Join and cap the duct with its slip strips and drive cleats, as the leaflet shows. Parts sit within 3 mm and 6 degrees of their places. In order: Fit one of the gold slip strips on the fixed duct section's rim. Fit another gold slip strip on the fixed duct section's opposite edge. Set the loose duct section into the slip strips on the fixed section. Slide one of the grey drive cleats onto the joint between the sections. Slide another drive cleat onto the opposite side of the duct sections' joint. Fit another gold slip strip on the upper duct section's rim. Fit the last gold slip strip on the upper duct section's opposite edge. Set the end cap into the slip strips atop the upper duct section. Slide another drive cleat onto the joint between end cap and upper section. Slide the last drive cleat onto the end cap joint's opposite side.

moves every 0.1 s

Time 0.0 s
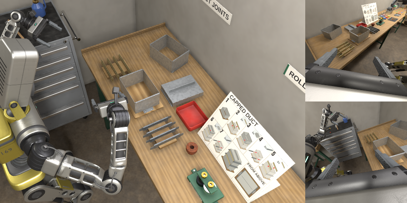C552 R452748450463544582592505538110e461786370 L373760563586544473462520410110e291783536

hold
R500497500 L500497500
R500491500e500491500 L500491500e500491500
R500483500e500483500 L500483500e500482500
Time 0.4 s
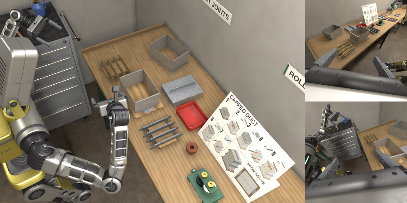C552 R452745450463544582592505538110e462784370 L373756563586544473462520410110e291781536

R500477500e501478501 L500477500e500478501
R500477500e501478501 L500477500e501479501
R500478500e501478501 L500477500e501479501
R500480500e500480500 L500480500e500480500
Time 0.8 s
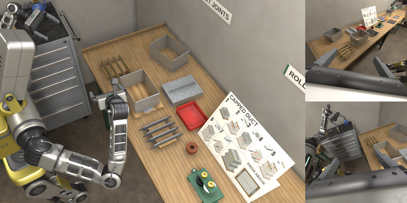C552 R452734450463544582592505538110e462774370 L373746563586544473462520410110e291772536

R500483500e499482499 L500483500e499482499
R500489500e497487497 L500489500e499486497
hold
hold
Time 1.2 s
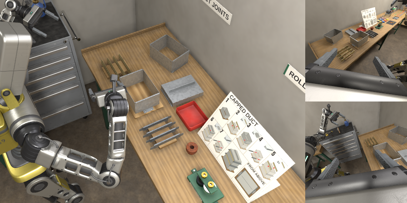C552 R452731450463544582592505538110e461769369 L372742563586544473462520410110e291766535

hold
hold
hold
hold
L501501501501500500500
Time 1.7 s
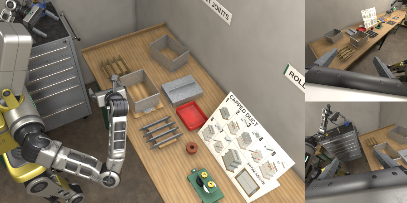C552 R452731450463544582592505538110e461769369 L373742563586544473462520410110e291766536

L503503503502500500500
L506505505504500499500
L508507507506499499500
L510509509508499499500e505505502
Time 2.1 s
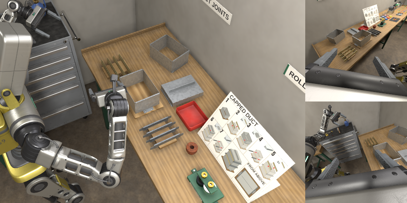C552 R452731450463544582592505538110e461769370 L375745565586545477462527411110e291766536

L512511510510499499500e507506503
L514512512512499499500e505504502
L516515514514500500500e506504502
L519516515517500500500e508505503
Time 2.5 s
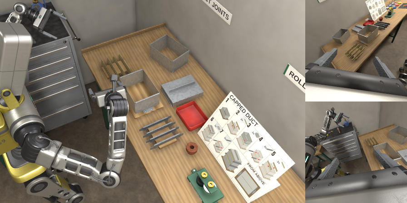C552 R452731450463544582592505538110e461769370 L381750570587547485463542417110e294768537

L521517516519501499500e508506503
L522518516521502500500e509506503
L524518516524502501500e509506503
L526518515526503501500e511506504
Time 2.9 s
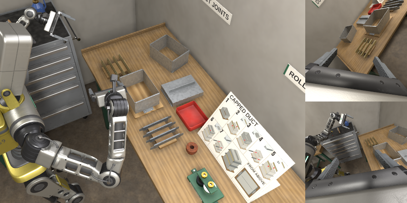C552 R452731450463544582592505538110e461769370 L393759578587550501460569440110e298770538

L528517514529505501500e512507504
L529515513532506502500e513506504
L531513510534507503500e515505505
L533511507536508503500e515505505
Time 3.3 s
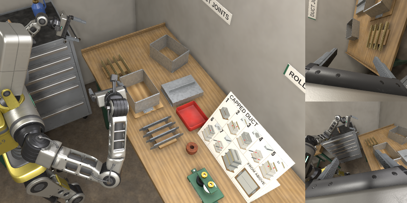C552 R452731450464544582592505538110e461769370 L406766583586549517454587485110e304773540

L535508504538510503500e515504505
L536504500541512504500e516503505
L537500495543513504500e518501506
L539496490545514504500e518501506
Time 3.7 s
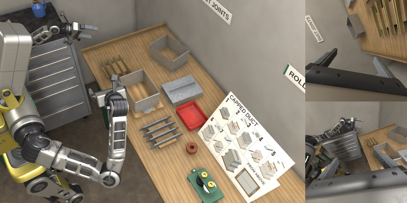C552 R452731450463544582592505538110e461769370 L423767582588539529452574547110e311774543

L540491485547515503500e519500506
L542482481550515501500e520498506
L543468476554514497500e522496507
L542453470558514492500e524493508
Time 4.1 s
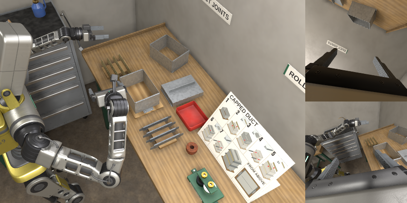C552 R452731450464544582592505538110e461769370 L441756573595513530468514594110e321773546

L539443461561514489500e525491508
L534442450562514487500e526487508
L528448439561514486500
L522457430561515486500
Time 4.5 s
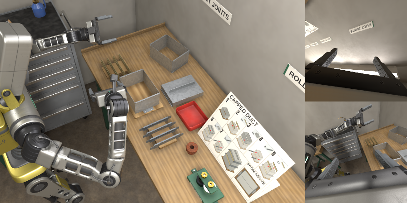C552 R452731450463544582592505538110e461769370 L456733549597476502482433572110e332768549

L515469425561515485500
L508482423560515485500
L503497424558516485500
L497509429556517486500
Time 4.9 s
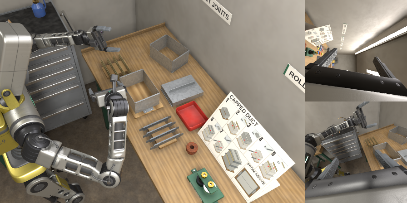C552 R452731450463544582592505538110e461769370 L459727520587472460473404507110e341759551

L493521438553517487500
L490530449550517488500
L488536460547518489500e511476501
L487539472544518491500e511476500
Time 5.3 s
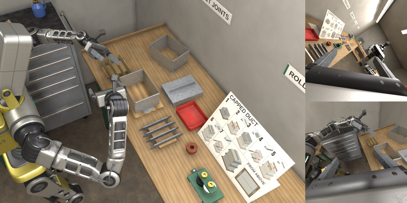C552 R452731450463544582592505538110e461769370 L454741495566507426446436445110e347749552

L486540483541517492500e507478500
L486540493537516494500e506480499
L486536501533515496500e507481498
L487532506530514498500e506483498
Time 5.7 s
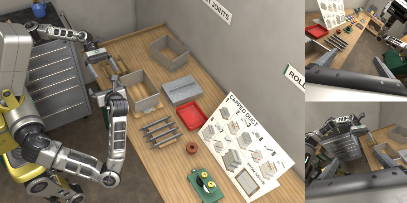C552 R452731450464544582592505538110e461769370 L448758492550544426427476436110e350740552

L488527509526512499500e505485498
L490523511522510499500e504486498
L491519512518509500500e503488498
L493513511514507500500e500491499
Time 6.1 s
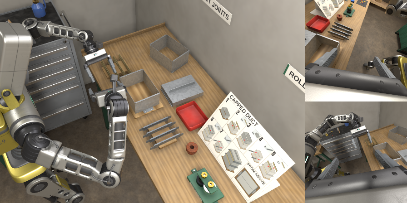C552 R452731450463544582592505538110e461769370 L444767497541564435418495443110e352734551

L495509508510504500500e501494499
L497505505505503501500e502496499
L499502502502501501500
hold
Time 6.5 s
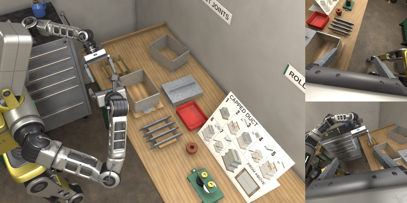C552 R452731450463544582592505538110e461769370 L442770499538571440416500446110e352732551

hold
hold
B502500503
B506500511
B511500521
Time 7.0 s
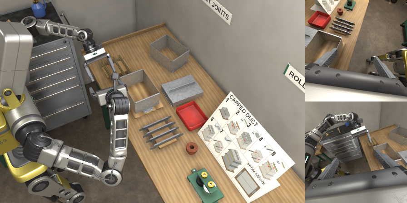C552 R453730453462544581591505540110e463769372 L442770502539571441417500444110e351732551

B516500531
R500500502 L500501501 B521501539
B526501548
B530502555
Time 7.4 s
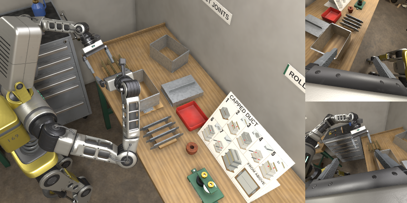C552 R457730472451544576585505552110e476769390 L439770519547571447425500434110e343732555

L500500501 B534502562
L499500501 B537502568
B539502572
R500500501 B540503575
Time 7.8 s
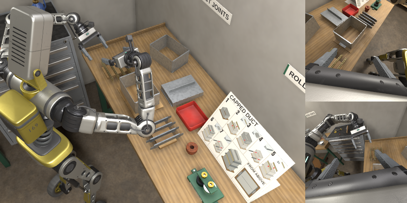C552 R458731503436544563572505569110e493769426 L430770546557571458441500419110e329732561

B541503577
B542503578
B542503578
B541503576
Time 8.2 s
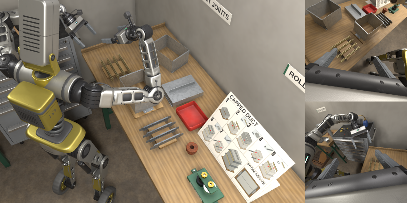C552 R450731538423544546553505584110e503769472 L414770573565571473462500407110e312732563

B539503573
B537503569
B534502564
B530502558
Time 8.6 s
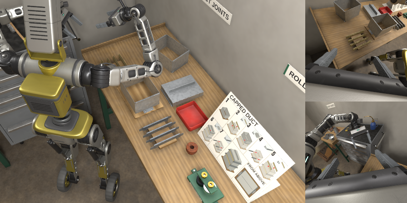C552 R439731563416544531537505593110e503769514 L396770590569571486480500402110e296732561

B527502550
B523501542
L501500500 B518500534
R501500499 B512500524
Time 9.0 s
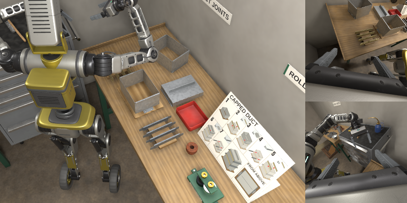C552 R427731581412544518523505597110e498769539 L381770602571571496494500400110e287732558

R501500498 B507500514
R501500498 L501499499
B501500495
B501500485
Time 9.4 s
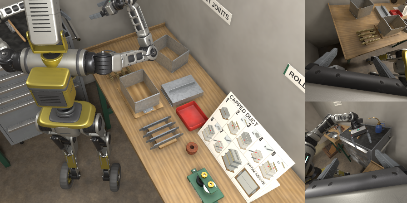C552 R426731582412544518522505597110e497769543 L380770603571571496495500400110e286732559

B501500476
R501500500 B501500468
L501500500 B501500459
R501500500 B502500451
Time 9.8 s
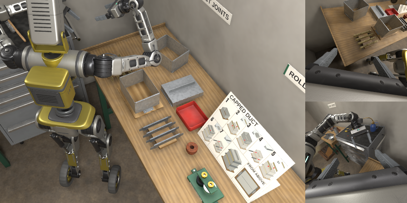C552 R435731578414544526531505595110e502769533 L392770603570571490486500401110e294732569

B502500444
B502500438
B503500433
L501500499500501500500 B503500428
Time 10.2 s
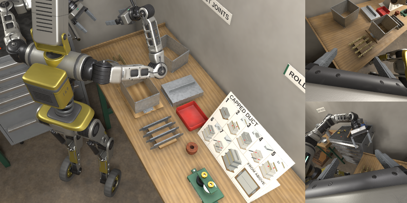C552 R452731569420544542549505587110e509769511 L414770602567571477467500406110e311732586

R501500500 B503500425
B502499422
B502499421
B503500421
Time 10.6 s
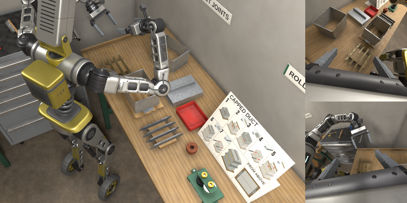C552 R472731550435544562570505571110e511769483 L444770592557571459442500418110e338732603

B503500422
B503500424
B502500428
B502500432
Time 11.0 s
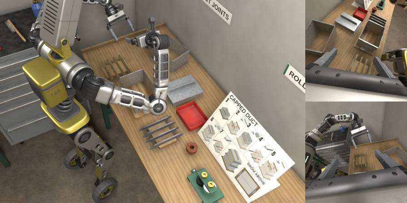C552 R485731530451544575585505553110e507769456 L467770577546571447425499434110e366732613

B502500437
L500500501 B502500443
B502500451
R499500501 B502500458
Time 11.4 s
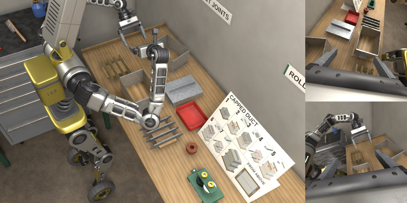C552 R490731516463544582592505539110e500769436 L480770565538571440416500446110e389732616

L499500501 B501500466
B501500475
B500500485
R500500501 L499500501500499499500 B500500494
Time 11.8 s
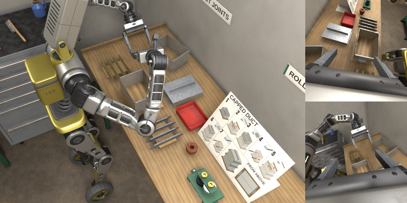C552 R492731508470544585595505531110e495769427 L486770558533571438412500453110e400733616

hold
L500500500500500500500
L501500500
hold
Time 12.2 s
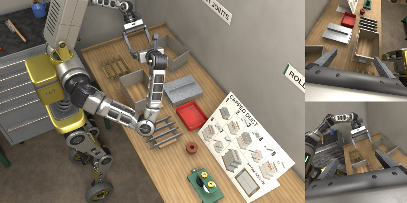C552 R492731508469544585595505532110e495769428 L486770558533571438412500453110e399733616

hold
L494509505500500500484
L488519511501500500460
L482529516
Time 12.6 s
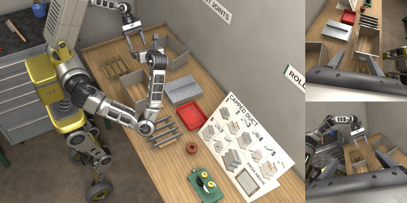C552 R492731508469544585595505532110e495769428 L482775562534571438412501453070e396734617

L477535519501500501475
L475539521501501501500
L475540522501501501482
L475540522
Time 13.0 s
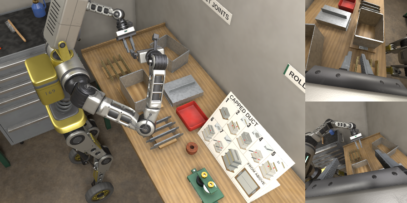C552 R492731508469544585595505532110e495769428 L471793571532572439412500453026e386742620

L475539521501500500500
L476538521502500500500e479507501
L477536520
L482528516501500501500
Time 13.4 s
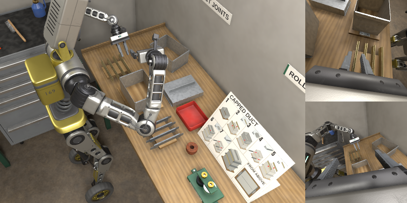C552 R492731508469544585595505532110e495769428 L462807579532573440412501453026e376746621

L487520511
L494510505
L499503501
hold
hold
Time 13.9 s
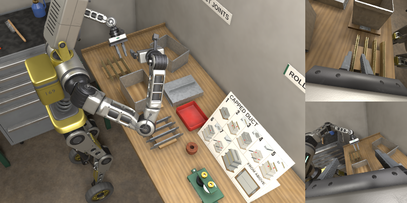C552 R492731508470544585595505532110e495769427 L459813582532574440412500453026e374748620

L502508497
L503516494
L504520493
L504520494
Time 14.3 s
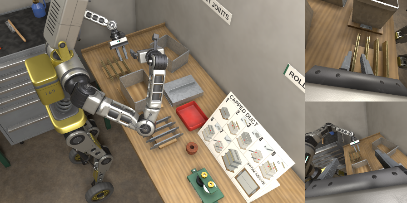C552 R492731508470544585595505532110e495769427 L460819580532574440412500453026e377750620

L503519493500501500500
L503516494
L502509497
hold
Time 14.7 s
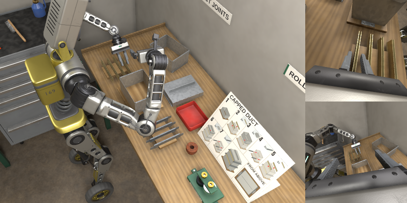C552 R492731508470544585595505532110e495769427 L461825578531574440411500454026e380753620

hold
L500500500500500500474
hold
hold
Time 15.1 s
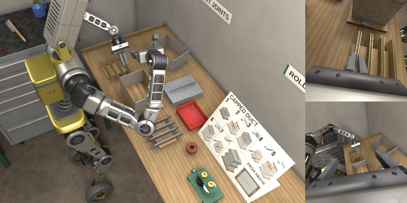C552 R492731508470544585595505532110e495769428 L461825578531574440411500454008e380753620

hold
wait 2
L499491500
L500480500
L500467500
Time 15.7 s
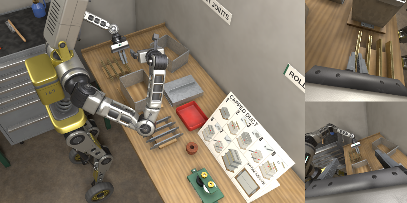C552 R492731508469544585595505532110e495769428 L461821578531574440411500454007e379752620

L500458500
L501452499e493482501
L503451496e496481501
L511457486500500500500
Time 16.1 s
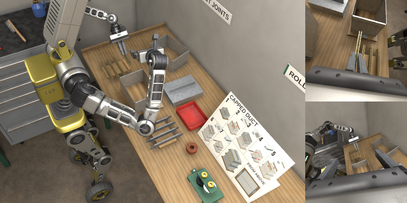C552 R492730508470544585595505532110e495768427 L462801577531574440411500454007e375744621

L519467474
L527481465
L530494460
L531500458e544495492
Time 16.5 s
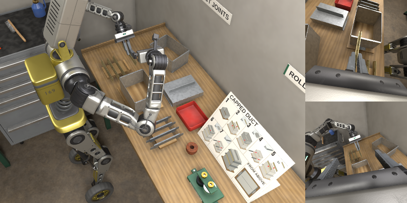C552 R492731508470544585595505531110e495768427 L472792563531574440411500454007e388741620

L532500458e545494489
L532499458e544494486
L531500458e544495482
L531500459
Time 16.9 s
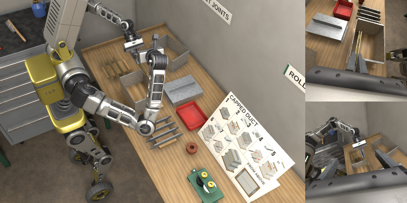C552 R492731508470544585595505532110e495769427 L486792544531574440411500454007e409738613

L531500460
L530501460
L527505463
L519511475
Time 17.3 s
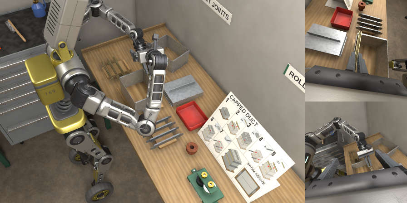C552 R492731508470544585595505532110e496769428 L500793526531574440411500454007e426739601

L509516489
L503512497
hold
hold
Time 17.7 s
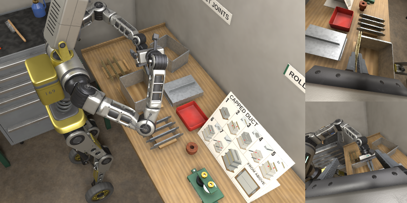C552 R492731508470544585595505532110e495769428 L502797523531574440411500454007e429741598

hold
hold
L500502501
L500504501
L500505500
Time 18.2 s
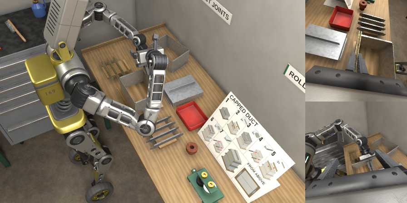C552 R492731508470544585595505532110e495769428 L502798523531574440411500454007e429742599

L500505500
L500505500
L500505500
L500505500
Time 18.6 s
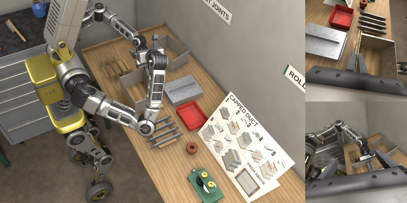C552 R492731508470544585595505532110e495769428 L502801523531574440411500454007e429743598

L500505500
L500505500
L500504500
L500502500
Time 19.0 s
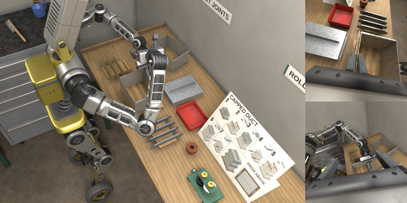C552 R492731508470544585595505532110e495769428 L502802523531574440411500454007e429744598

hold
hold
L500501500501500500515
hold
hold
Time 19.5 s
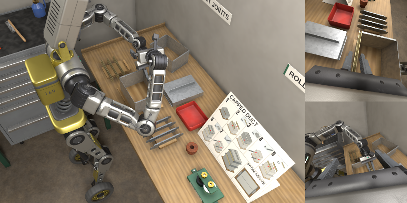C552 R492731508470544585595505532110e495769428 L502803523531574440411501454022e430744598

L500500500
hold
hold
L498488504
L494476510e489484510
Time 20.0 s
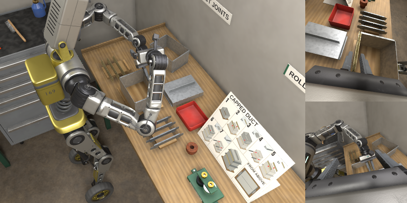C552 R492731508469544585595505532110e495769428 L502799524531574441411501454022e429743599

L486470518e482482516
L477471524e471483523
L468482529e465489525
L461496531500500500503
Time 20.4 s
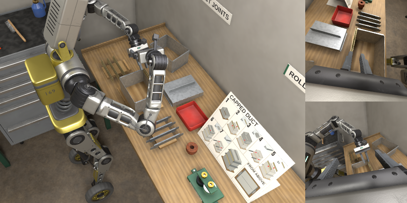C552 R492731508470544585595505532110e495769427 L490790535532574441411501454022e417736608

L458502532
L457503532
L457504532
L457505532
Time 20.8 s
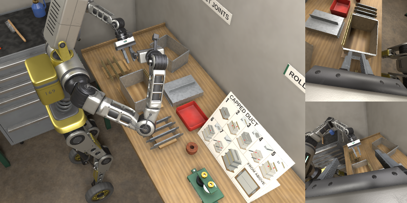C552 R492731508469544585595505532110e495769427 L471791550532574441412501453025e395738618

L458508532
L459513531
L460520530500500501500
L463526528
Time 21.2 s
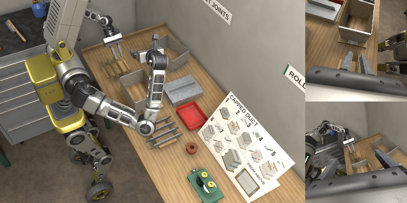C552 R492731508469544585595505532110e495769427 L455796562532574441412501453025e371742620

L467531525500501501500
L472534521
L480530516500500501500
L487522511
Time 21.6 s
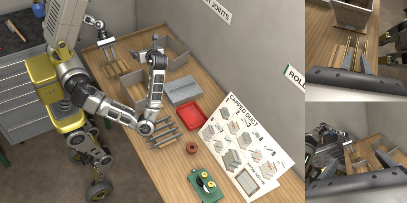C552 R492731508469544585595505532110e495769427 L442811572531574440411500454025e359746618

L493512505
hold
hold
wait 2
L502508497
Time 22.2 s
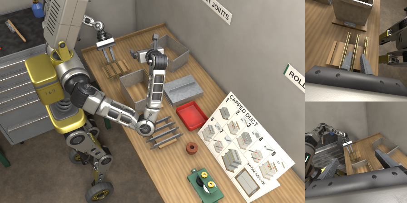C552 R492731508470544585595505532110e495769427 L441813573531574441411500454025e358746618

L503516494e512501503
L504520493
L504520494
L503519494
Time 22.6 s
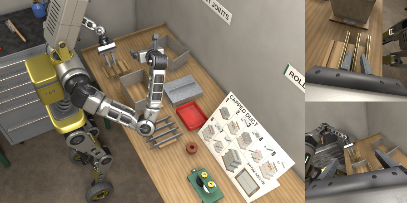C552 R492731508470544585595505532110e495769428 L443821570531574441411500454025e363748619

L503516494
L502510496
hold
hold
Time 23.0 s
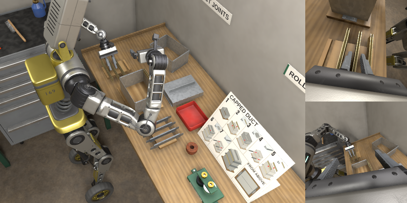C552 R492731508470544585595505532110e495769428 L444825568531574441411500454025e366749620

L500499500500500500475
hold
L500500500
hold
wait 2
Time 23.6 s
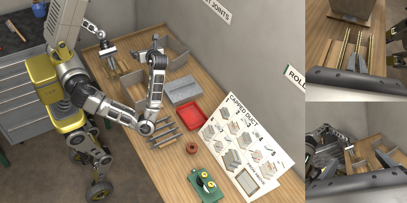C552 R492731508469544585595505532110e495769428 L444825568531574441411500454007e366749620

L500491500
L500480500
L500467500
L500458500
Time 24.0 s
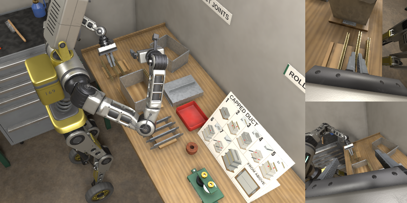C552 R492731508469544585595505532110e495769428 L444817568531574441411500454007e363747619

L500453500
L502451496
L507457484
L512467470e518490503
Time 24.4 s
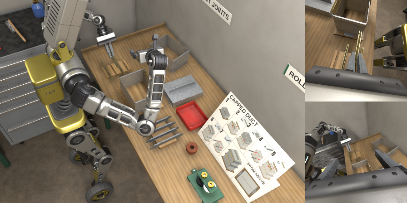C552 R492731508469544585595505532110e495769428 L444798567531574441411500453007e360743619

L517482460e532490506
L520494454e544491505
L520499452e552491501
L520500452
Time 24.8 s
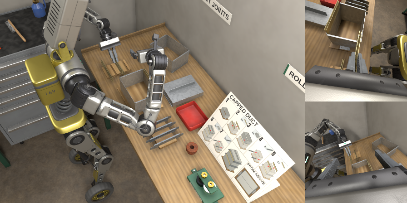C552 R492731508470544585595505531110e495769428 L452792549531575441411500454007e379739620

L520500451
L520500452
L521500452
L521500452e556491476
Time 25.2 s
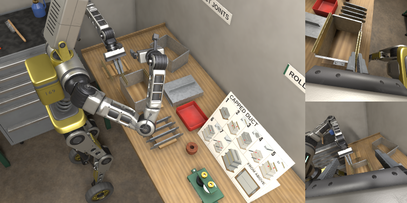C552 R492731508470544585595505532110e495769428 L461792524530575441411500454007e404735615

L520502454
L518504458
L512511471
L506516486
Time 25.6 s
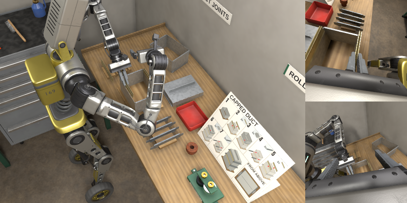C552 R492731508470544585595505532110e495769428 L468794507530575441411500454007e423735603

L503512496
hold
hold
hold
L500501500
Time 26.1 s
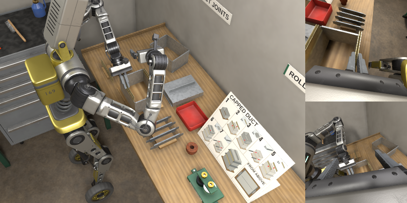C552 R492731508470544585595505532110e495769428 L469797506531574440411500454007e425737602

L500503500
L500505500
L501505500
L501505500
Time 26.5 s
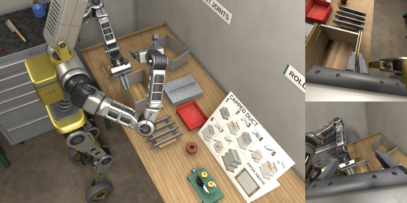C552 R492731508470544585595505532110e495769428 L469799506531574440411500454007e425739602

L500505500
L499505500
L500505500
L500505500
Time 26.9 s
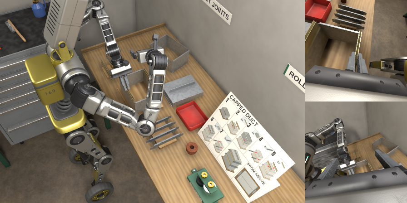C552 R492731508470544585595505532110e495769428 L469801505531574440411500454007e425741602

L500505500e501498500
Le501498499
L500501500
hold
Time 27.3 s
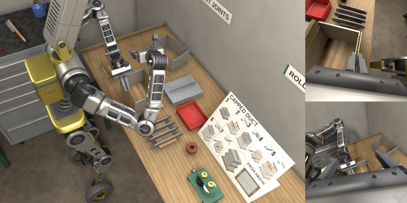C552 R492731508470544585595505532110e495769427 L469803505531574440411500454007e426740602

hold
L500501500500500500515
hold
hold
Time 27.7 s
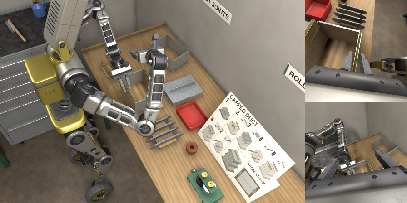C552 R492731508470544585595505532110e495769427 L469803506531574440411500454022e426741602

hold
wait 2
R508507502499503500500 L497489504
R517516503498507500500 L496477510
R525524505497511500500 L499470519501499500500
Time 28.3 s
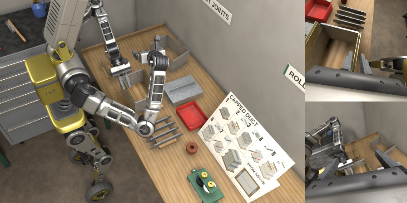C552 R496734509474545585596506527110e494770426 L469798508531574440411500454022e423737604

R532529506496514499500 L504469528501498501509
R536532506496516499500 L514479536500497501500
R537533506496516499500 L524492542500497500500
R537534506495516499500 L528499544500496500500
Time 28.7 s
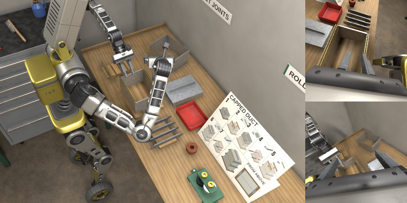C552 R509746511491550586600506507110e491774422 L473789520533575442413500451031e413733610

R536533506495516499500 L528501545500496500500
R536533505496516499500 L528503545500496500500
R536533505496516499500 L528504544500496500500e493507504
R535531505496515499500 L528505544501496500500
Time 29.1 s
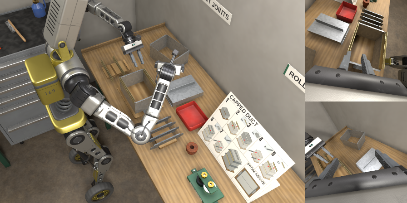C552 R527763514515556581598504479110e489777421 L487790543536575444417499445031e408738613

R532529504496514500500 L528507544501495500500
R525523503497511500500 L527509544500495500500
R517515502498508499500 L527511543500496500500
R509507501 L527512543501496500500
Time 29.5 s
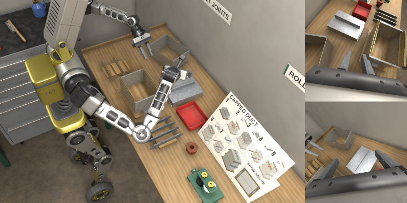C552 R539773515529560575593502463110e489779424 L499793562540575447421499439031e409743613

L527513542501496499500
R500500500 L527513542501496499500
L525513539501496500500
L520510531500496500500
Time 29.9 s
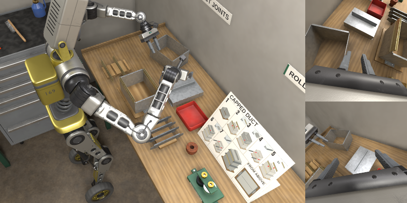C552 R540773515530560575593501462110e489779424 L510798579543575449424500436031e416749609

L513507522500497500500
L507503512
hold
hold
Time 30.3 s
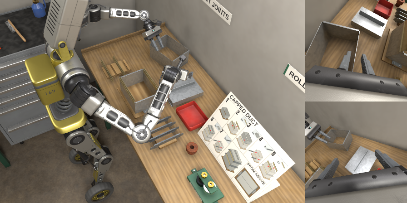C552 R539773515530560575593501462110e489779424 L515801586544575451426500433031e419751606

hold
L502508498
L504517496
L505521494
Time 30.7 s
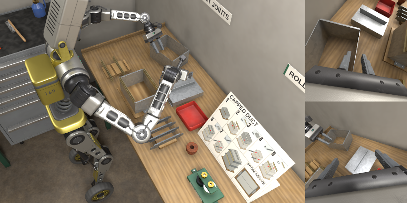C552 R539773515530560575593501462110e489779424 L515805586544575451426500433031e420752605

L506520494
L505519494
L504516495
L502510498
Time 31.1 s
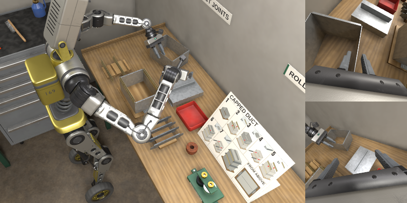C552 R539773515530560575593501462110e489779424 L518813583544575451426500433031e423757602

hold
L500500500
L500500500500500500469
hold
hold
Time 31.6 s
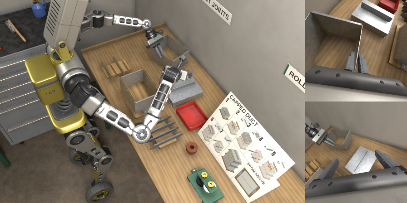C552 R539773515530560575593501462110e489779424 L518814583544575451426500433011e423757602

hold
hold
hold
L500490499
L500478499
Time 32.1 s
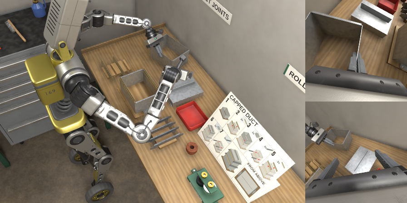C552 R540774516530560575593501462110e489779424 L518811583544575451426499433001e423757602

L500464500
L498456502501499499500e492473510
L495451502501497499500
L491450502500496500500
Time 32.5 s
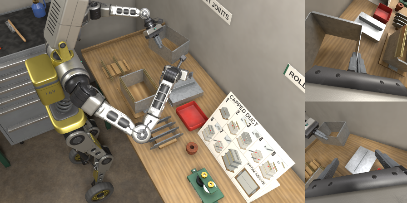C552 R540773515530560575593501462110e489779424 L516792583545576453428500431001e420746606

L488451502500495500500
L486452502500493499500
L485454502500493499500
L485457503500494499500
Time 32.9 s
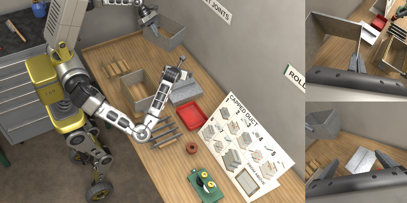C552 R539773515530560575593501462110e489779424 L510772584550575457436499424001e411735611

L489466502501495499500
L492477501501496499500
L496488500
hold
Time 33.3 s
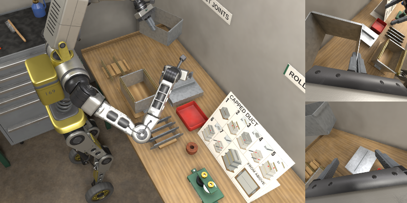C552 R539773515530560575593501462110e489779424 L507763585552576460439500420001e407730613

hold
hold
hold
B494500496
B485500489
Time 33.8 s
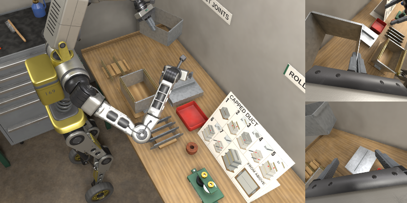C552 R539774515530560574592501462110e488779423 L507764584552575459439499421001e406730612

B474500481
B463501474
R499499498500501500500 L499498499 B454502468
B447502462
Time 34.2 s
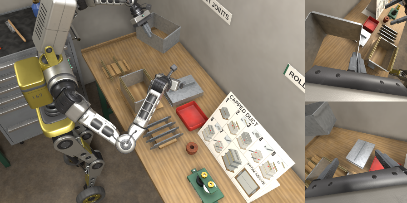C552 R527774496536560572589502454110e469779409 L500764568548575456433499426001e402730604

L499498500501500499500 B442502458
L500498499 B438502455
B435503453
B435503453
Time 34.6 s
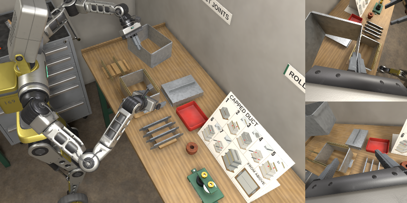C552 R501774466545560566582502442110e432779388 L484763541542575449423500436001e393730590

B437503455
R500500500 B440502457
B445502460
B452502465
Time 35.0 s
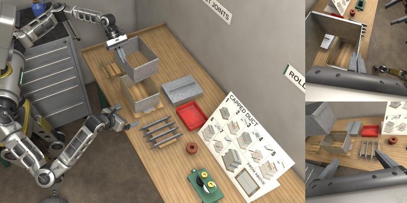C552 R472773440554560559573502432110e393779372 L465763517535575444415500447001e381730578

B460501471
L501500502 B470501478
R501501501 B480500486
R502501502 L501500502 B491500493
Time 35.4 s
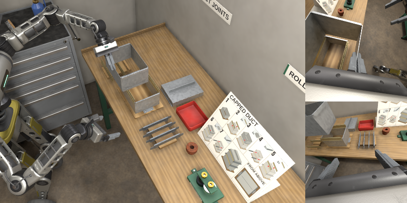C552 R455773429558560555568501427110e371779366 L454763505531575442412500453001e375730572

hold
hold
hold
hold
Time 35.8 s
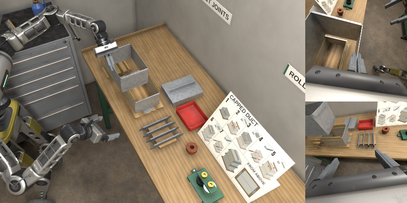C552 R455774429558560555568502427110e371779366 L454763505531575442412500453001e375730572

hold
hold
L510506500
L522513501
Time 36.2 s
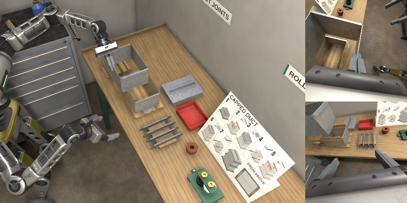C552 R455773429558560555568501427110e371779366 L456764505531575442412500453001e376731571

L531522501
L534526501500501499500
L524526500
L512522500
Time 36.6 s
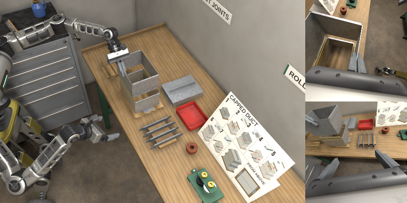C552 R455774429558560555568502427110e371779366 L468775505530575441411499454001e384737561

L504512501
L501503501
hold
hold
hold
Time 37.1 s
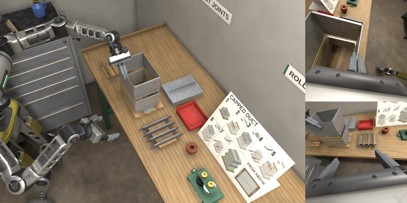C552 R455774429558560555568501427110e371779366 L469779505530575441411500454001e384739560

L500501500
L500503500
L500505500
L500504500500499498500
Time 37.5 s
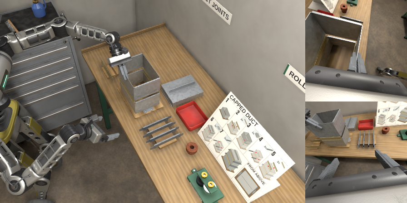C552 R455774429558560555568502427110e371779366 L469780505530575441411500454001e384740560

L500504500
L500505501
L500505501
L500504501
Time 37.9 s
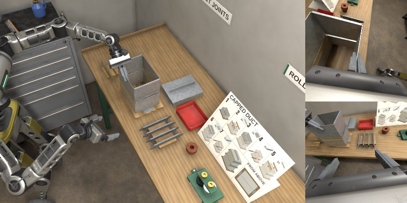C552 R455774429558560555568502427110e371779366 L469783505531575442412500453001e384741561

L500504500
L500504500
L500503500
hold
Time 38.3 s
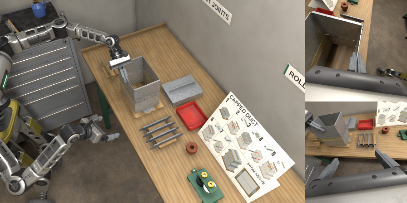C552 R455774429558560555568502427110e371779366 L469785505531575441412501453001e384742561

hold
L500500500500500500519
hold
hold
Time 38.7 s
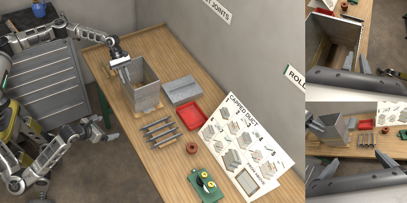C552 R455773429558560555568501427110e371779366 L469785505531575441412500453020e384742561

hold
hold
L500501500
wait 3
L498490504
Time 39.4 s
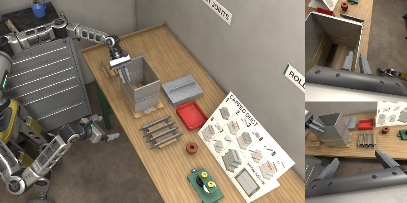C552 R455773429558560555568501427110e371779366 L469785505531575442412501453020e384742561

L495478508
L492466512
L489460515
L486457517
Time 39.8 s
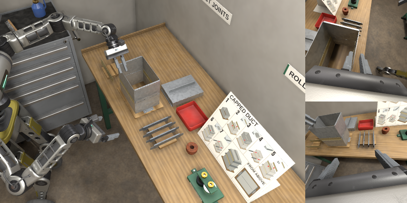C552 R455773429558560555568501427110e371779366 L466772511532575442412501453020e381736566

L482457518
L480457518e485479515
L480458517e484479513
L480460517
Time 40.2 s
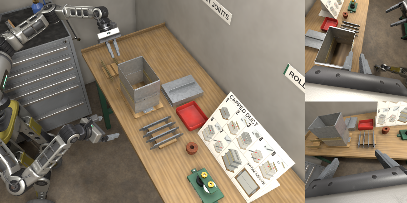C552 R455774429558560555568501427110e371779366 L458752518532575442412501453020e373727573

L482463516
L486471512
L490480508
L495490504
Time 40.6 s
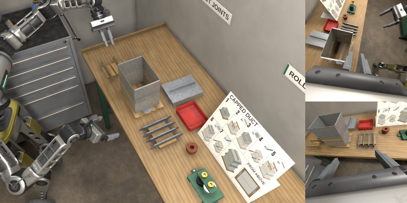C552 R455773429558560555568502427110e371779366 L451739524532575442412501453020e369723576

L499497502
hold
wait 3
R500500501
R501501503
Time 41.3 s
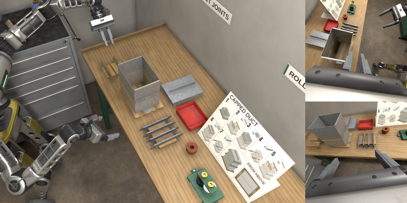C552 R455773429558560555568502427110e371779366 L451739525531575442412501453020e369723576

R503503508501500501500e504498503
R506506514502501503500e507495504
R508508519502501503500e510494506
R509509523502501503500e512493507
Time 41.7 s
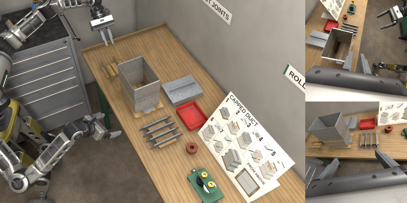C552 R457776434557561556567505426110e374778368 L451739524531575442412501453020e369722576

R510511526502502504500e514491509
R511514528502502505500e515489510
R511516529502502505500e516487511
R512517529501503504500e516485511
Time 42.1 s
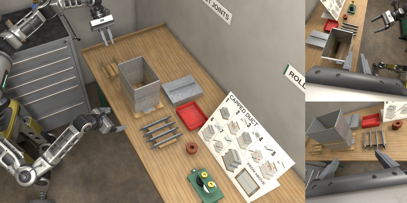C552 R462782447554563556564512424110e381773373 L451739525531575442412501453020e369722576

R512518527499504503500e517483512
R513518523498505503500e516482513
R514518518497505502500e515480513
R515517513497505500500e514479512
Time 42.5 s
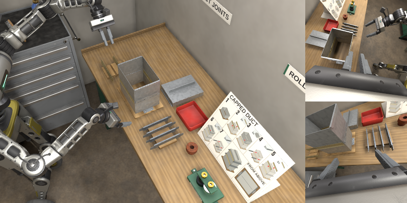C552 R467789456554566552559513420110e388765379 L451739525531575442412501453020e369722576

R516515507497505499500e512480511
R516512503496505499500e510479510
R516510498496506498500e509479509
R515507496496505497500e507482508
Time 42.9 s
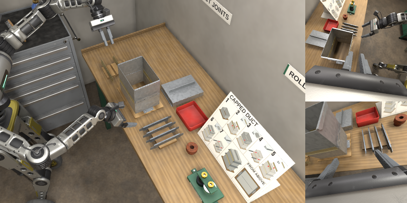C552 R475796459560568542552507415110e393756383 L451739525531575442412501453020e369723576

R515504494496504497500e505484507
R513502493497504497500e504487506
R510501493498503498500e502490503
R507500495499502499500e501493502
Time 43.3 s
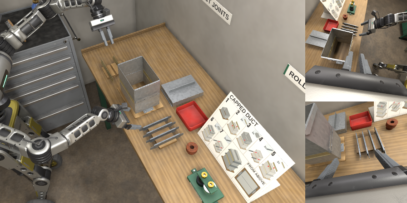C552 R481797456565567536547501412110e395750386 L451739525531575442412501453020e369723576

R503500498499501499500e502497503
R501500500
hold
hold
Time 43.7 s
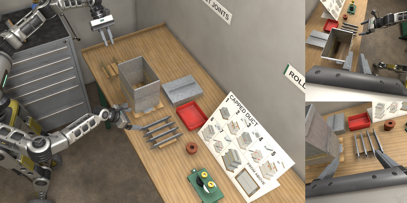C552 R482797455566567534546500411110e395749386 L451739525531575442412501453020e369722576

hold
R500511500500500500460
R500524500501500499460
R500535500501500499460
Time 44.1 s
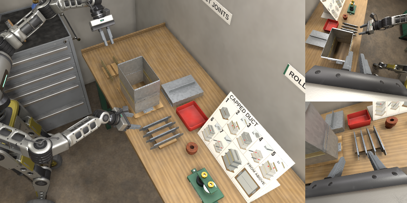C552 R482804455567566535546500411070e395752387 L451739525531575442412501453020e369722576

R500538500501500498460
R500533500501500498460
R499524500501500499487
R500512500
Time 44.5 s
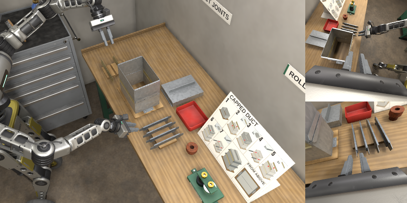C552 R482817455568564536546501411022e394760389 L451739525531575442412501453020e369722576

R500504500
hold
hold
R504506502
R508513504
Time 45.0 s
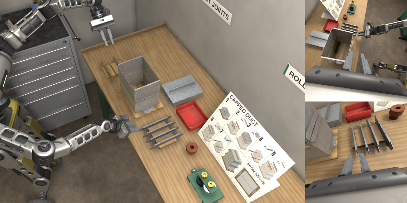C552 R483818456568564536546501411022e394762390 L451739524531575442412501453020e369722576

R509517505499500499500 L500500500
R509517505
R508516505
R508513504e503503517
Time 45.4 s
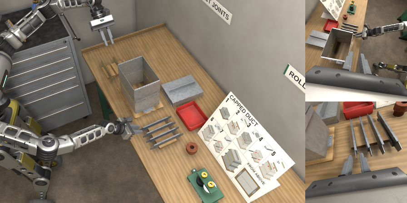C552 R487826458568564535546499411022e395766398 L451739524531575442412501453020e369722576

R505508502
hold
hold
R499500500500500500478
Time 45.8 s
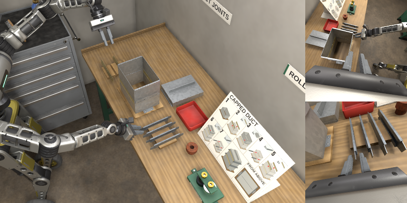C552 R488828458568564535546499411022e396766401 L451739525531575442412501453020e369722576

hold
hold
hold
hold
hold
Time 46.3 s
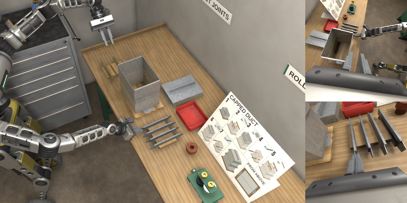C552 R488828458568564535546499411000e396766400 L451739524531575442412501453020e369722576

R500491500
R499482499
R493472497500500500500
R483469494
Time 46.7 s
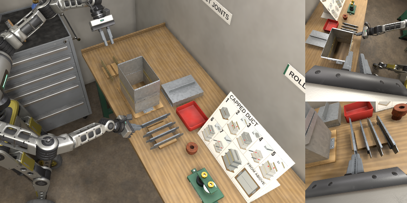C552 R486819458568564535546499411000e396762396 L451739525531575441412501453020e369722576

R470476489
R459486484
R455491482500501500500e481497458
R454494483e479498462
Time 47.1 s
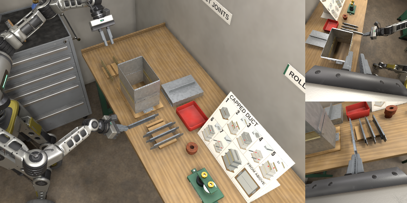C552 R468812451569564534545499411000e389759378 L451739524531575441412501453020e369723576

R453495484e477500465
R453495486501500500500e477500469
R454495497501501500500
R455496511
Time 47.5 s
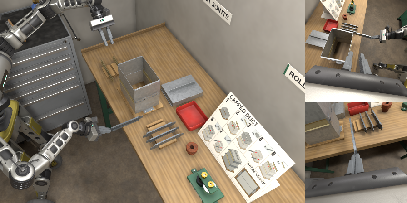C552 R447810447569564534544500410000e380760365 L451739524531575441412501453020e369723576

R463496527
R471497539e515510522
R475498544e520510532
R476498545e520511536
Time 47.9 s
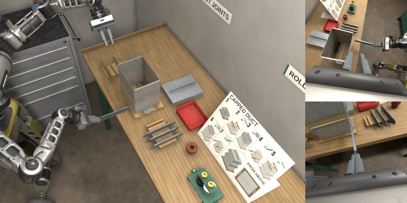C552 R434808464569564534544500410000e385764373 L451739524531575442412501453020e369722576

R476498545e518513539
R476497545e517510542
R477497544
R477497544
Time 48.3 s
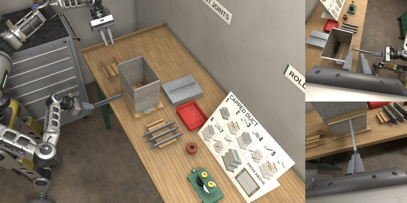C552 R425807482569564534544500410000e392769391 L451739524531575442412501453020e369722576

R477497544
R477497544e506504548
R477497543e507491550
R480497540e508478548
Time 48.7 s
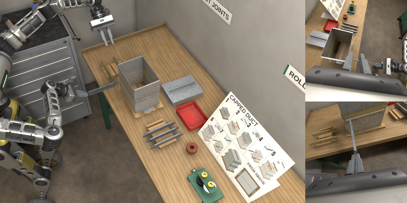C552 R413806504569564534544500410000e396770413 L451739524531575442412501453020e369722576

R490498531e506476536
R500499521e503481523
R503499510e501490510
Re500497503
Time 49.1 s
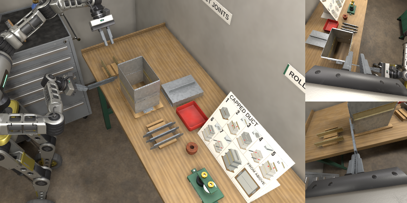C552 R413805511569564534544500410000e397762425 L451738524531575442412501453020e369722576

R500500500
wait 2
R502500501
R504500502
R505500502
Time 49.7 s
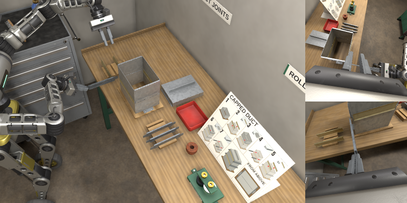C552 R414805512569564534544500410000e397762425 L451739524531575442412501453020e369723576

R505500502
R506500502
R505500502500500500500
R505499501
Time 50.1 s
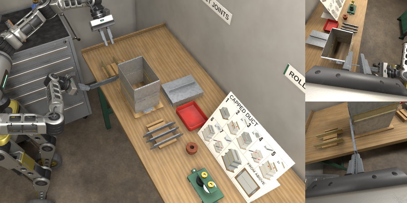C552 R416805513569564534544500410000e397761425 L451739524531575442412501453020e369723576

R506499500
R506500500
R505500501
R505500502
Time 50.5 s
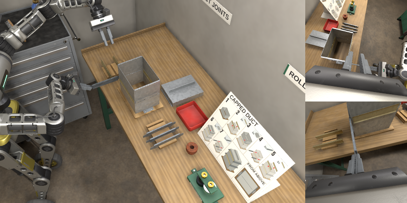C552 R418805513569564534544500410000e397761425 L451739524531575442412501453020e369723576

R505500502
R505500502
R505500502
R505500503
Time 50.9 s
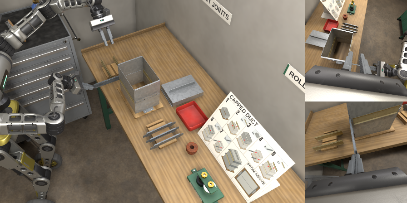C552 R421805514569564534544500410000e397761425 L451739525531575442412501453020e369723576

R505499503
R505499502500500500500
R505500502
hold
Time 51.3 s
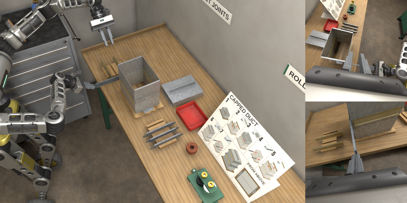C552 R423805515569564534545500410000e397761426 L451739525531575442412501453020e369723576

hold
hold
R507500503500499500500
R514500507
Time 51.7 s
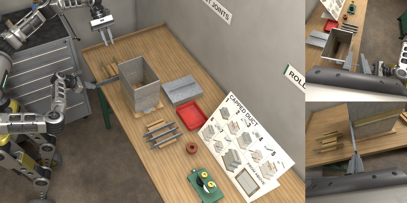C552 R424805516568564535545500411000e397761426 L451739524531575442412501453020e369723576

R519500509
R521500511
R523500512
R525500513
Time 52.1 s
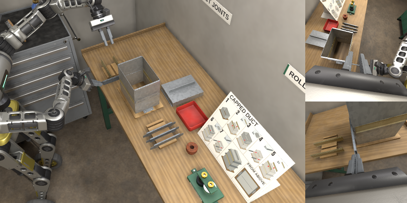C552 R434805520568564534545500411000e397760430 L451739524531575442412501453020e369723576

R526500513
R526500513
R525500514
R524500514
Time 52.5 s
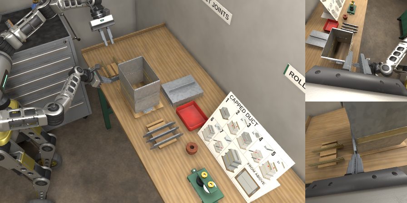C552 R444805526568564535545500411000e395760437 L451739524531575442412501453020e369723576

R522500512
R518500509
R510500505
hold
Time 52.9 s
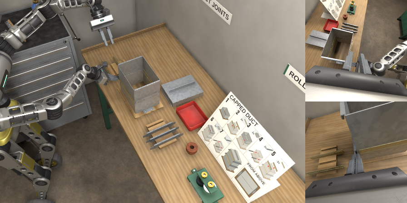C552 R453805530568564535545500411000e392759444 L451739525531575442412501453020e369722576

R501500500
hold
hold
R500500500500500500514
hold
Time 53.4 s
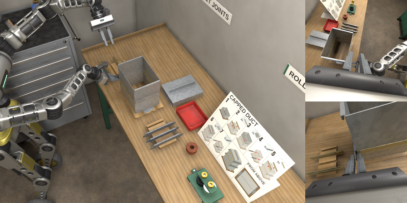C552 R453805530568564535545500411014e392759444 L451739524531575442412501453020e369723576

hold
hold
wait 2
R489499495e505496489
R479498487
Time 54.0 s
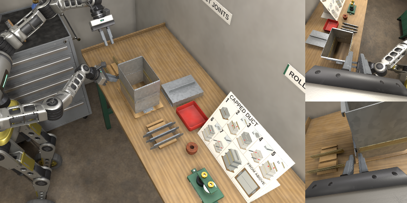C552 R450805529568564535546500411014e393759442 L451739525531575441412501453020e369722576

R479498474
R486500462500500500503
R503502455
R518504454
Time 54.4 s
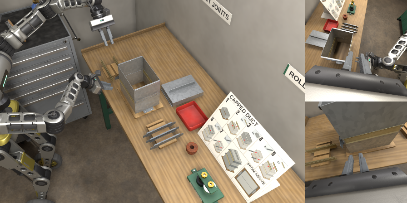C552 R447805512569564535545500411017e398759425 L451739524531575441412501453020e369723576

R524505453
R524505453500499501503e502496458
R525505454e500495462
R525505454500500500500e498495465
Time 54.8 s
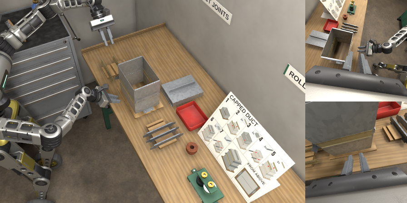C552 R458807491568564535546500411020e399757407 L451739524531575441412501453020e369723576

R524506453
R524505454
R525505454
R525505454
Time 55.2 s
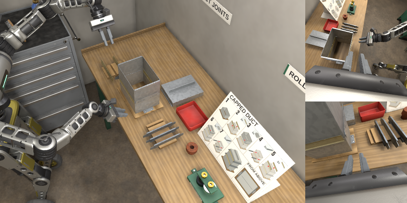C552 R468809473568564535546500411020e396756393 L451739524531575441412501453020e369723576

R524506454e494494478
R525506455e495493483
R528509459e497495491
R528514464
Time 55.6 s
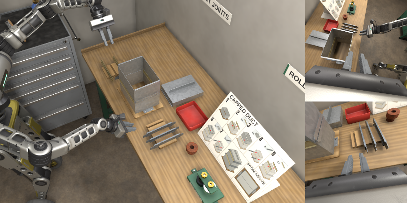C552 R481814451568564535546500411020e394754385 L451738524531575442412501453020e369722576

R524514475
R518511485
R510506494
R503502498
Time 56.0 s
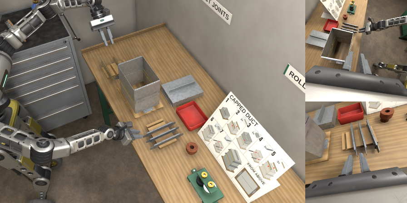C552 R487817446568564535546500411020e395755388 L451739525531575442412501453020e369722576

hold
hold
R504507502
R508514504
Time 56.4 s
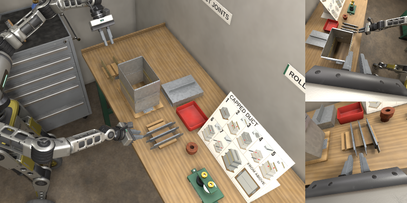C552 R488820446568564535546500411020e395756389 L451739524531575442412501453020e369722576

R509517505
R509516505
R509516505
R508514504500499500500
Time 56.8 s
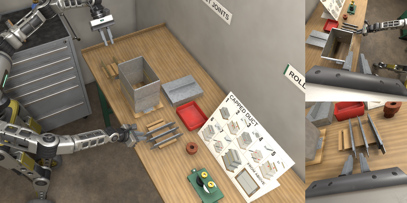C552 R492827448568564535546500411020e396761397 L451739524531575442412501453020e369722576

R505508502
hold
R500500500
R500500500500500500480
hold
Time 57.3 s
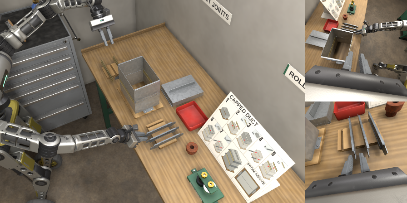C552 R493828449568564536547500412020e396764400 L451739524531575442412501453020e369722576

hold
hold
hold
hold
hold
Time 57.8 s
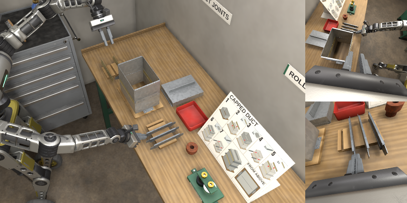C552 R493828449568564536547500412000e396764400 L451739524531575442412501453020e369722576

hold
hold
hold
R500490500
R498479500
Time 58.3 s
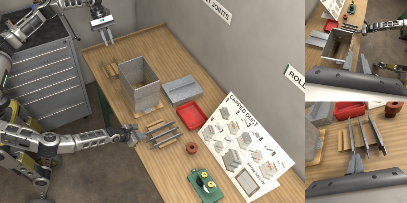C552 R493825449568564536547500412000e396763400 L451739524531575442412501453020e369722576

R489470501
R476468502
R462476503
R452486504
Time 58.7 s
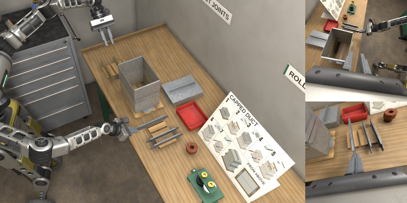C552 R480814450568565536547500412000e395752387 L451739525531575441412501453020e369722576

R448490505500499500500
R447491505e484502470
R447491505e485502475
R447491506e486502479
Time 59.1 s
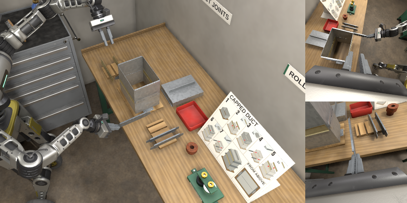C552 R457809452567564536547500412000e388753373 L451739525531575441412500453020e369723576

R450491511500499500500e491503488
R456491517e497504497
R468493520e503503505
R481494519
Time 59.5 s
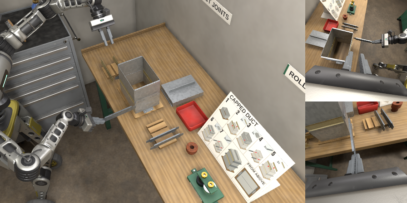C552 R441806458567564537548500412000e386754370 L451738524531575441412501453020e369722576

R492497512
hold
hold
hold
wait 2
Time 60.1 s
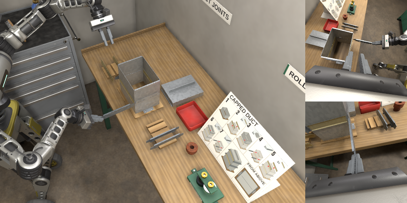C552 R439805461567565537548500412000e387754372 L451739524531575442412501453020e369722576

R501500501
R503500502501500500500
R504500503
R505500503
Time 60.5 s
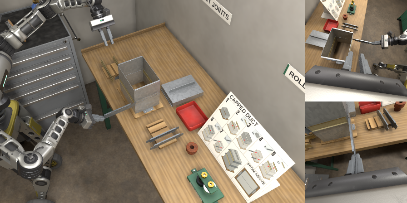C552 R440805462567564537548501412000e387754373 L451739524531575442412501453020e369722576

R505500503
R504500504
R504500504
R504500504
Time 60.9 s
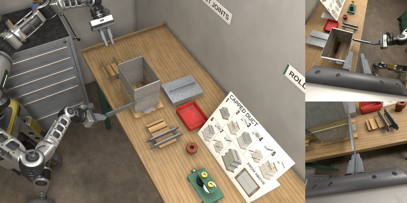C552 R443806464567564537548501412000e389754375 L451739525531575442412501453020e369722576

R504500504
R503500504
R503500504
R504500503
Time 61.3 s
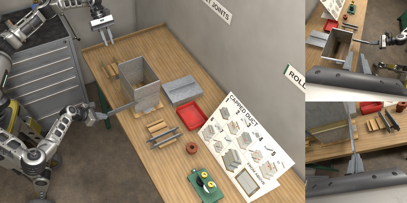C552 R444806465567564537548501412000e390755376 L451739524531575442412501453020e369722576

R505500503
R505500503
R505499503
R505499503
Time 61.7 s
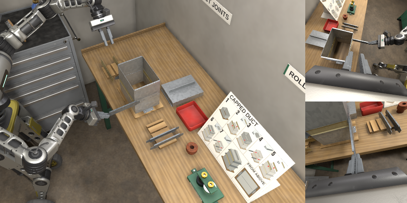C552 R447806466567564537548501412000e390755378 L451739524531575442412501453020e369722576

R505500503
R504500503500501500500
R503500502
hold
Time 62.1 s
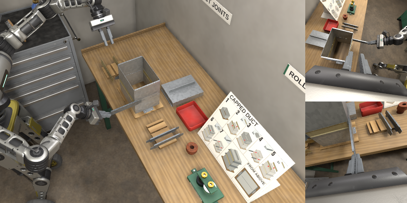C552 R448806467567565536547500412000e391755380 L451739525531575442412501453020e369722576

hold
hold
R507500504e504496507
R514500508
R519499510
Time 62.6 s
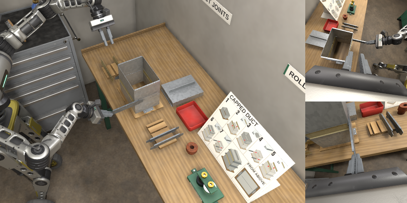C552 R451806469567565536547500412000e393754382 L451739524531575442412501453020e369722576

R521499511501501500500
R523500513
R524501513
R525500513
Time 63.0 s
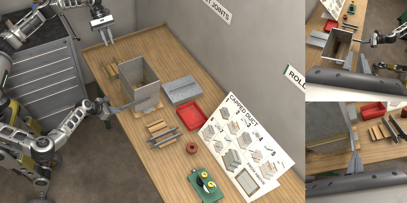C552 R461806475567564536546501411000e396754390 L451739524531575442412501453020e369722576

R526499513e507497523
R526499514e507494525
R525499513e505498524
R522499512
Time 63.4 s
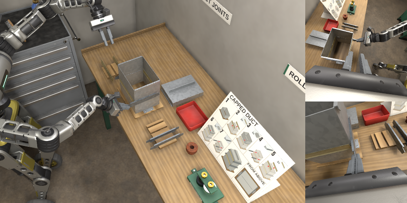C552 R473805481567564536546501411000e399753401 L451739525531575442412501453020e369722576

R518500510
R510500505
R503500501
hold
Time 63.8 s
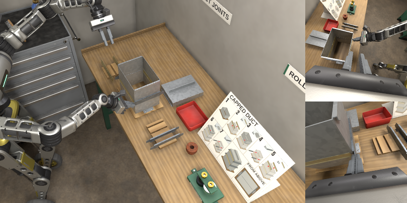C552 R478806483567564536546501411000e399753407 L451739524531575442412501453020e369722576

R500499500
hold
hold
R500500500500500500514
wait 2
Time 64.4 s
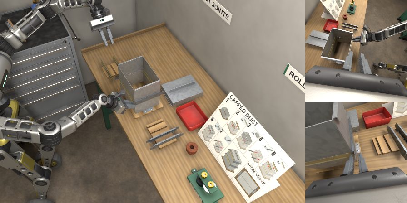C552 R478805483567564536546501411014e399753407 L451739524531575442412501453020e369722576

hold
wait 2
R490499494 L494510503
R478498487 L487522507
R470495478 L481533511499500500500
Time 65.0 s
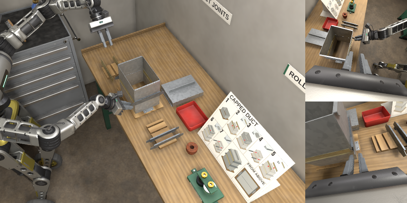C552 R475805481567564536546501411014e399753401 L449742525531575442412501453020e366725579

R467493470499500500500e491492458 L477540513498500499500
R471491462499500501500e488487456 L475543514
R475490457499500502500 L474544514499501500500
R478489454499500502500 L474544514498501500500
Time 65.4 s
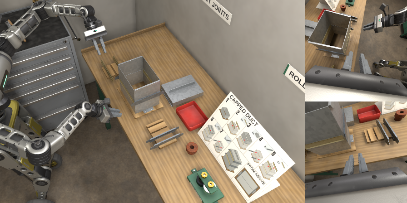C552 R460801465567565535546501411014e393749382 L437762532532573440412501453020e353735590

R479489454499500502500 L475544514e470516515
R479489454499500502500 L475543514499500499500e471512512
R479490453499499502500 L477540513498500499500
R479490453499499502500 L481533511
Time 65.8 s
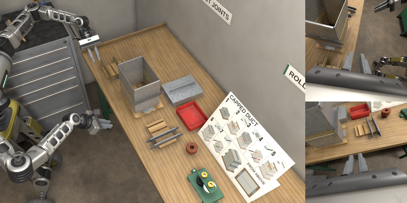C552 R451796444565567535546501411014e381745363 L426781538533571438411500453020e340741596

R479489453499500502500 L487523508
R479489453e460490468 L493512504e495503501
R480489454499500501500
R480489455498500502500
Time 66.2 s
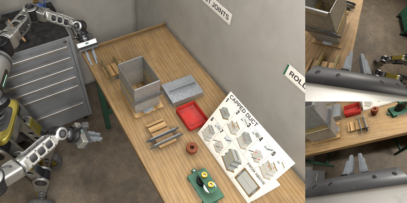C552 R441791423564569534546500411014e362741348 L423787540533571438411500454020e336743597

R481491458
R485492467499500501500
R490494477
R496497488500500501500
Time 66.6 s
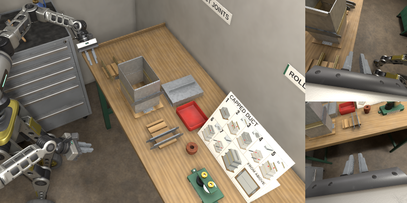C552 R434787409563570533546500411014e347741342 L423787540533571438411500454020e336743597

hold
R500500500
hold
B501500501
B507500505
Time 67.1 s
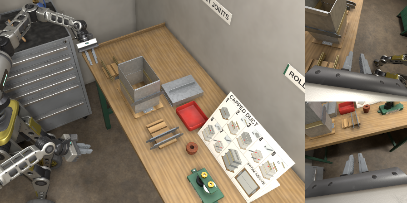C552 R434787408563571533546500411014e346742342 L423787540533571438411500453020e336743597

B519500512
B532501520
B543501527
L501501501 B552501533
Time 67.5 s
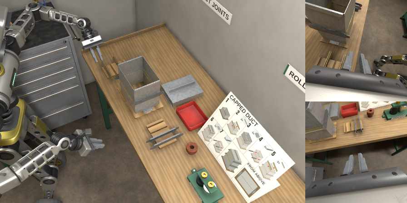C552 R446787414561571536550500414014e366742345 L429787546536571439414500449020e342743599

R501501501 B558502537
B561502539
B560502538
B557502536
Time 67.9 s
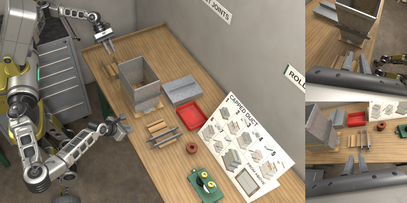C552 R482787436556571543561500421014e407742356 L448787565543571444421500439020e352743605

B551502532
B542501527
B530501520
B517500512
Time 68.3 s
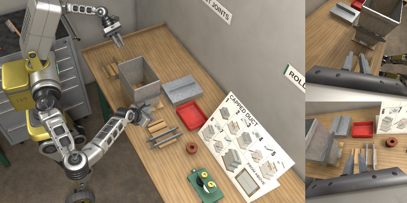C552 R503788453552571548568500426014e435741367 L458787579548571448426500432020e360743610

R498499498 L499499499 B506500504
hold
R499499499
hold
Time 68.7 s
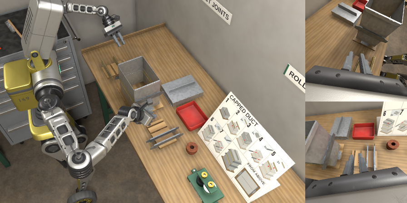C552 R504787454552571548568500427014e437742367 L459787579548571449427500432020e360743611

hold
hold
L497509499500503500500
L494520499501506500505
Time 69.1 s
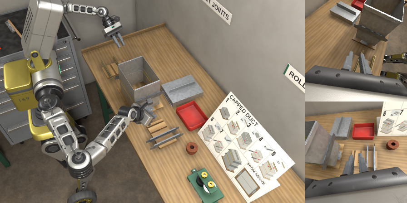C552 R504787454552571548568500427014e437742367 L458790579547571447425500434020e360743611

L490530498501509501500
L488536497501511501500
L487538497501511501500
L488536497501511501500
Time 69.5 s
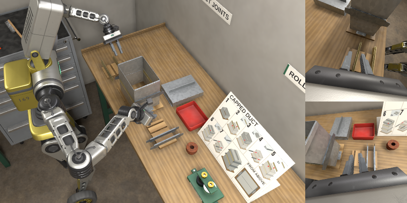C552 R504787454552571548568500427014e437742367 L453804578538572442416500445025e362747611

L490528498501509501500
L493519498500506500500
L496510499500503500500
hold
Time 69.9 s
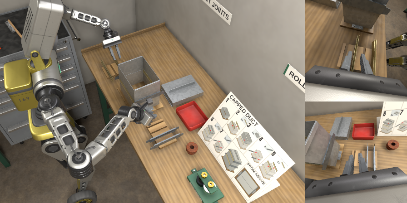C552 R504787454552571548568500427014e437742367 L450813577532573439411500454025e364750611

hold
hold
L502508497
L503516494
L504520493
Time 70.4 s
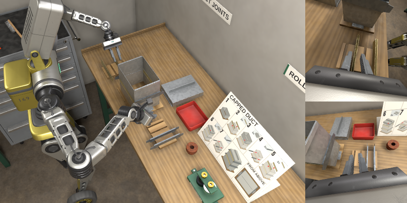C552 R504787454552571548568500427014e437742367 L450815577532573439411500454025e366751610

L504520493
L504519494
L503517494
L501510496
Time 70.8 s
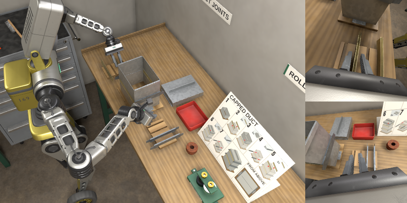C552 R504787454552571548568500427014e437742367 L452824574531573439411500454025e370754610

Le503498500
hold
L501499500500500500475
hold
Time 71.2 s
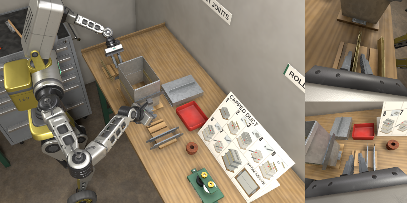C552 R504787454552571548568500427014e437741367 L452826573531573439411500454011e370754610

hold
hold
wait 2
L500491500
L500481500
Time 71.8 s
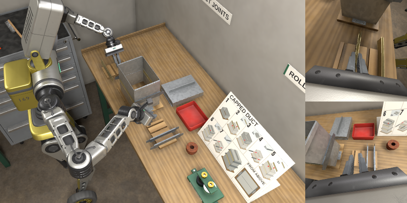C552 R504787454552571548568500427014e437741367 L453824573531573439411500454007e370753610

L500470501
L500461500
L499455500
L500451499500500500500
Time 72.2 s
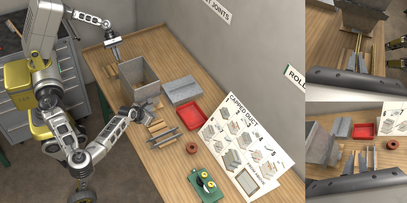C552 R504787454552571548568500427014e437741367 L452810573532573440411500454007e366748611

L500450500
L500450500
L500451499
L501451498
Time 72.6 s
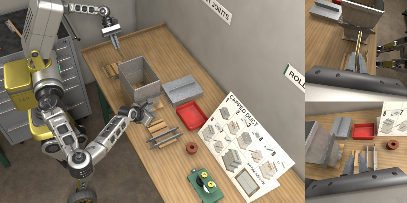C552 R504787454552571548568500427014e437741367 L452785573532573440411500454007e363743611

L506453495e507487499
L512457489e516486499
L522471478e525489498
L531486469
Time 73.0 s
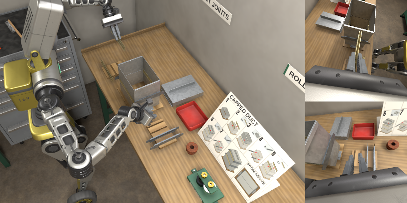C552 R504787454552571548568500427014e437742367 L456768569532573440411500454007e370738610

L535495465
L536499465
L535500465
L535500465
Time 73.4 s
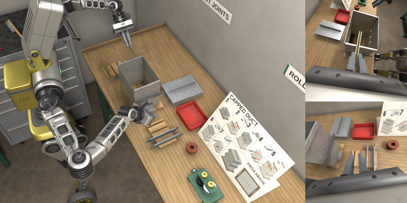C552 R504787454552571548568500427014e437742367 L473766552531573439411500454007e388736606

L535500465e539492482
L535500465
L536500466
L535501466
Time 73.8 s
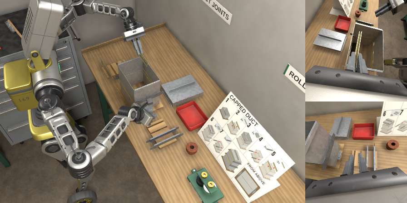C552 R504787454552571548568500427014e437742367 L489767536531573439411500454007e406734597

L534502467
L530504470
L520511480
L509516491
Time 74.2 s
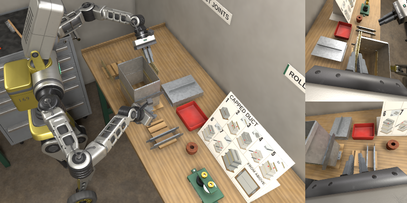C552 R504787454552571548568500427014e437742367 L502769523531573440411500454007e418734585

L503511498
hold
hold
hold
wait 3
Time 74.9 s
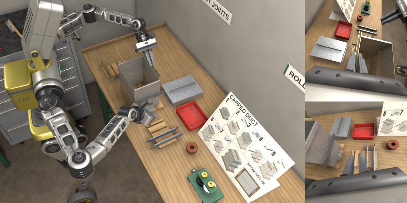C552 R504787454552571548568500427014e437742367 L502772523532573440411500454007e419736585

hold
L499501500
L499503500
L500504500501500499500
L500505500
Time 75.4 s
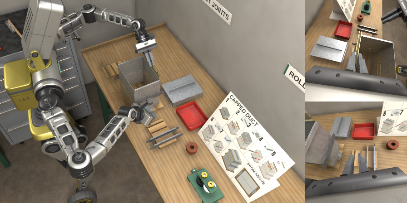C552 R504787454552571548568500427014e437742367 L502773523532573440411501454007e419736585

L499505500
L500505500
L500505500
L500505500
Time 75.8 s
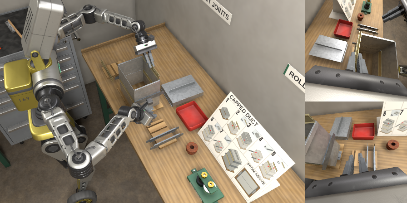C552 R504787454552571548568500427014e437742367 L502776523532573440411501454007e419737585

L500505500
L500505500
L500504500
hold
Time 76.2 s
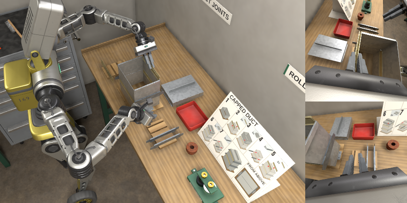C552 R504787454552571548568500427014e437742367 L502777523532573440411501454007e419738585

hold
L500501501500500500515
hold
L500500500
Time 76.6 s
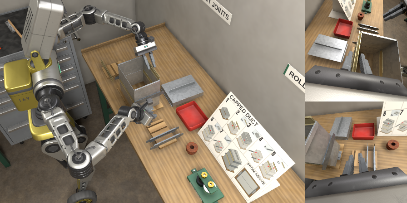C552 R504787454552571548568500427014e437742367 L502778523533573440411501454022e419739586

hold
hold
hold
L498489504
L494477510
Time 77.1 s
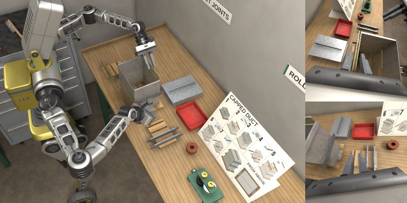C552 R504787454552571548568500427014e437742367 L502777523532573440411501454022e418738586

L485470517
L476471521
L466484525e470490525
L458498527500500501503
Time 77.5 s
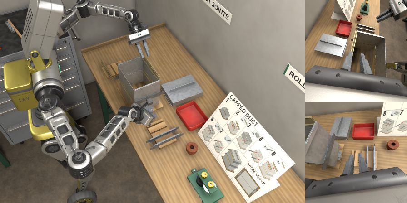C552 R504787454552571548568500427014e437742367 L494765531533573440411502454022e408733595

L455505527
L455507526
L455507526500501501500
L454507527
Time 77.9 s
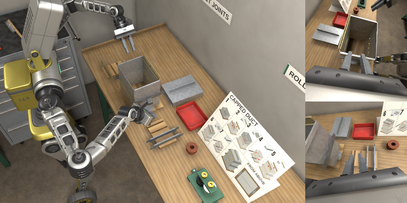C552 R504787454552571548568500427014e437742367 L472767545532573440412501453025e388735606

L454509527
L455512526
L458519524501501501500
L462527523
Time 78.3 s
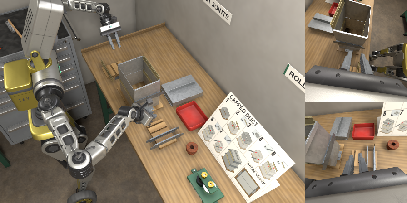C552 R504787454552571548568500427014e437742367 L452773556532574440411501454025e366739611

L467535520
L472541516500500501500
L478545513
L483547511
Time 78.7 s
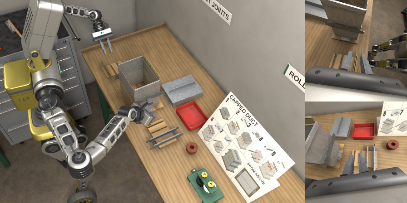C552 R504787454552571548568500427014e437742367 L440788563531574441411500454025e352743610

L484548510
L485546509
L488536507
L492525505
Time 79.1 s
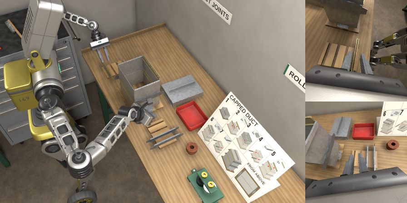C552 R504787454552571548568500427014e437742367 L433809567531574440411500454025e348745609

L496513503
hold
hold
hold
hold
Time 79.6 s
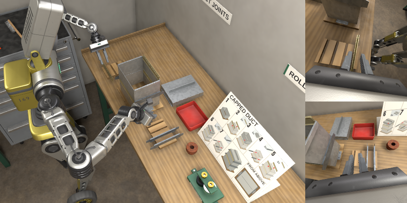C552 R504787454552571548568500427014e437742367 L432813568531574441411500454025e348746609

hold
L501500499
hold
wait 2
L501508497
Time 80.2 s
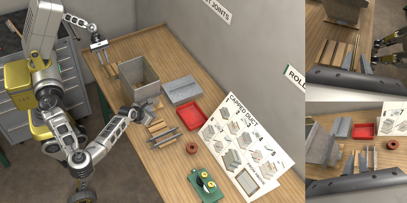C552 R504787454552571548568500427014e437742367 L432813568531574441411500454025e349746609

L503516495
L504520494
L504520493e513501503
L503519493e513503501
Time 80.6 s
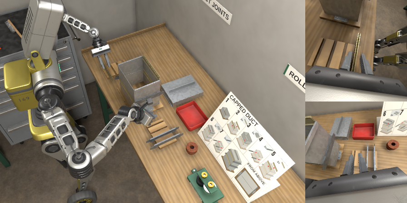C552 R504787454552571548568500427014e437742367 L434821565531574440411500454025e354748610

L503516495e510504501
L501511497
hold
hold
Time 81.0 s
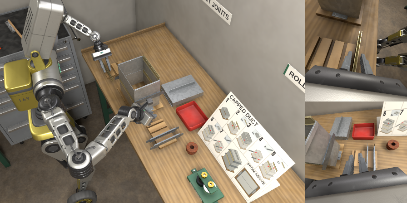C552 R504787454552571548568500427014e437742367 L435825564531574441411500454025e357749610

L500500500500500500475
L500500500
hold
hold
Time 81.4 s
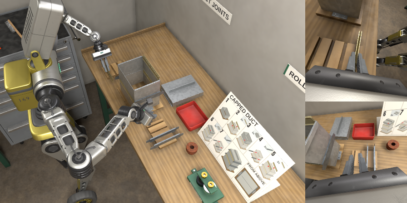C552 R504787454552571548568500427014e437742367 L435825564531574441411500454007e357749610

hold
hold
L500490500
L500479500
L500467500
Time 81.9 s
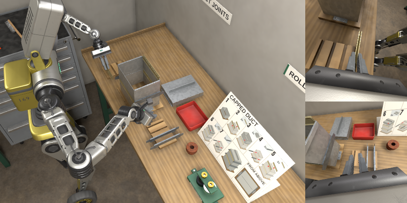C552 R504787454552571548568500427014e437742367 L435819564531574441411500454007e355748610

L500457500
L500451500
L500448499
L500447499
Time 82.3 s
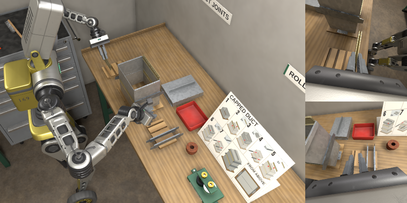C552 R504787454552571548568500427014e437742367 L435797564531575441411500454007e348744609

L500448500
L501448500
L502449497
L508454487
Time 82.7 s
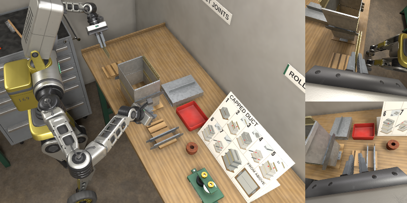C552 R504787454552571548568500427014e437742367 L435774563531574441411500454007e347742609

L515463475
L522479464e534490504
L526493458e541488502
L527499455
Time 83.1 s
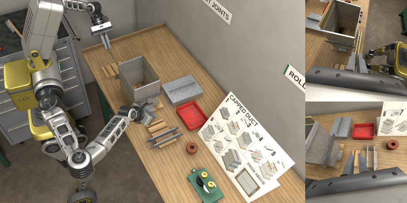C552 R504787454552571548568500427014e437741367 L444766549530575441411500454007e362738611

L528500454
L528500455
L528501455
L527501455e549488483
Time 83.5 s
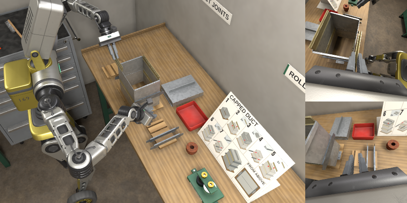C552 R504787454552571548568500427014e437741367 L457766526530575441411500454007e384734607

L527501455
L527502456
L525505460
L517511473
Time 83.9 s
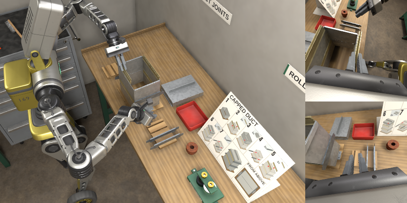C552 R504787454552571548568500427014e437741367 L468768507530575441411500454007e404730597

L509516487
L503512497
L501505500
hold
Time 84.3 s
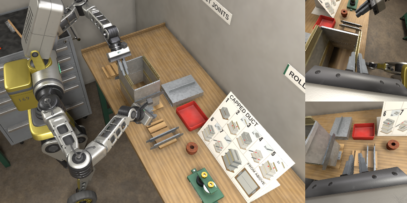C552 R504787454552571548568500427014e437741367 L469772505531574440411500454007e408731595

hold
hold
L500502500
L500504500501499499500
L500505500
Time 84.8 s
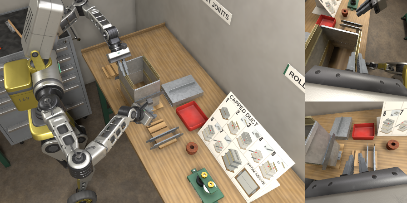C552 R504787454552571548568500427014e437741367 L469773505532574441411501454007e408731595

L500505500
L500505501
L500505501
L500505500
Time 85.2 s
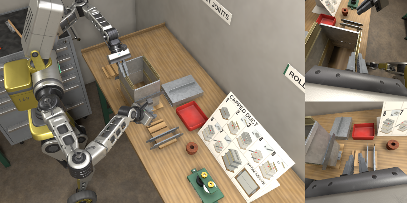C552 R504787454552571548568500427014e437741367 L469775506532574441412501453007e408732595

L500505500
L500505500
L500504500
L500502500
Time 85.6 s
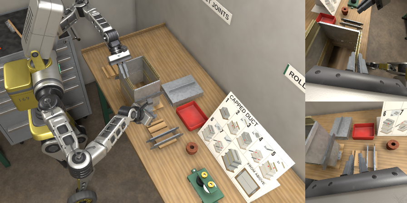C552 R504787454552571548568500427014e437741367 L469777506532574441412501453007e408733595

L500501500
hold
hold
L500501500501500500515
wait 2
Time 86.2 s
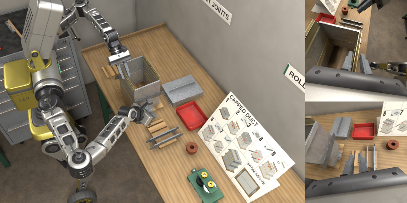C552 R504787454552571548568500427014e437741367 L469777506532575442412502453022e408733595

hold
hold
hold
hold
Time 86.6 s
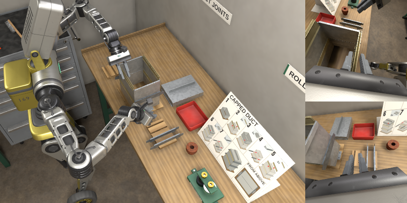C552 R504787454552571548568500427014e437741367 L469777506532575442412502453022e408733595

hold
hold
L498490504
L496479508e491490505
L496469513500498500500e487484506
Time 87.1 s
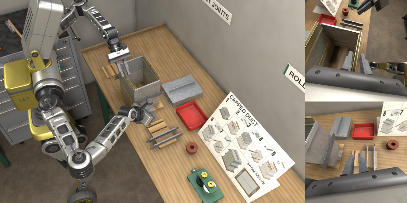C552 R504787454552571548568500427014e437741367 L469773507532575442412502453022e406731596

L498465517501495501500
L504473518502490502500
L510485517502486503500
L513491516503484503500
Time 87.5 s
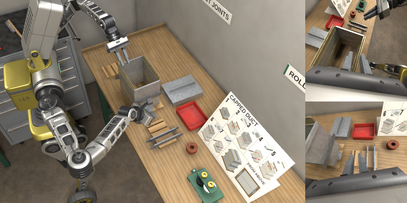C552 R504787454552571548568500427014e437742367 L470761515538577449419501441022e402724597

L513492516503484503500
L512493516503484503500
L512493516503484503500
L512493515503484503500
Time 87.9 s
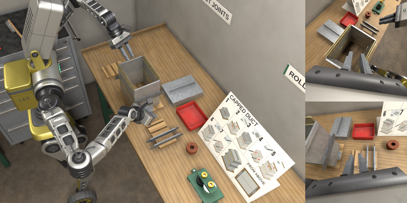C552 R504787454552571548568500427014e437742367 L476758522545581462436500423022e402719595

L511494514503485503500
L509495511503489502500
L506496508502492501500
L503498504501496501500
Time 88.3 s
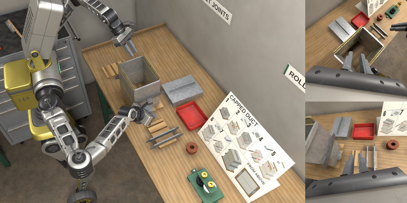C552 R504787454552571548568500427014e437742367 L479756527548583473450501414022e403715593

hold
L500500500500500500500
hold
B500500499
B508500490
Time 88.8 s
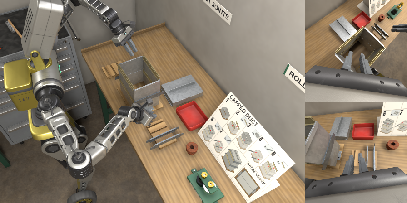C552 R504787454552571548568500427014e437742367 L480755527548584475451502413022e403715593

B521500473
R502502499 L503502499 B535499456
B544498445
R501501499 B547497442
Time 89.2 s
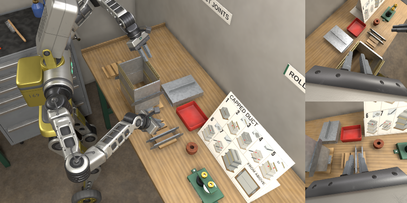C552 R515787439558571540557500418014e436742363 L501756515544584468440501420022e430715591

B544497445
B535498455
B522499471
B508500489
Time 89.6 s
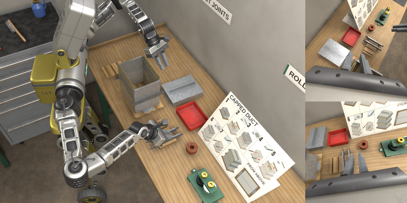C552 R522788426562571533547500412014e434742359 L518756502540584463431501428022e460715585

R498498502 L497498502
R499499502
L500500500
hold
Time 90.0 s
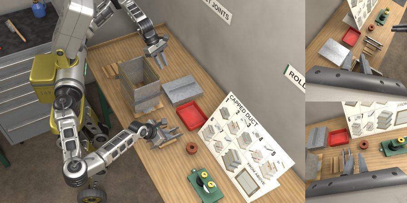C552 R522787426562571533547500412014e435742359 L517756503540584463431501428022e460715586

hold
hold
L504501503501496501510
L508502506501492502500
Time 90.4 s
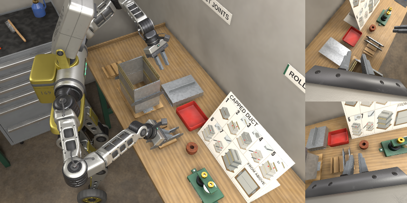C552 R522787426562571533547500412014e435742359 L518756504541585466434501425032e460714585

L512505509501488503500
L514508512502484503500
L516513514502483504500
L516518513501483504500
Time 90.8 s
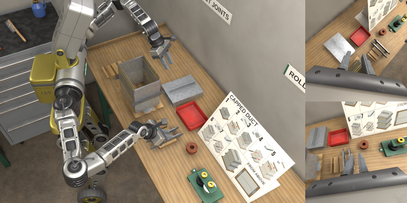C552 R522787426562571533547500412014e435742359 L525760509543588477453500412032e462713582

L516523513501483504500
L515526513501483505500
L515529513500482505500
L515532513500482504500
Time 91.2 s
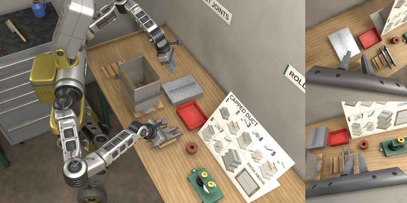C552 R522787426562571533547500412014e435742359 L531771514541590488475498403032e466716579

L515532513500483504500
L515532512500483505500e510509488
L515533512500483505500
L514532512500483504500
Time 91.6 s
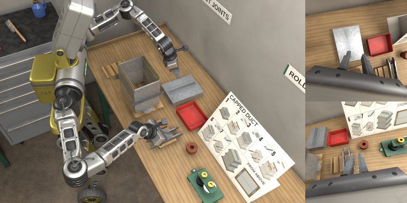C552 R522787426562571533547500412014e435742359 L538787520535594499505497400032e471721573

L514532513500483504500
L514532513500483504500
L514531511501484504500
L513529510501485504500
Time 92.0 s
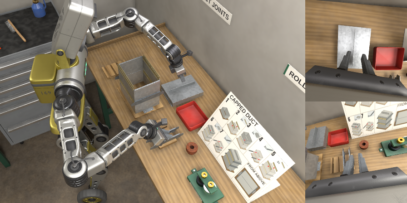C552 R522787426562571533547500412014e435742359 L545801525528596508531499405032e475730567

L510523509500487503500
L507516506500491502500
L503508503500496501500
hold
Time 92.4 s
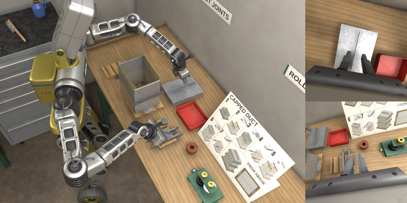C552 R522787426562571533547500412014e435742359 L547807528524596511541500409032e478735562

hold
L501500500500500500500
L501500500
hold
L500501500
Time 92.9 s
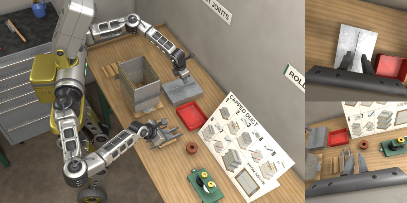C552 R522787426562571533547500412014e435742359 L547808528524597511541500409032e478735562

L501509501
L502518501
L503522501
L502523501
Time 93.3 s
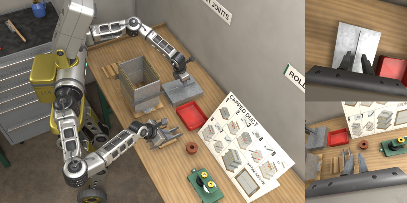C552 R522787426562571533547500412014e435742359 L548814528524597511542500409032e478739561

L502522501
L502519501
L502511501
hold
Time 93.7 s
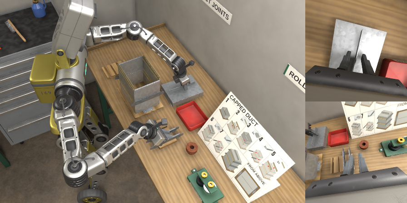C552 R522787426562571533547500412014e435742359 L549822529524596511542500409032e479744559

hold
L499500499500500500468
hold
hold
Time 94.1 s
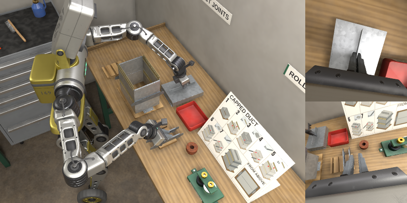C552 R522787426562571533547500412014e435742359 L549822528524596511541500409002e479744559

hold
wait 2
L500488500
L501475500
L501461499499501500500
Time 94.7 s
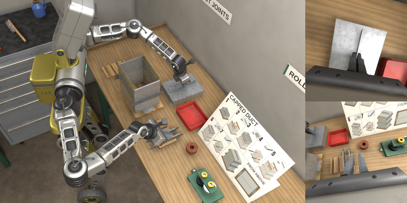C552 R522787426562571533547500412014e435742359 L549817528524596511542500409003e479741560

L500453498500504500500
L502447496500508500500
L504447492500512500500
L505449490500515500500
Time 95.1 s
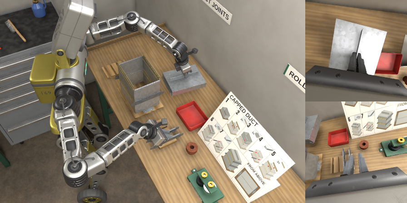C552 R522787426562571533547500412014e435742359 L550798527525597508533500406003e477731562

L505451488500517500500
L505451488500518500500
L505451488500518500500
L504452488500518500500
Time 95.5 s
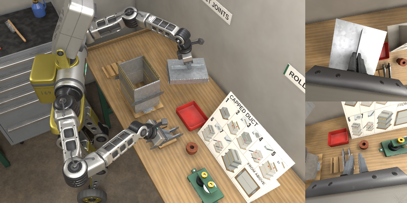C552 R522787426562571533547500412014e435742359 L552773521526597501504500400003e476723558

L502454488500518499500
L497459489500518499500
L491464490500518500500
L483471492500518500500e492484508
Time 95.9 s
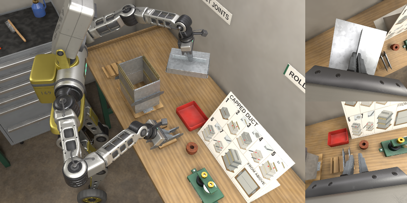C552 R522787426562571533547500412014e435742359 L551757517526597495479500402003e475717554

L475479494500518500500e489485520
L465487496500518500500
L457494497500518500500
L451501498500518501500
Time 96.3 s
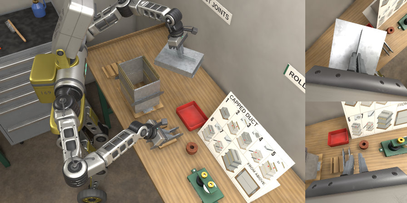C552 R522787426562571533547500412014e435741359 L536749514523596487449501414003e469711567

L447506499500517501500
L446507500500517501500
L446507500500517501500
L446507499500517501500e481503527
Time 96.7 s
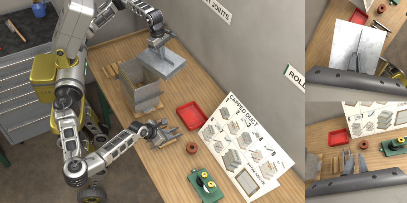C552 R522787426562571533547500412014e435741359 L516751514519596482431501428003e462713582

L447508499500516501500e482503524
L448509499500516501500e484505521
L453511499499515500500e486507518
L468515500499510500500e491508513
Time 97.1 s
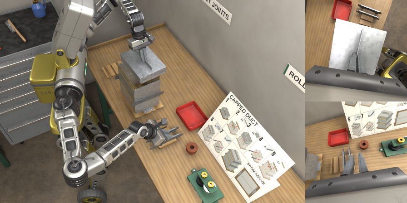C552 R522787426562571533547500412014e435742359 L492755514514596478415501448003e454715592

L484518500500505501500e497508507
L494513499
L499504500
hold
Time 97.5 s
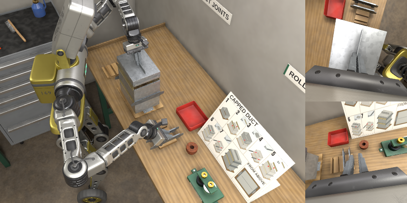C552 R522787426562571533547500412014e435742359 L486761514512596477411500454003e454717594

hold
hold
L500501500
L500503500
L500504500
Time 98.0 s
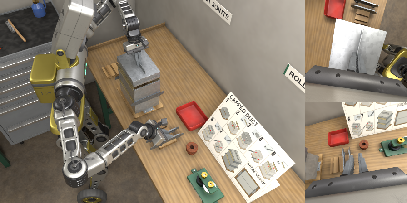C552 R522787426562571533547500412014e435742359 L486762514512596477411500454003e454718594

L500505500
L500505500
L500504500500499501500
L500504500
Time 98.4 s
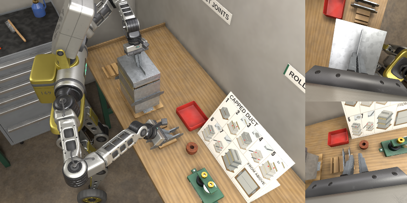C552 R522787426562571533547500412014e435742359 L486764514512596477411500454003e454719594

L500504500500500500500
L499504500
L499504500
L500504500
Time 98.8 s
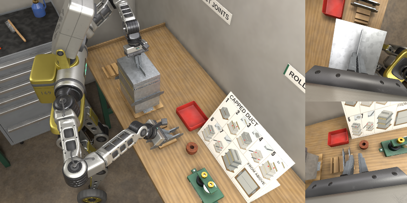C552 R522787426562571533547500412014e435742359 L486767514512597477412500453003e454720594

L500503500
L500502500
hold
hold
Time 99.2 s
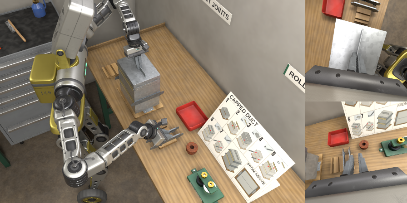C552 R522787426562571533547500412014e435742359 L486768514512596477412500453003e454720594

hold
hold
L500500500500500500517
hold
hold
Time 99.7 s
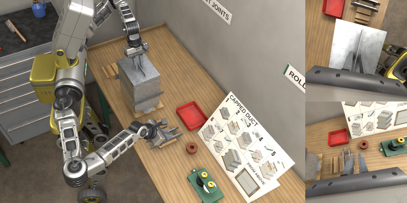C552 R522787426562571533547500412014e435742359 L486768514512596477412500453020e454720594

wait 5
L500501500
hold
hold
hold
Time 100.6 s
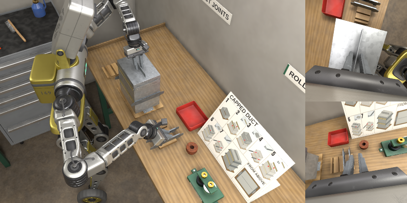C552 R522787426562571533547500412014e435742359 L486768514512596477412500453020e454720594

R512498496500502500500 L499487502
R525496491500504499500 L498474505
R537494488500506499500 L502464511498498499500
R545493485501507499500 L506459518496496497500
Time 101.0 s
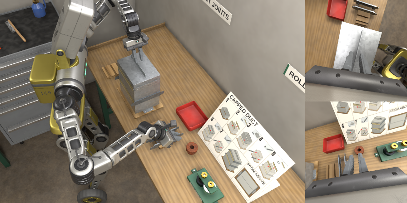C552 R535785422565570529541500409014e440741361 L486756517514596475413500451020e452718596

R547492484501507498500 L515466529493493494500e474499519
R545492484500508498500 L522477537491489492500
R537493488500507498500 L525483541490488491500
R526495492500504499500 L526485542489488491500
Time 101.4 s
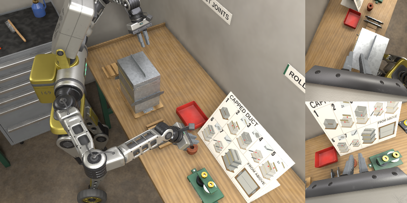C552 R552782416569568523531500405014e451740366 L496745534530589465421502438020e439721605

R513498495500502499500 L525484542489488490500
L525484541490488490500
L525484540490488491500
L524485539491488492500
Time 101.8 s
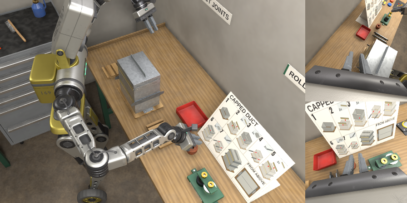C552 R554782415570568522530500405014e453740367 L507738552549577459435501424020e429728611

L519488532493491493500
L512491522495494495500
L506495510497496497500
L502499503
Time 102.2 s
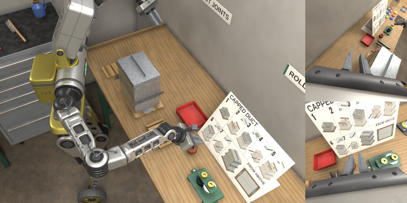C552 R554782415570568522530500405014e453740367 L512735560557571458441500419020e425731613

hold
hold
B497500501
B490500504
B481500508
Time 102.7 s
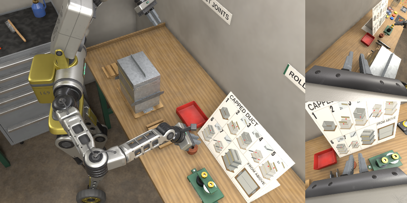C552 R552783416570568523531500405014e452740368 L509735561557571459442500419020e422731613

R499498500 B471500511
B461499515
B453499518
B446499521
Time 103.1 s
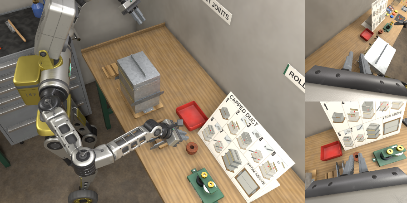C552 R540782421569568526535500406014e441740369 L490735564559571461445500416020e400731613

B441499523
B437499524
B435499525
B434498526
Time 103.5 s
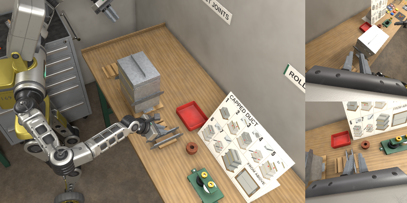C552 R513782430566568531543500410014e422740369 L452735568562571466453500412020e363731610

R500500501 B435498526
B437498525
B441499523
B446499521
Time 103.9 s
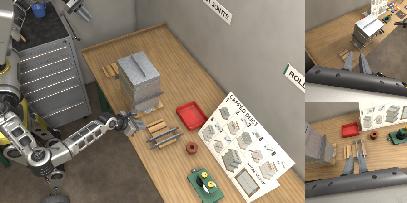C552 R492782435564568536549500413014e403740369 L421735569564571471459500409020e326731603

B452499518
R501501499 B460499515
B469500512
R501501499 B479500509
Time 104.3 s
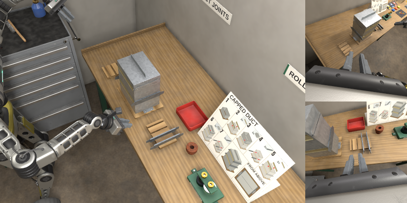C552 R475782438562568539553500415014e390740367 L397735568566571474464500407020e301731598

R501501500500500501500 B488500505
hold
hold
hold
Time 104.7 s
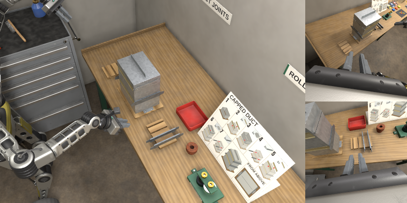C552 R474782438562568539554500416014e388740367 L395735568566571475464500407020e298731597

hold
hold
hold
hold
R504509500
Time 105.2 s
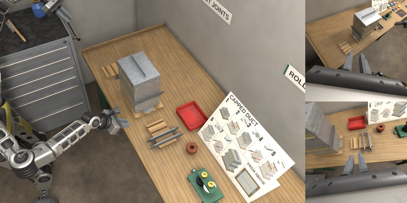C552 R474782438562568539554500416014e388740367 L395735568566571475464500407020e298731597

R510520500500501499505
R515530499501503499500
R518537499501503499504
R520541499501503498500
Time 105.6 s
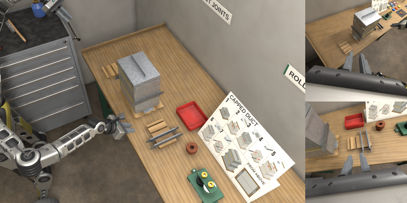C552 R480794438564567538551500414022e392744371 L395735568566571475464500407020e298731597

R520541499501503498500
R519540499501503498500
R518537499501503498500e511515519
R514528500
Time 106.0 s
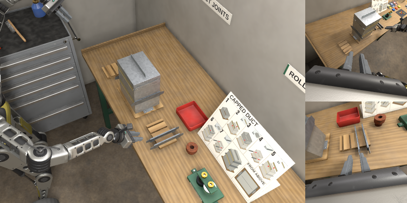C552 R489812438567565536547500412022e397751379 L395735568566571475464500407020e298731597

R510519500500501499500
R505510499
R502503499500501500500
hold
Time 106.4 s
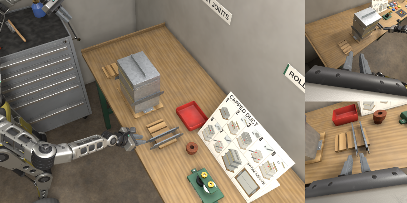C552 R491817438568564535546500411022e398754382 L395735568566571475464500407020e298731597

hold
R503506502
R507513504
R509517506
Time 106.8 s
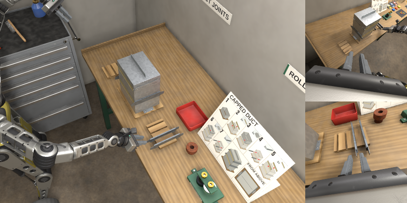C552 R493820439568564535546500411022e399756385 L395735568566571475464500407020e298731597

R510517505
R509516505
R508514504
R505508502500500499500
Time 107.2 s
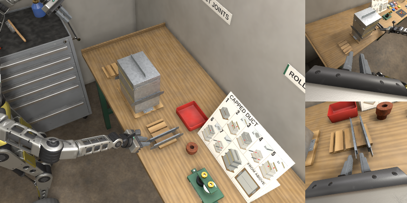C552 R497827441568564535546500411022e402760392 L395735568566571475464500407020e298731597

hold
hold
R500499500500500500478
hold
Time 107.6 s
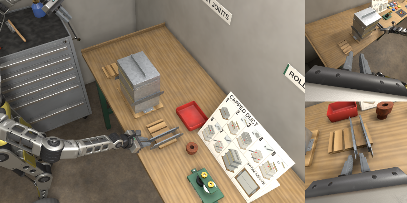C552 R497828441568564535546500411008e402761393 L395735568566571475464500407020e298731597

hold
hold
hold
hold
R500491500
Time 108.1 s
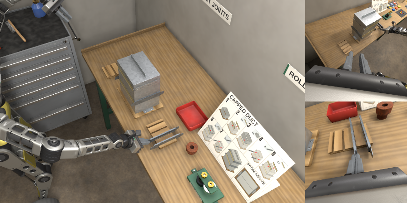C552 R497828441568564535546500411000e402761393 L395735568566571475464500407020e298731597

R499480500
R493470500
R484465501
R471467501
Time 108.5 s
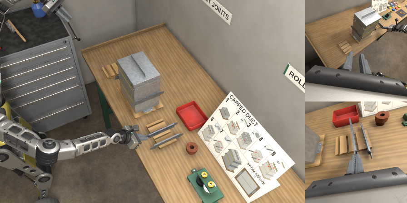C552 R494816441568564535546500411000e400754385 L395735568566571474464500407020e298731597

R460472501e482485465
R456474501500501500500e480487467
R454476502
R454478502
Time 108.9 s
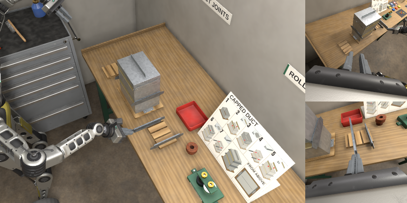C552 R475804442569564534545499411000e391749371 L395735568566571474464500407020e298731597

R454478501
R454478502
R454478505
R456480512500501500500
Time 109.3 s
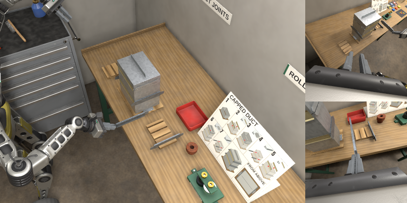C552 R455794443569564534545499411000e382746361 L395735568566571474464500407020e298731597

R459483521
R464487532e515495513
R470491540
R474493544
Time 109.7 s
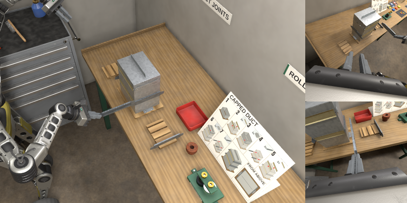C552 R439787456570564534544499410000e388745367 L395735568566571475464500407020e298731597

R476495546
R476494546
R476494545e527501549
R476494545e524498552 Le500500500
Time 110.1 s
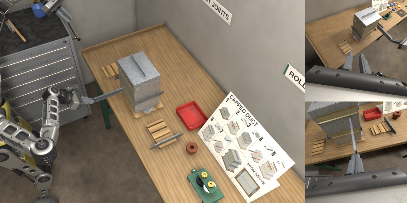C552 R429785473569564533544499410000e401746386 L395735568566571475464500407020e297730597

R476494545e520498554
R476494545e515500555
R477493545e510498555
R477494544e505498554
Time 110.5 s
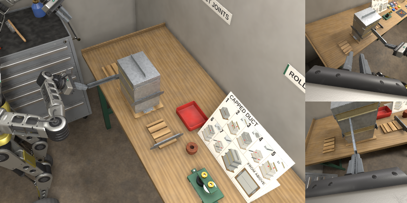C552 R417782496569564533544499410000e408745411 L395735568566571475464500407020e298731597

R479494542501499500500e500498550
R489496533
R500497522
R503498510
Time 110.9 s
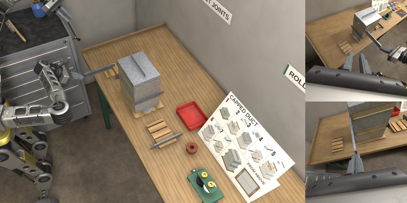C552 R412780511569564534544500410000e408745428 L395735568566571475464500407020e298731597

hold
R500500500
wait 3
R501500500
R503500501500501500500
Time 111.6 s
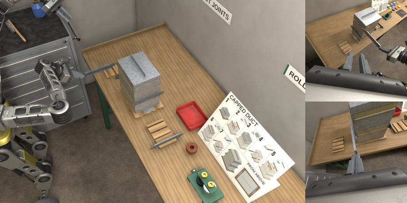C552 R413780511569564534545500411000e408745428 L395735568566571475464500407020e298731597

R505500502
R505500503
R505500503
R505500502
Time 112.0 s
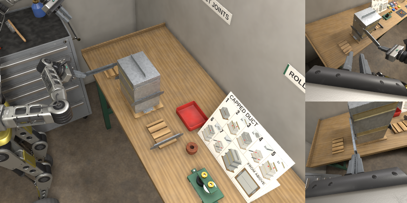C552 R415780512569564534544500410000e408745428 L395735568566571475464500407020e298731597

R506500501
R506500501
R505500501
R505500501
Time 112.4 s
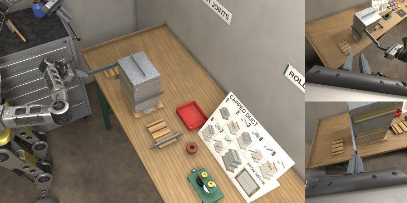C552 R417780513569564534544500410000e408745428 L395735568566571475464500407020e298731597

R506500501
R506500502
R505499502
R504499502
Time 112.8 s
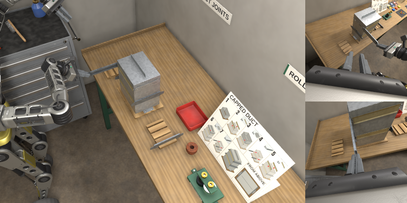C552 R420780514569564534544500410000e408745428 L395735568566571475464500407020e298731597

R505500502
R505500503
R505500502
R505500502500499500500
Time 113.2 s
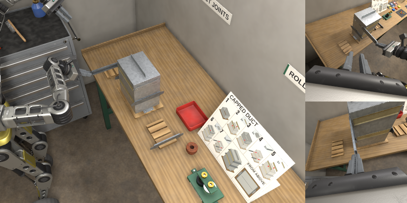C552 R422780515569564534544500410000e408745428 L395735568566571475464500407020e298731597

R504500502
hold
hold
R500500500
hold
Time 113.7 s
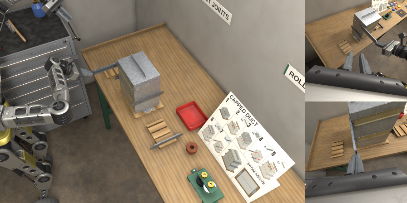C552 R423780515569564534545500411000e408745428 L395735568566571475464500407020e298731597

R504500501
R510500505
R516500508500499500500
R520500510
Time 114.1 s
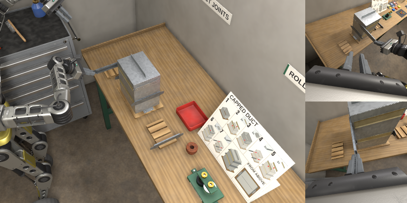C552 R427780517568564535545500411000e408745428 L395735568566571475464500407020e298731597

R523500511
R524500513
R525500514
R526500514
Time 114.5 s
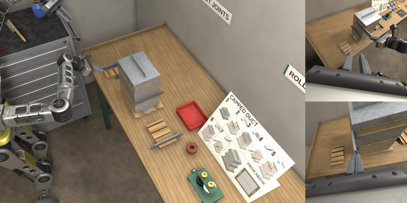C552 R437780522568564535546500411000e407745432 L395735568566571475464500407020e298731597

R525500513e498495511
R525500513e497497514
R524500513e497499514
R521500511e496500513 Le500501500
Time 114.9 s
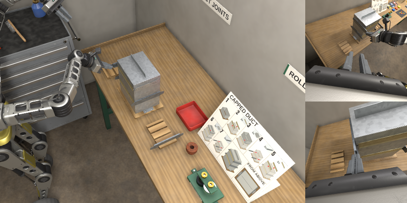C552 R448780528568564535546500411000e406744438 L395735568566571475464500407020e298731597

R515500507
hold
hold
hold
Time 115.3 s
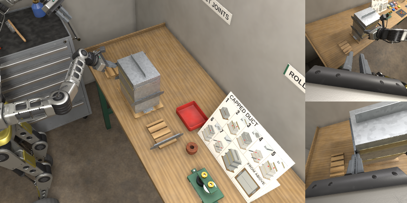C552 R453780531568564535546500411000e405745440 L395735568566571475464500407020e298731597

R500500500
R500500500500500500514
hold
hold
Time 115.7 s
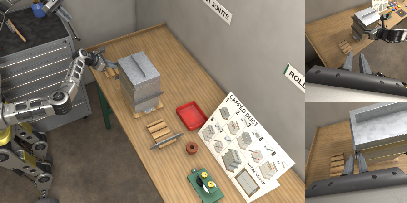C552 R453780531568564535546500411014e405745440 L395735568566571475464500407020e298731597

hold
hold
hold
hold
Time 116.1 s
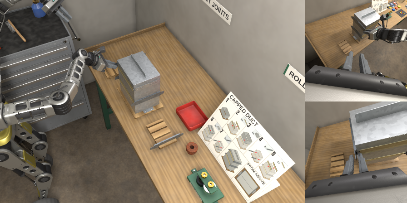C552 R453780531568564535546500411014e405745440 L395735568566571475464500407020e298731597

hold
hold
R489499495
R479498487
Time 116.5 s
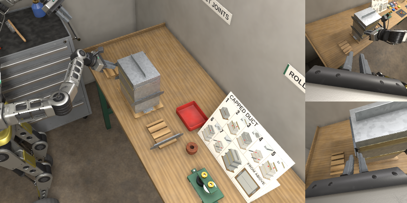C552 R451780530568564535546500411014e406745439 L395735568566571474464500407020e298731597

R480500473
R487505462
R503510456
R517513454500500500503
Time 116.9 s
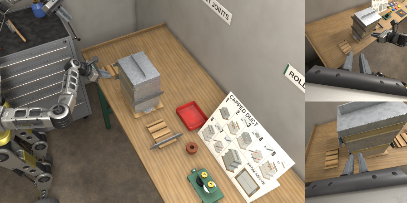C552 R447782512569564535546500411015e408746423 L395735568566571474464500407020e298731597

R524515453
R524515454e497502458
R524514454
R524514454499500500503
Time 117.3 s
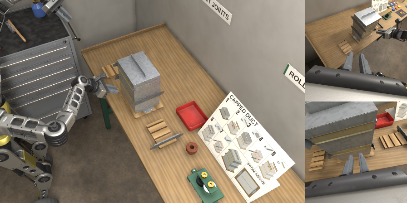C552 R458789491569564535546500411020e407748404 L395735568566571474464500407020e298731597

R524515454
R524515454
R525514454
R524514455e488498472
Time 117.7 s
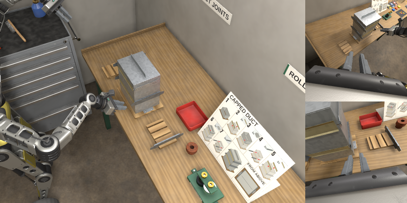C552 R469795471568564535546499411020e402750388 L395735568566571474464500407020e298731597

R524514455
R524514454
R524515454500500501500
R524514455
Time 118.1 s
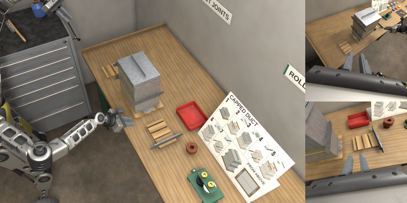C552 R479802451568564535546500411020e397750379 L395735568566571475464500407020e298731597

R524515456
R525518457e498499496
R526523462500500500500
R527525469
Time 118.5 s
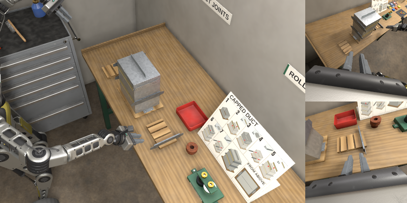C552 R491811433568564535546500411020e395751377 L395735568566571475464500407020e298731597

R522524479
R515518488
R507510495
R502504498
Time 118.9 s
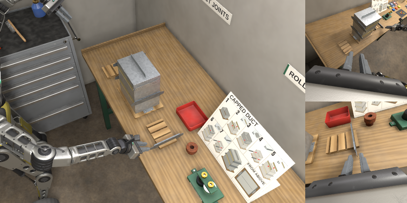C552 R496817428568564535546500411020e397755381 L395735568566571475464500407020e298731597

hold
hold
R504506503
R508513505
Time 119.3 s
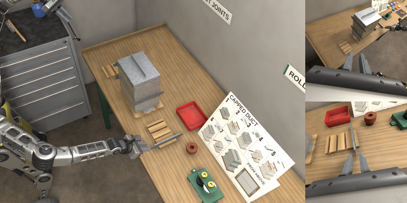C552 R498819428568564535546500411020e398756382 L395735568566571475464500407020e298731597

R510517506
R510517505
R509516504
R508514504
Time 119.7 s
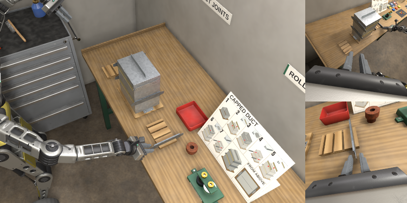C552 R502826430568564535546500411020e400763391 L395735568566571475464500407020e298731597

R505508502
hold
hold
R500500500500500500480
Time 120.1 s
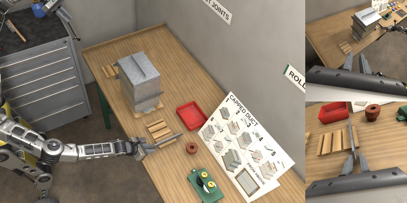C552 R503828431568564535546500411018e401766394 L395735568566571475464500407020e298731597

hold
hold
hold
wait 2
R500490500
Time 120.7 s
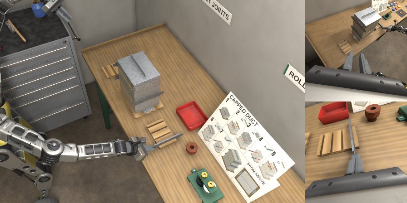C552 R503828431568564535546500411000e401766394 L395735568566571475464500407020e298731597

R499479501
R493468503
R484464506
R473467509
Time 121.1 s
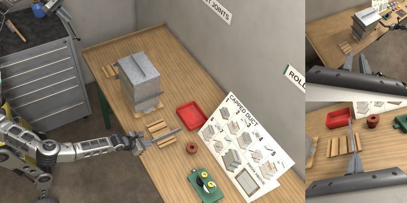C552 R499815432568564535546499411000e400755385 L395735568566571475464500407020e298731597

R463474513
R458478516501499500500
R456477517
R456476517
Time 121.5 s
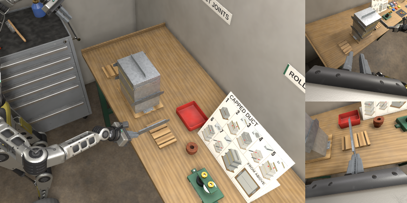C552 R481804439568564536547500412000e393747373 L395735568566571474464500407020e298731597

R456476518
R456476518500499500500e489492487
R456476518
R455477518
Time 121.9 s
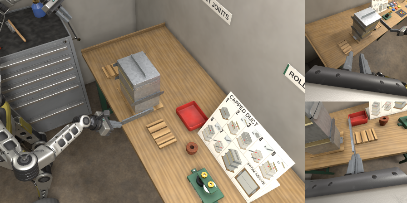C552 R462794446568564536547500412000e387744366 L395735568566571474464500407020e298731597

R456477518
R460477521
R464477525
R474481524
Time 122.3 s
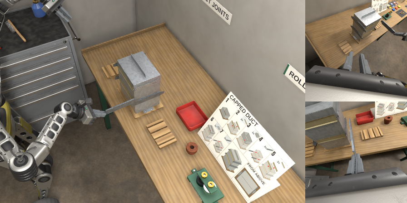C552 R444784455568564536547500412000e387743366 L395735568566571475464500407020e298731597

R484486520e511492512
R493492513500499500500
R498497505
hold
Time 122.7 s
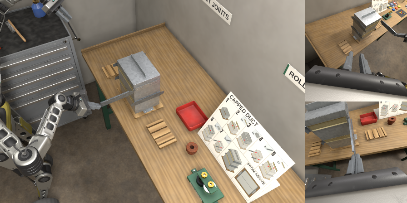C552 R439780461567564537548500412000e391740370 L395735568566571475464500407020e298731597

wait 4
R501500500
hold
hold
hold
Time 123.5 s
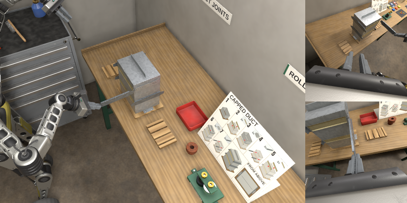C552 R440780461567564537548500412000e391740370 L395735568566571475464500407020e298731597

R501500501
R503500503
R505500504
R505500503
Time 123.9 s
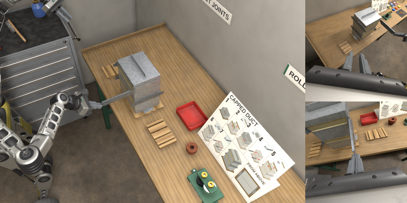C552 R441780462567564537548500412000e392741371 L395735568566571475464500407020e298731597

R504500503
R504500503
R504500504
R504500504
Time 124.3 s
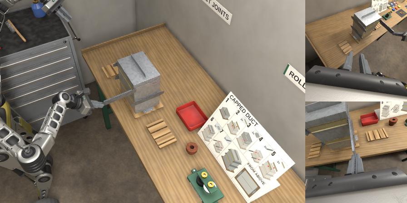C552 R443780464567564537548500412000e393741373 L395735568566571475464500407020e298731597

R504499504
R504499504
R504500504
R504500503
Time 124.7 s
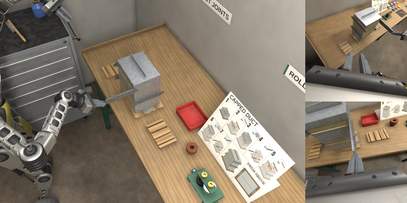C552 R445780465567564536548500412000e394741374 L395735568566571475464500407020e298731597

R504499503
R505499503
R505500503
R504500503
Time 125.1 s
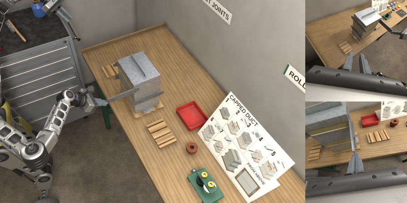C552 R447780467567564536548500412000e395741376 L395735568566571475464500407020e298731597

R504500503
R504500503500500500500
R503500502
hold
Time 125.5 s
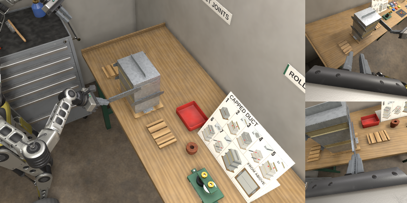C552 R448780468567564536547500412000e396741377 L395735568566571475464500407020e298731597

hold
hold
hold
hold
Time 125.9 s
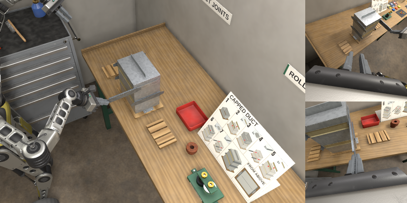C552 R448780468567564536548500412000e396741377 L395735568566571475464500407020e298731597

R507500504
R514500508500501500500
R518500511
R521500511e508496515
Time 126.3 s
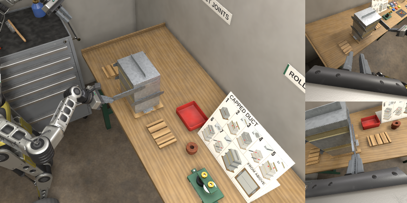C552 R454780471568565535547500412000e399741381 L395735568566571475464500407020e298731597

R523500512
R525499513
R526500514
R526500513
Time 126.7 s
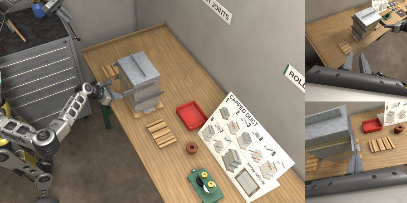C552 R465780476568565536547500412000e403740389 L395735568566571475464500407020e298731597

R525500513
R525500513
R522500512
R518500510
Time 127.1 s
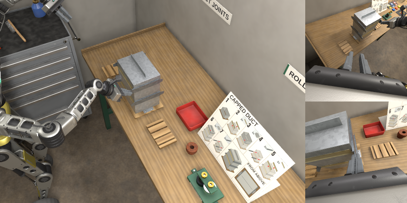C552 R476780482568565536547500412000e406741398 L395735568566571475464500407020e298731597

R510500505
hold
R500499500
hold
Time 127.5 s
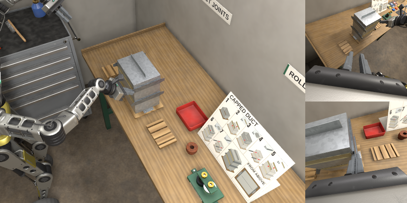C552 R478780483568564536547500412000e406741400 L395735568566571475464500407020e298731597

R500499500500500500514
R500500500
hold
hold
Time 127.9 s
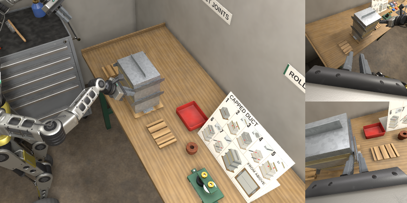C552 R478780483568564536547500412014e406741401 L395735568566571475464500407020e298731597

hold
hold
R489499494e497496489 L500500500500500500540
R477496487e494493479 L500500500500500500540
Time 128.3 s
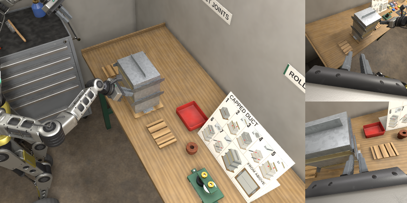C552 R476780483568565536547500412014e406740399 L396735568566571474464500407024e298731597

R471488478 L499500499500500500540
R470480472500500500540 L500500500500500500540
R477470470500500500540 L500499500500500500540
R486464471500500501540 L500500500500500500517
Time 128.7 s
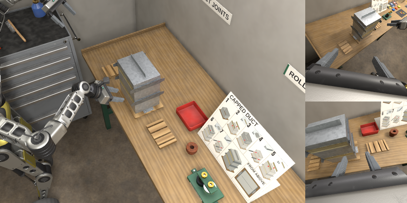C552 R464769470568564536547500412054e400737385 L395735568566571474464500407110e298731597

R492469476500500501540
R495478483500500500540
R498489491500500500520
hold
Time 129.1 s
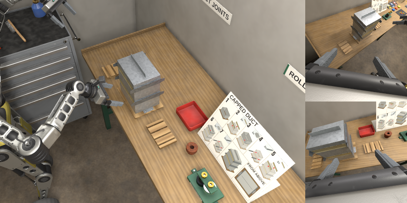C552 R462761463568564536547500412110e396734378 L395735568566571474464500407110e298731597

hold
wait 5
L501500500
hold
hold
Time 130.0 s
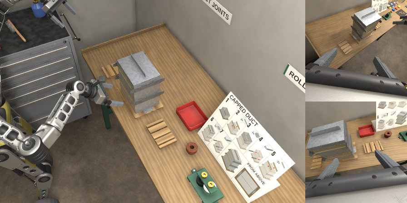C552 R462761464568564536547500412110e396734378 L396735568566571474464500407110e298731597

hold
hold
hold
hold
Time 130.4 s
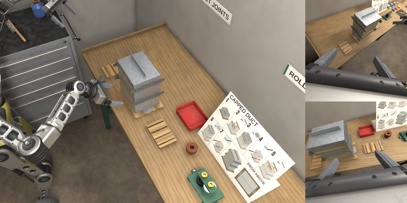C552 R462761464568564536547500412110e396734378 L396735568566571474464500407110e298731597

hold
hold
hold
hold
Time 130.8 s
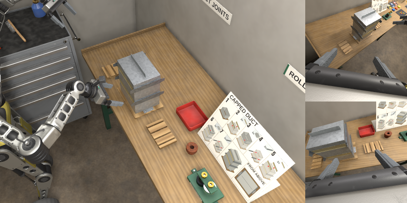C552 R462761464568564536547500412110e396734378 L396735568566571474464500407110e298731597

done
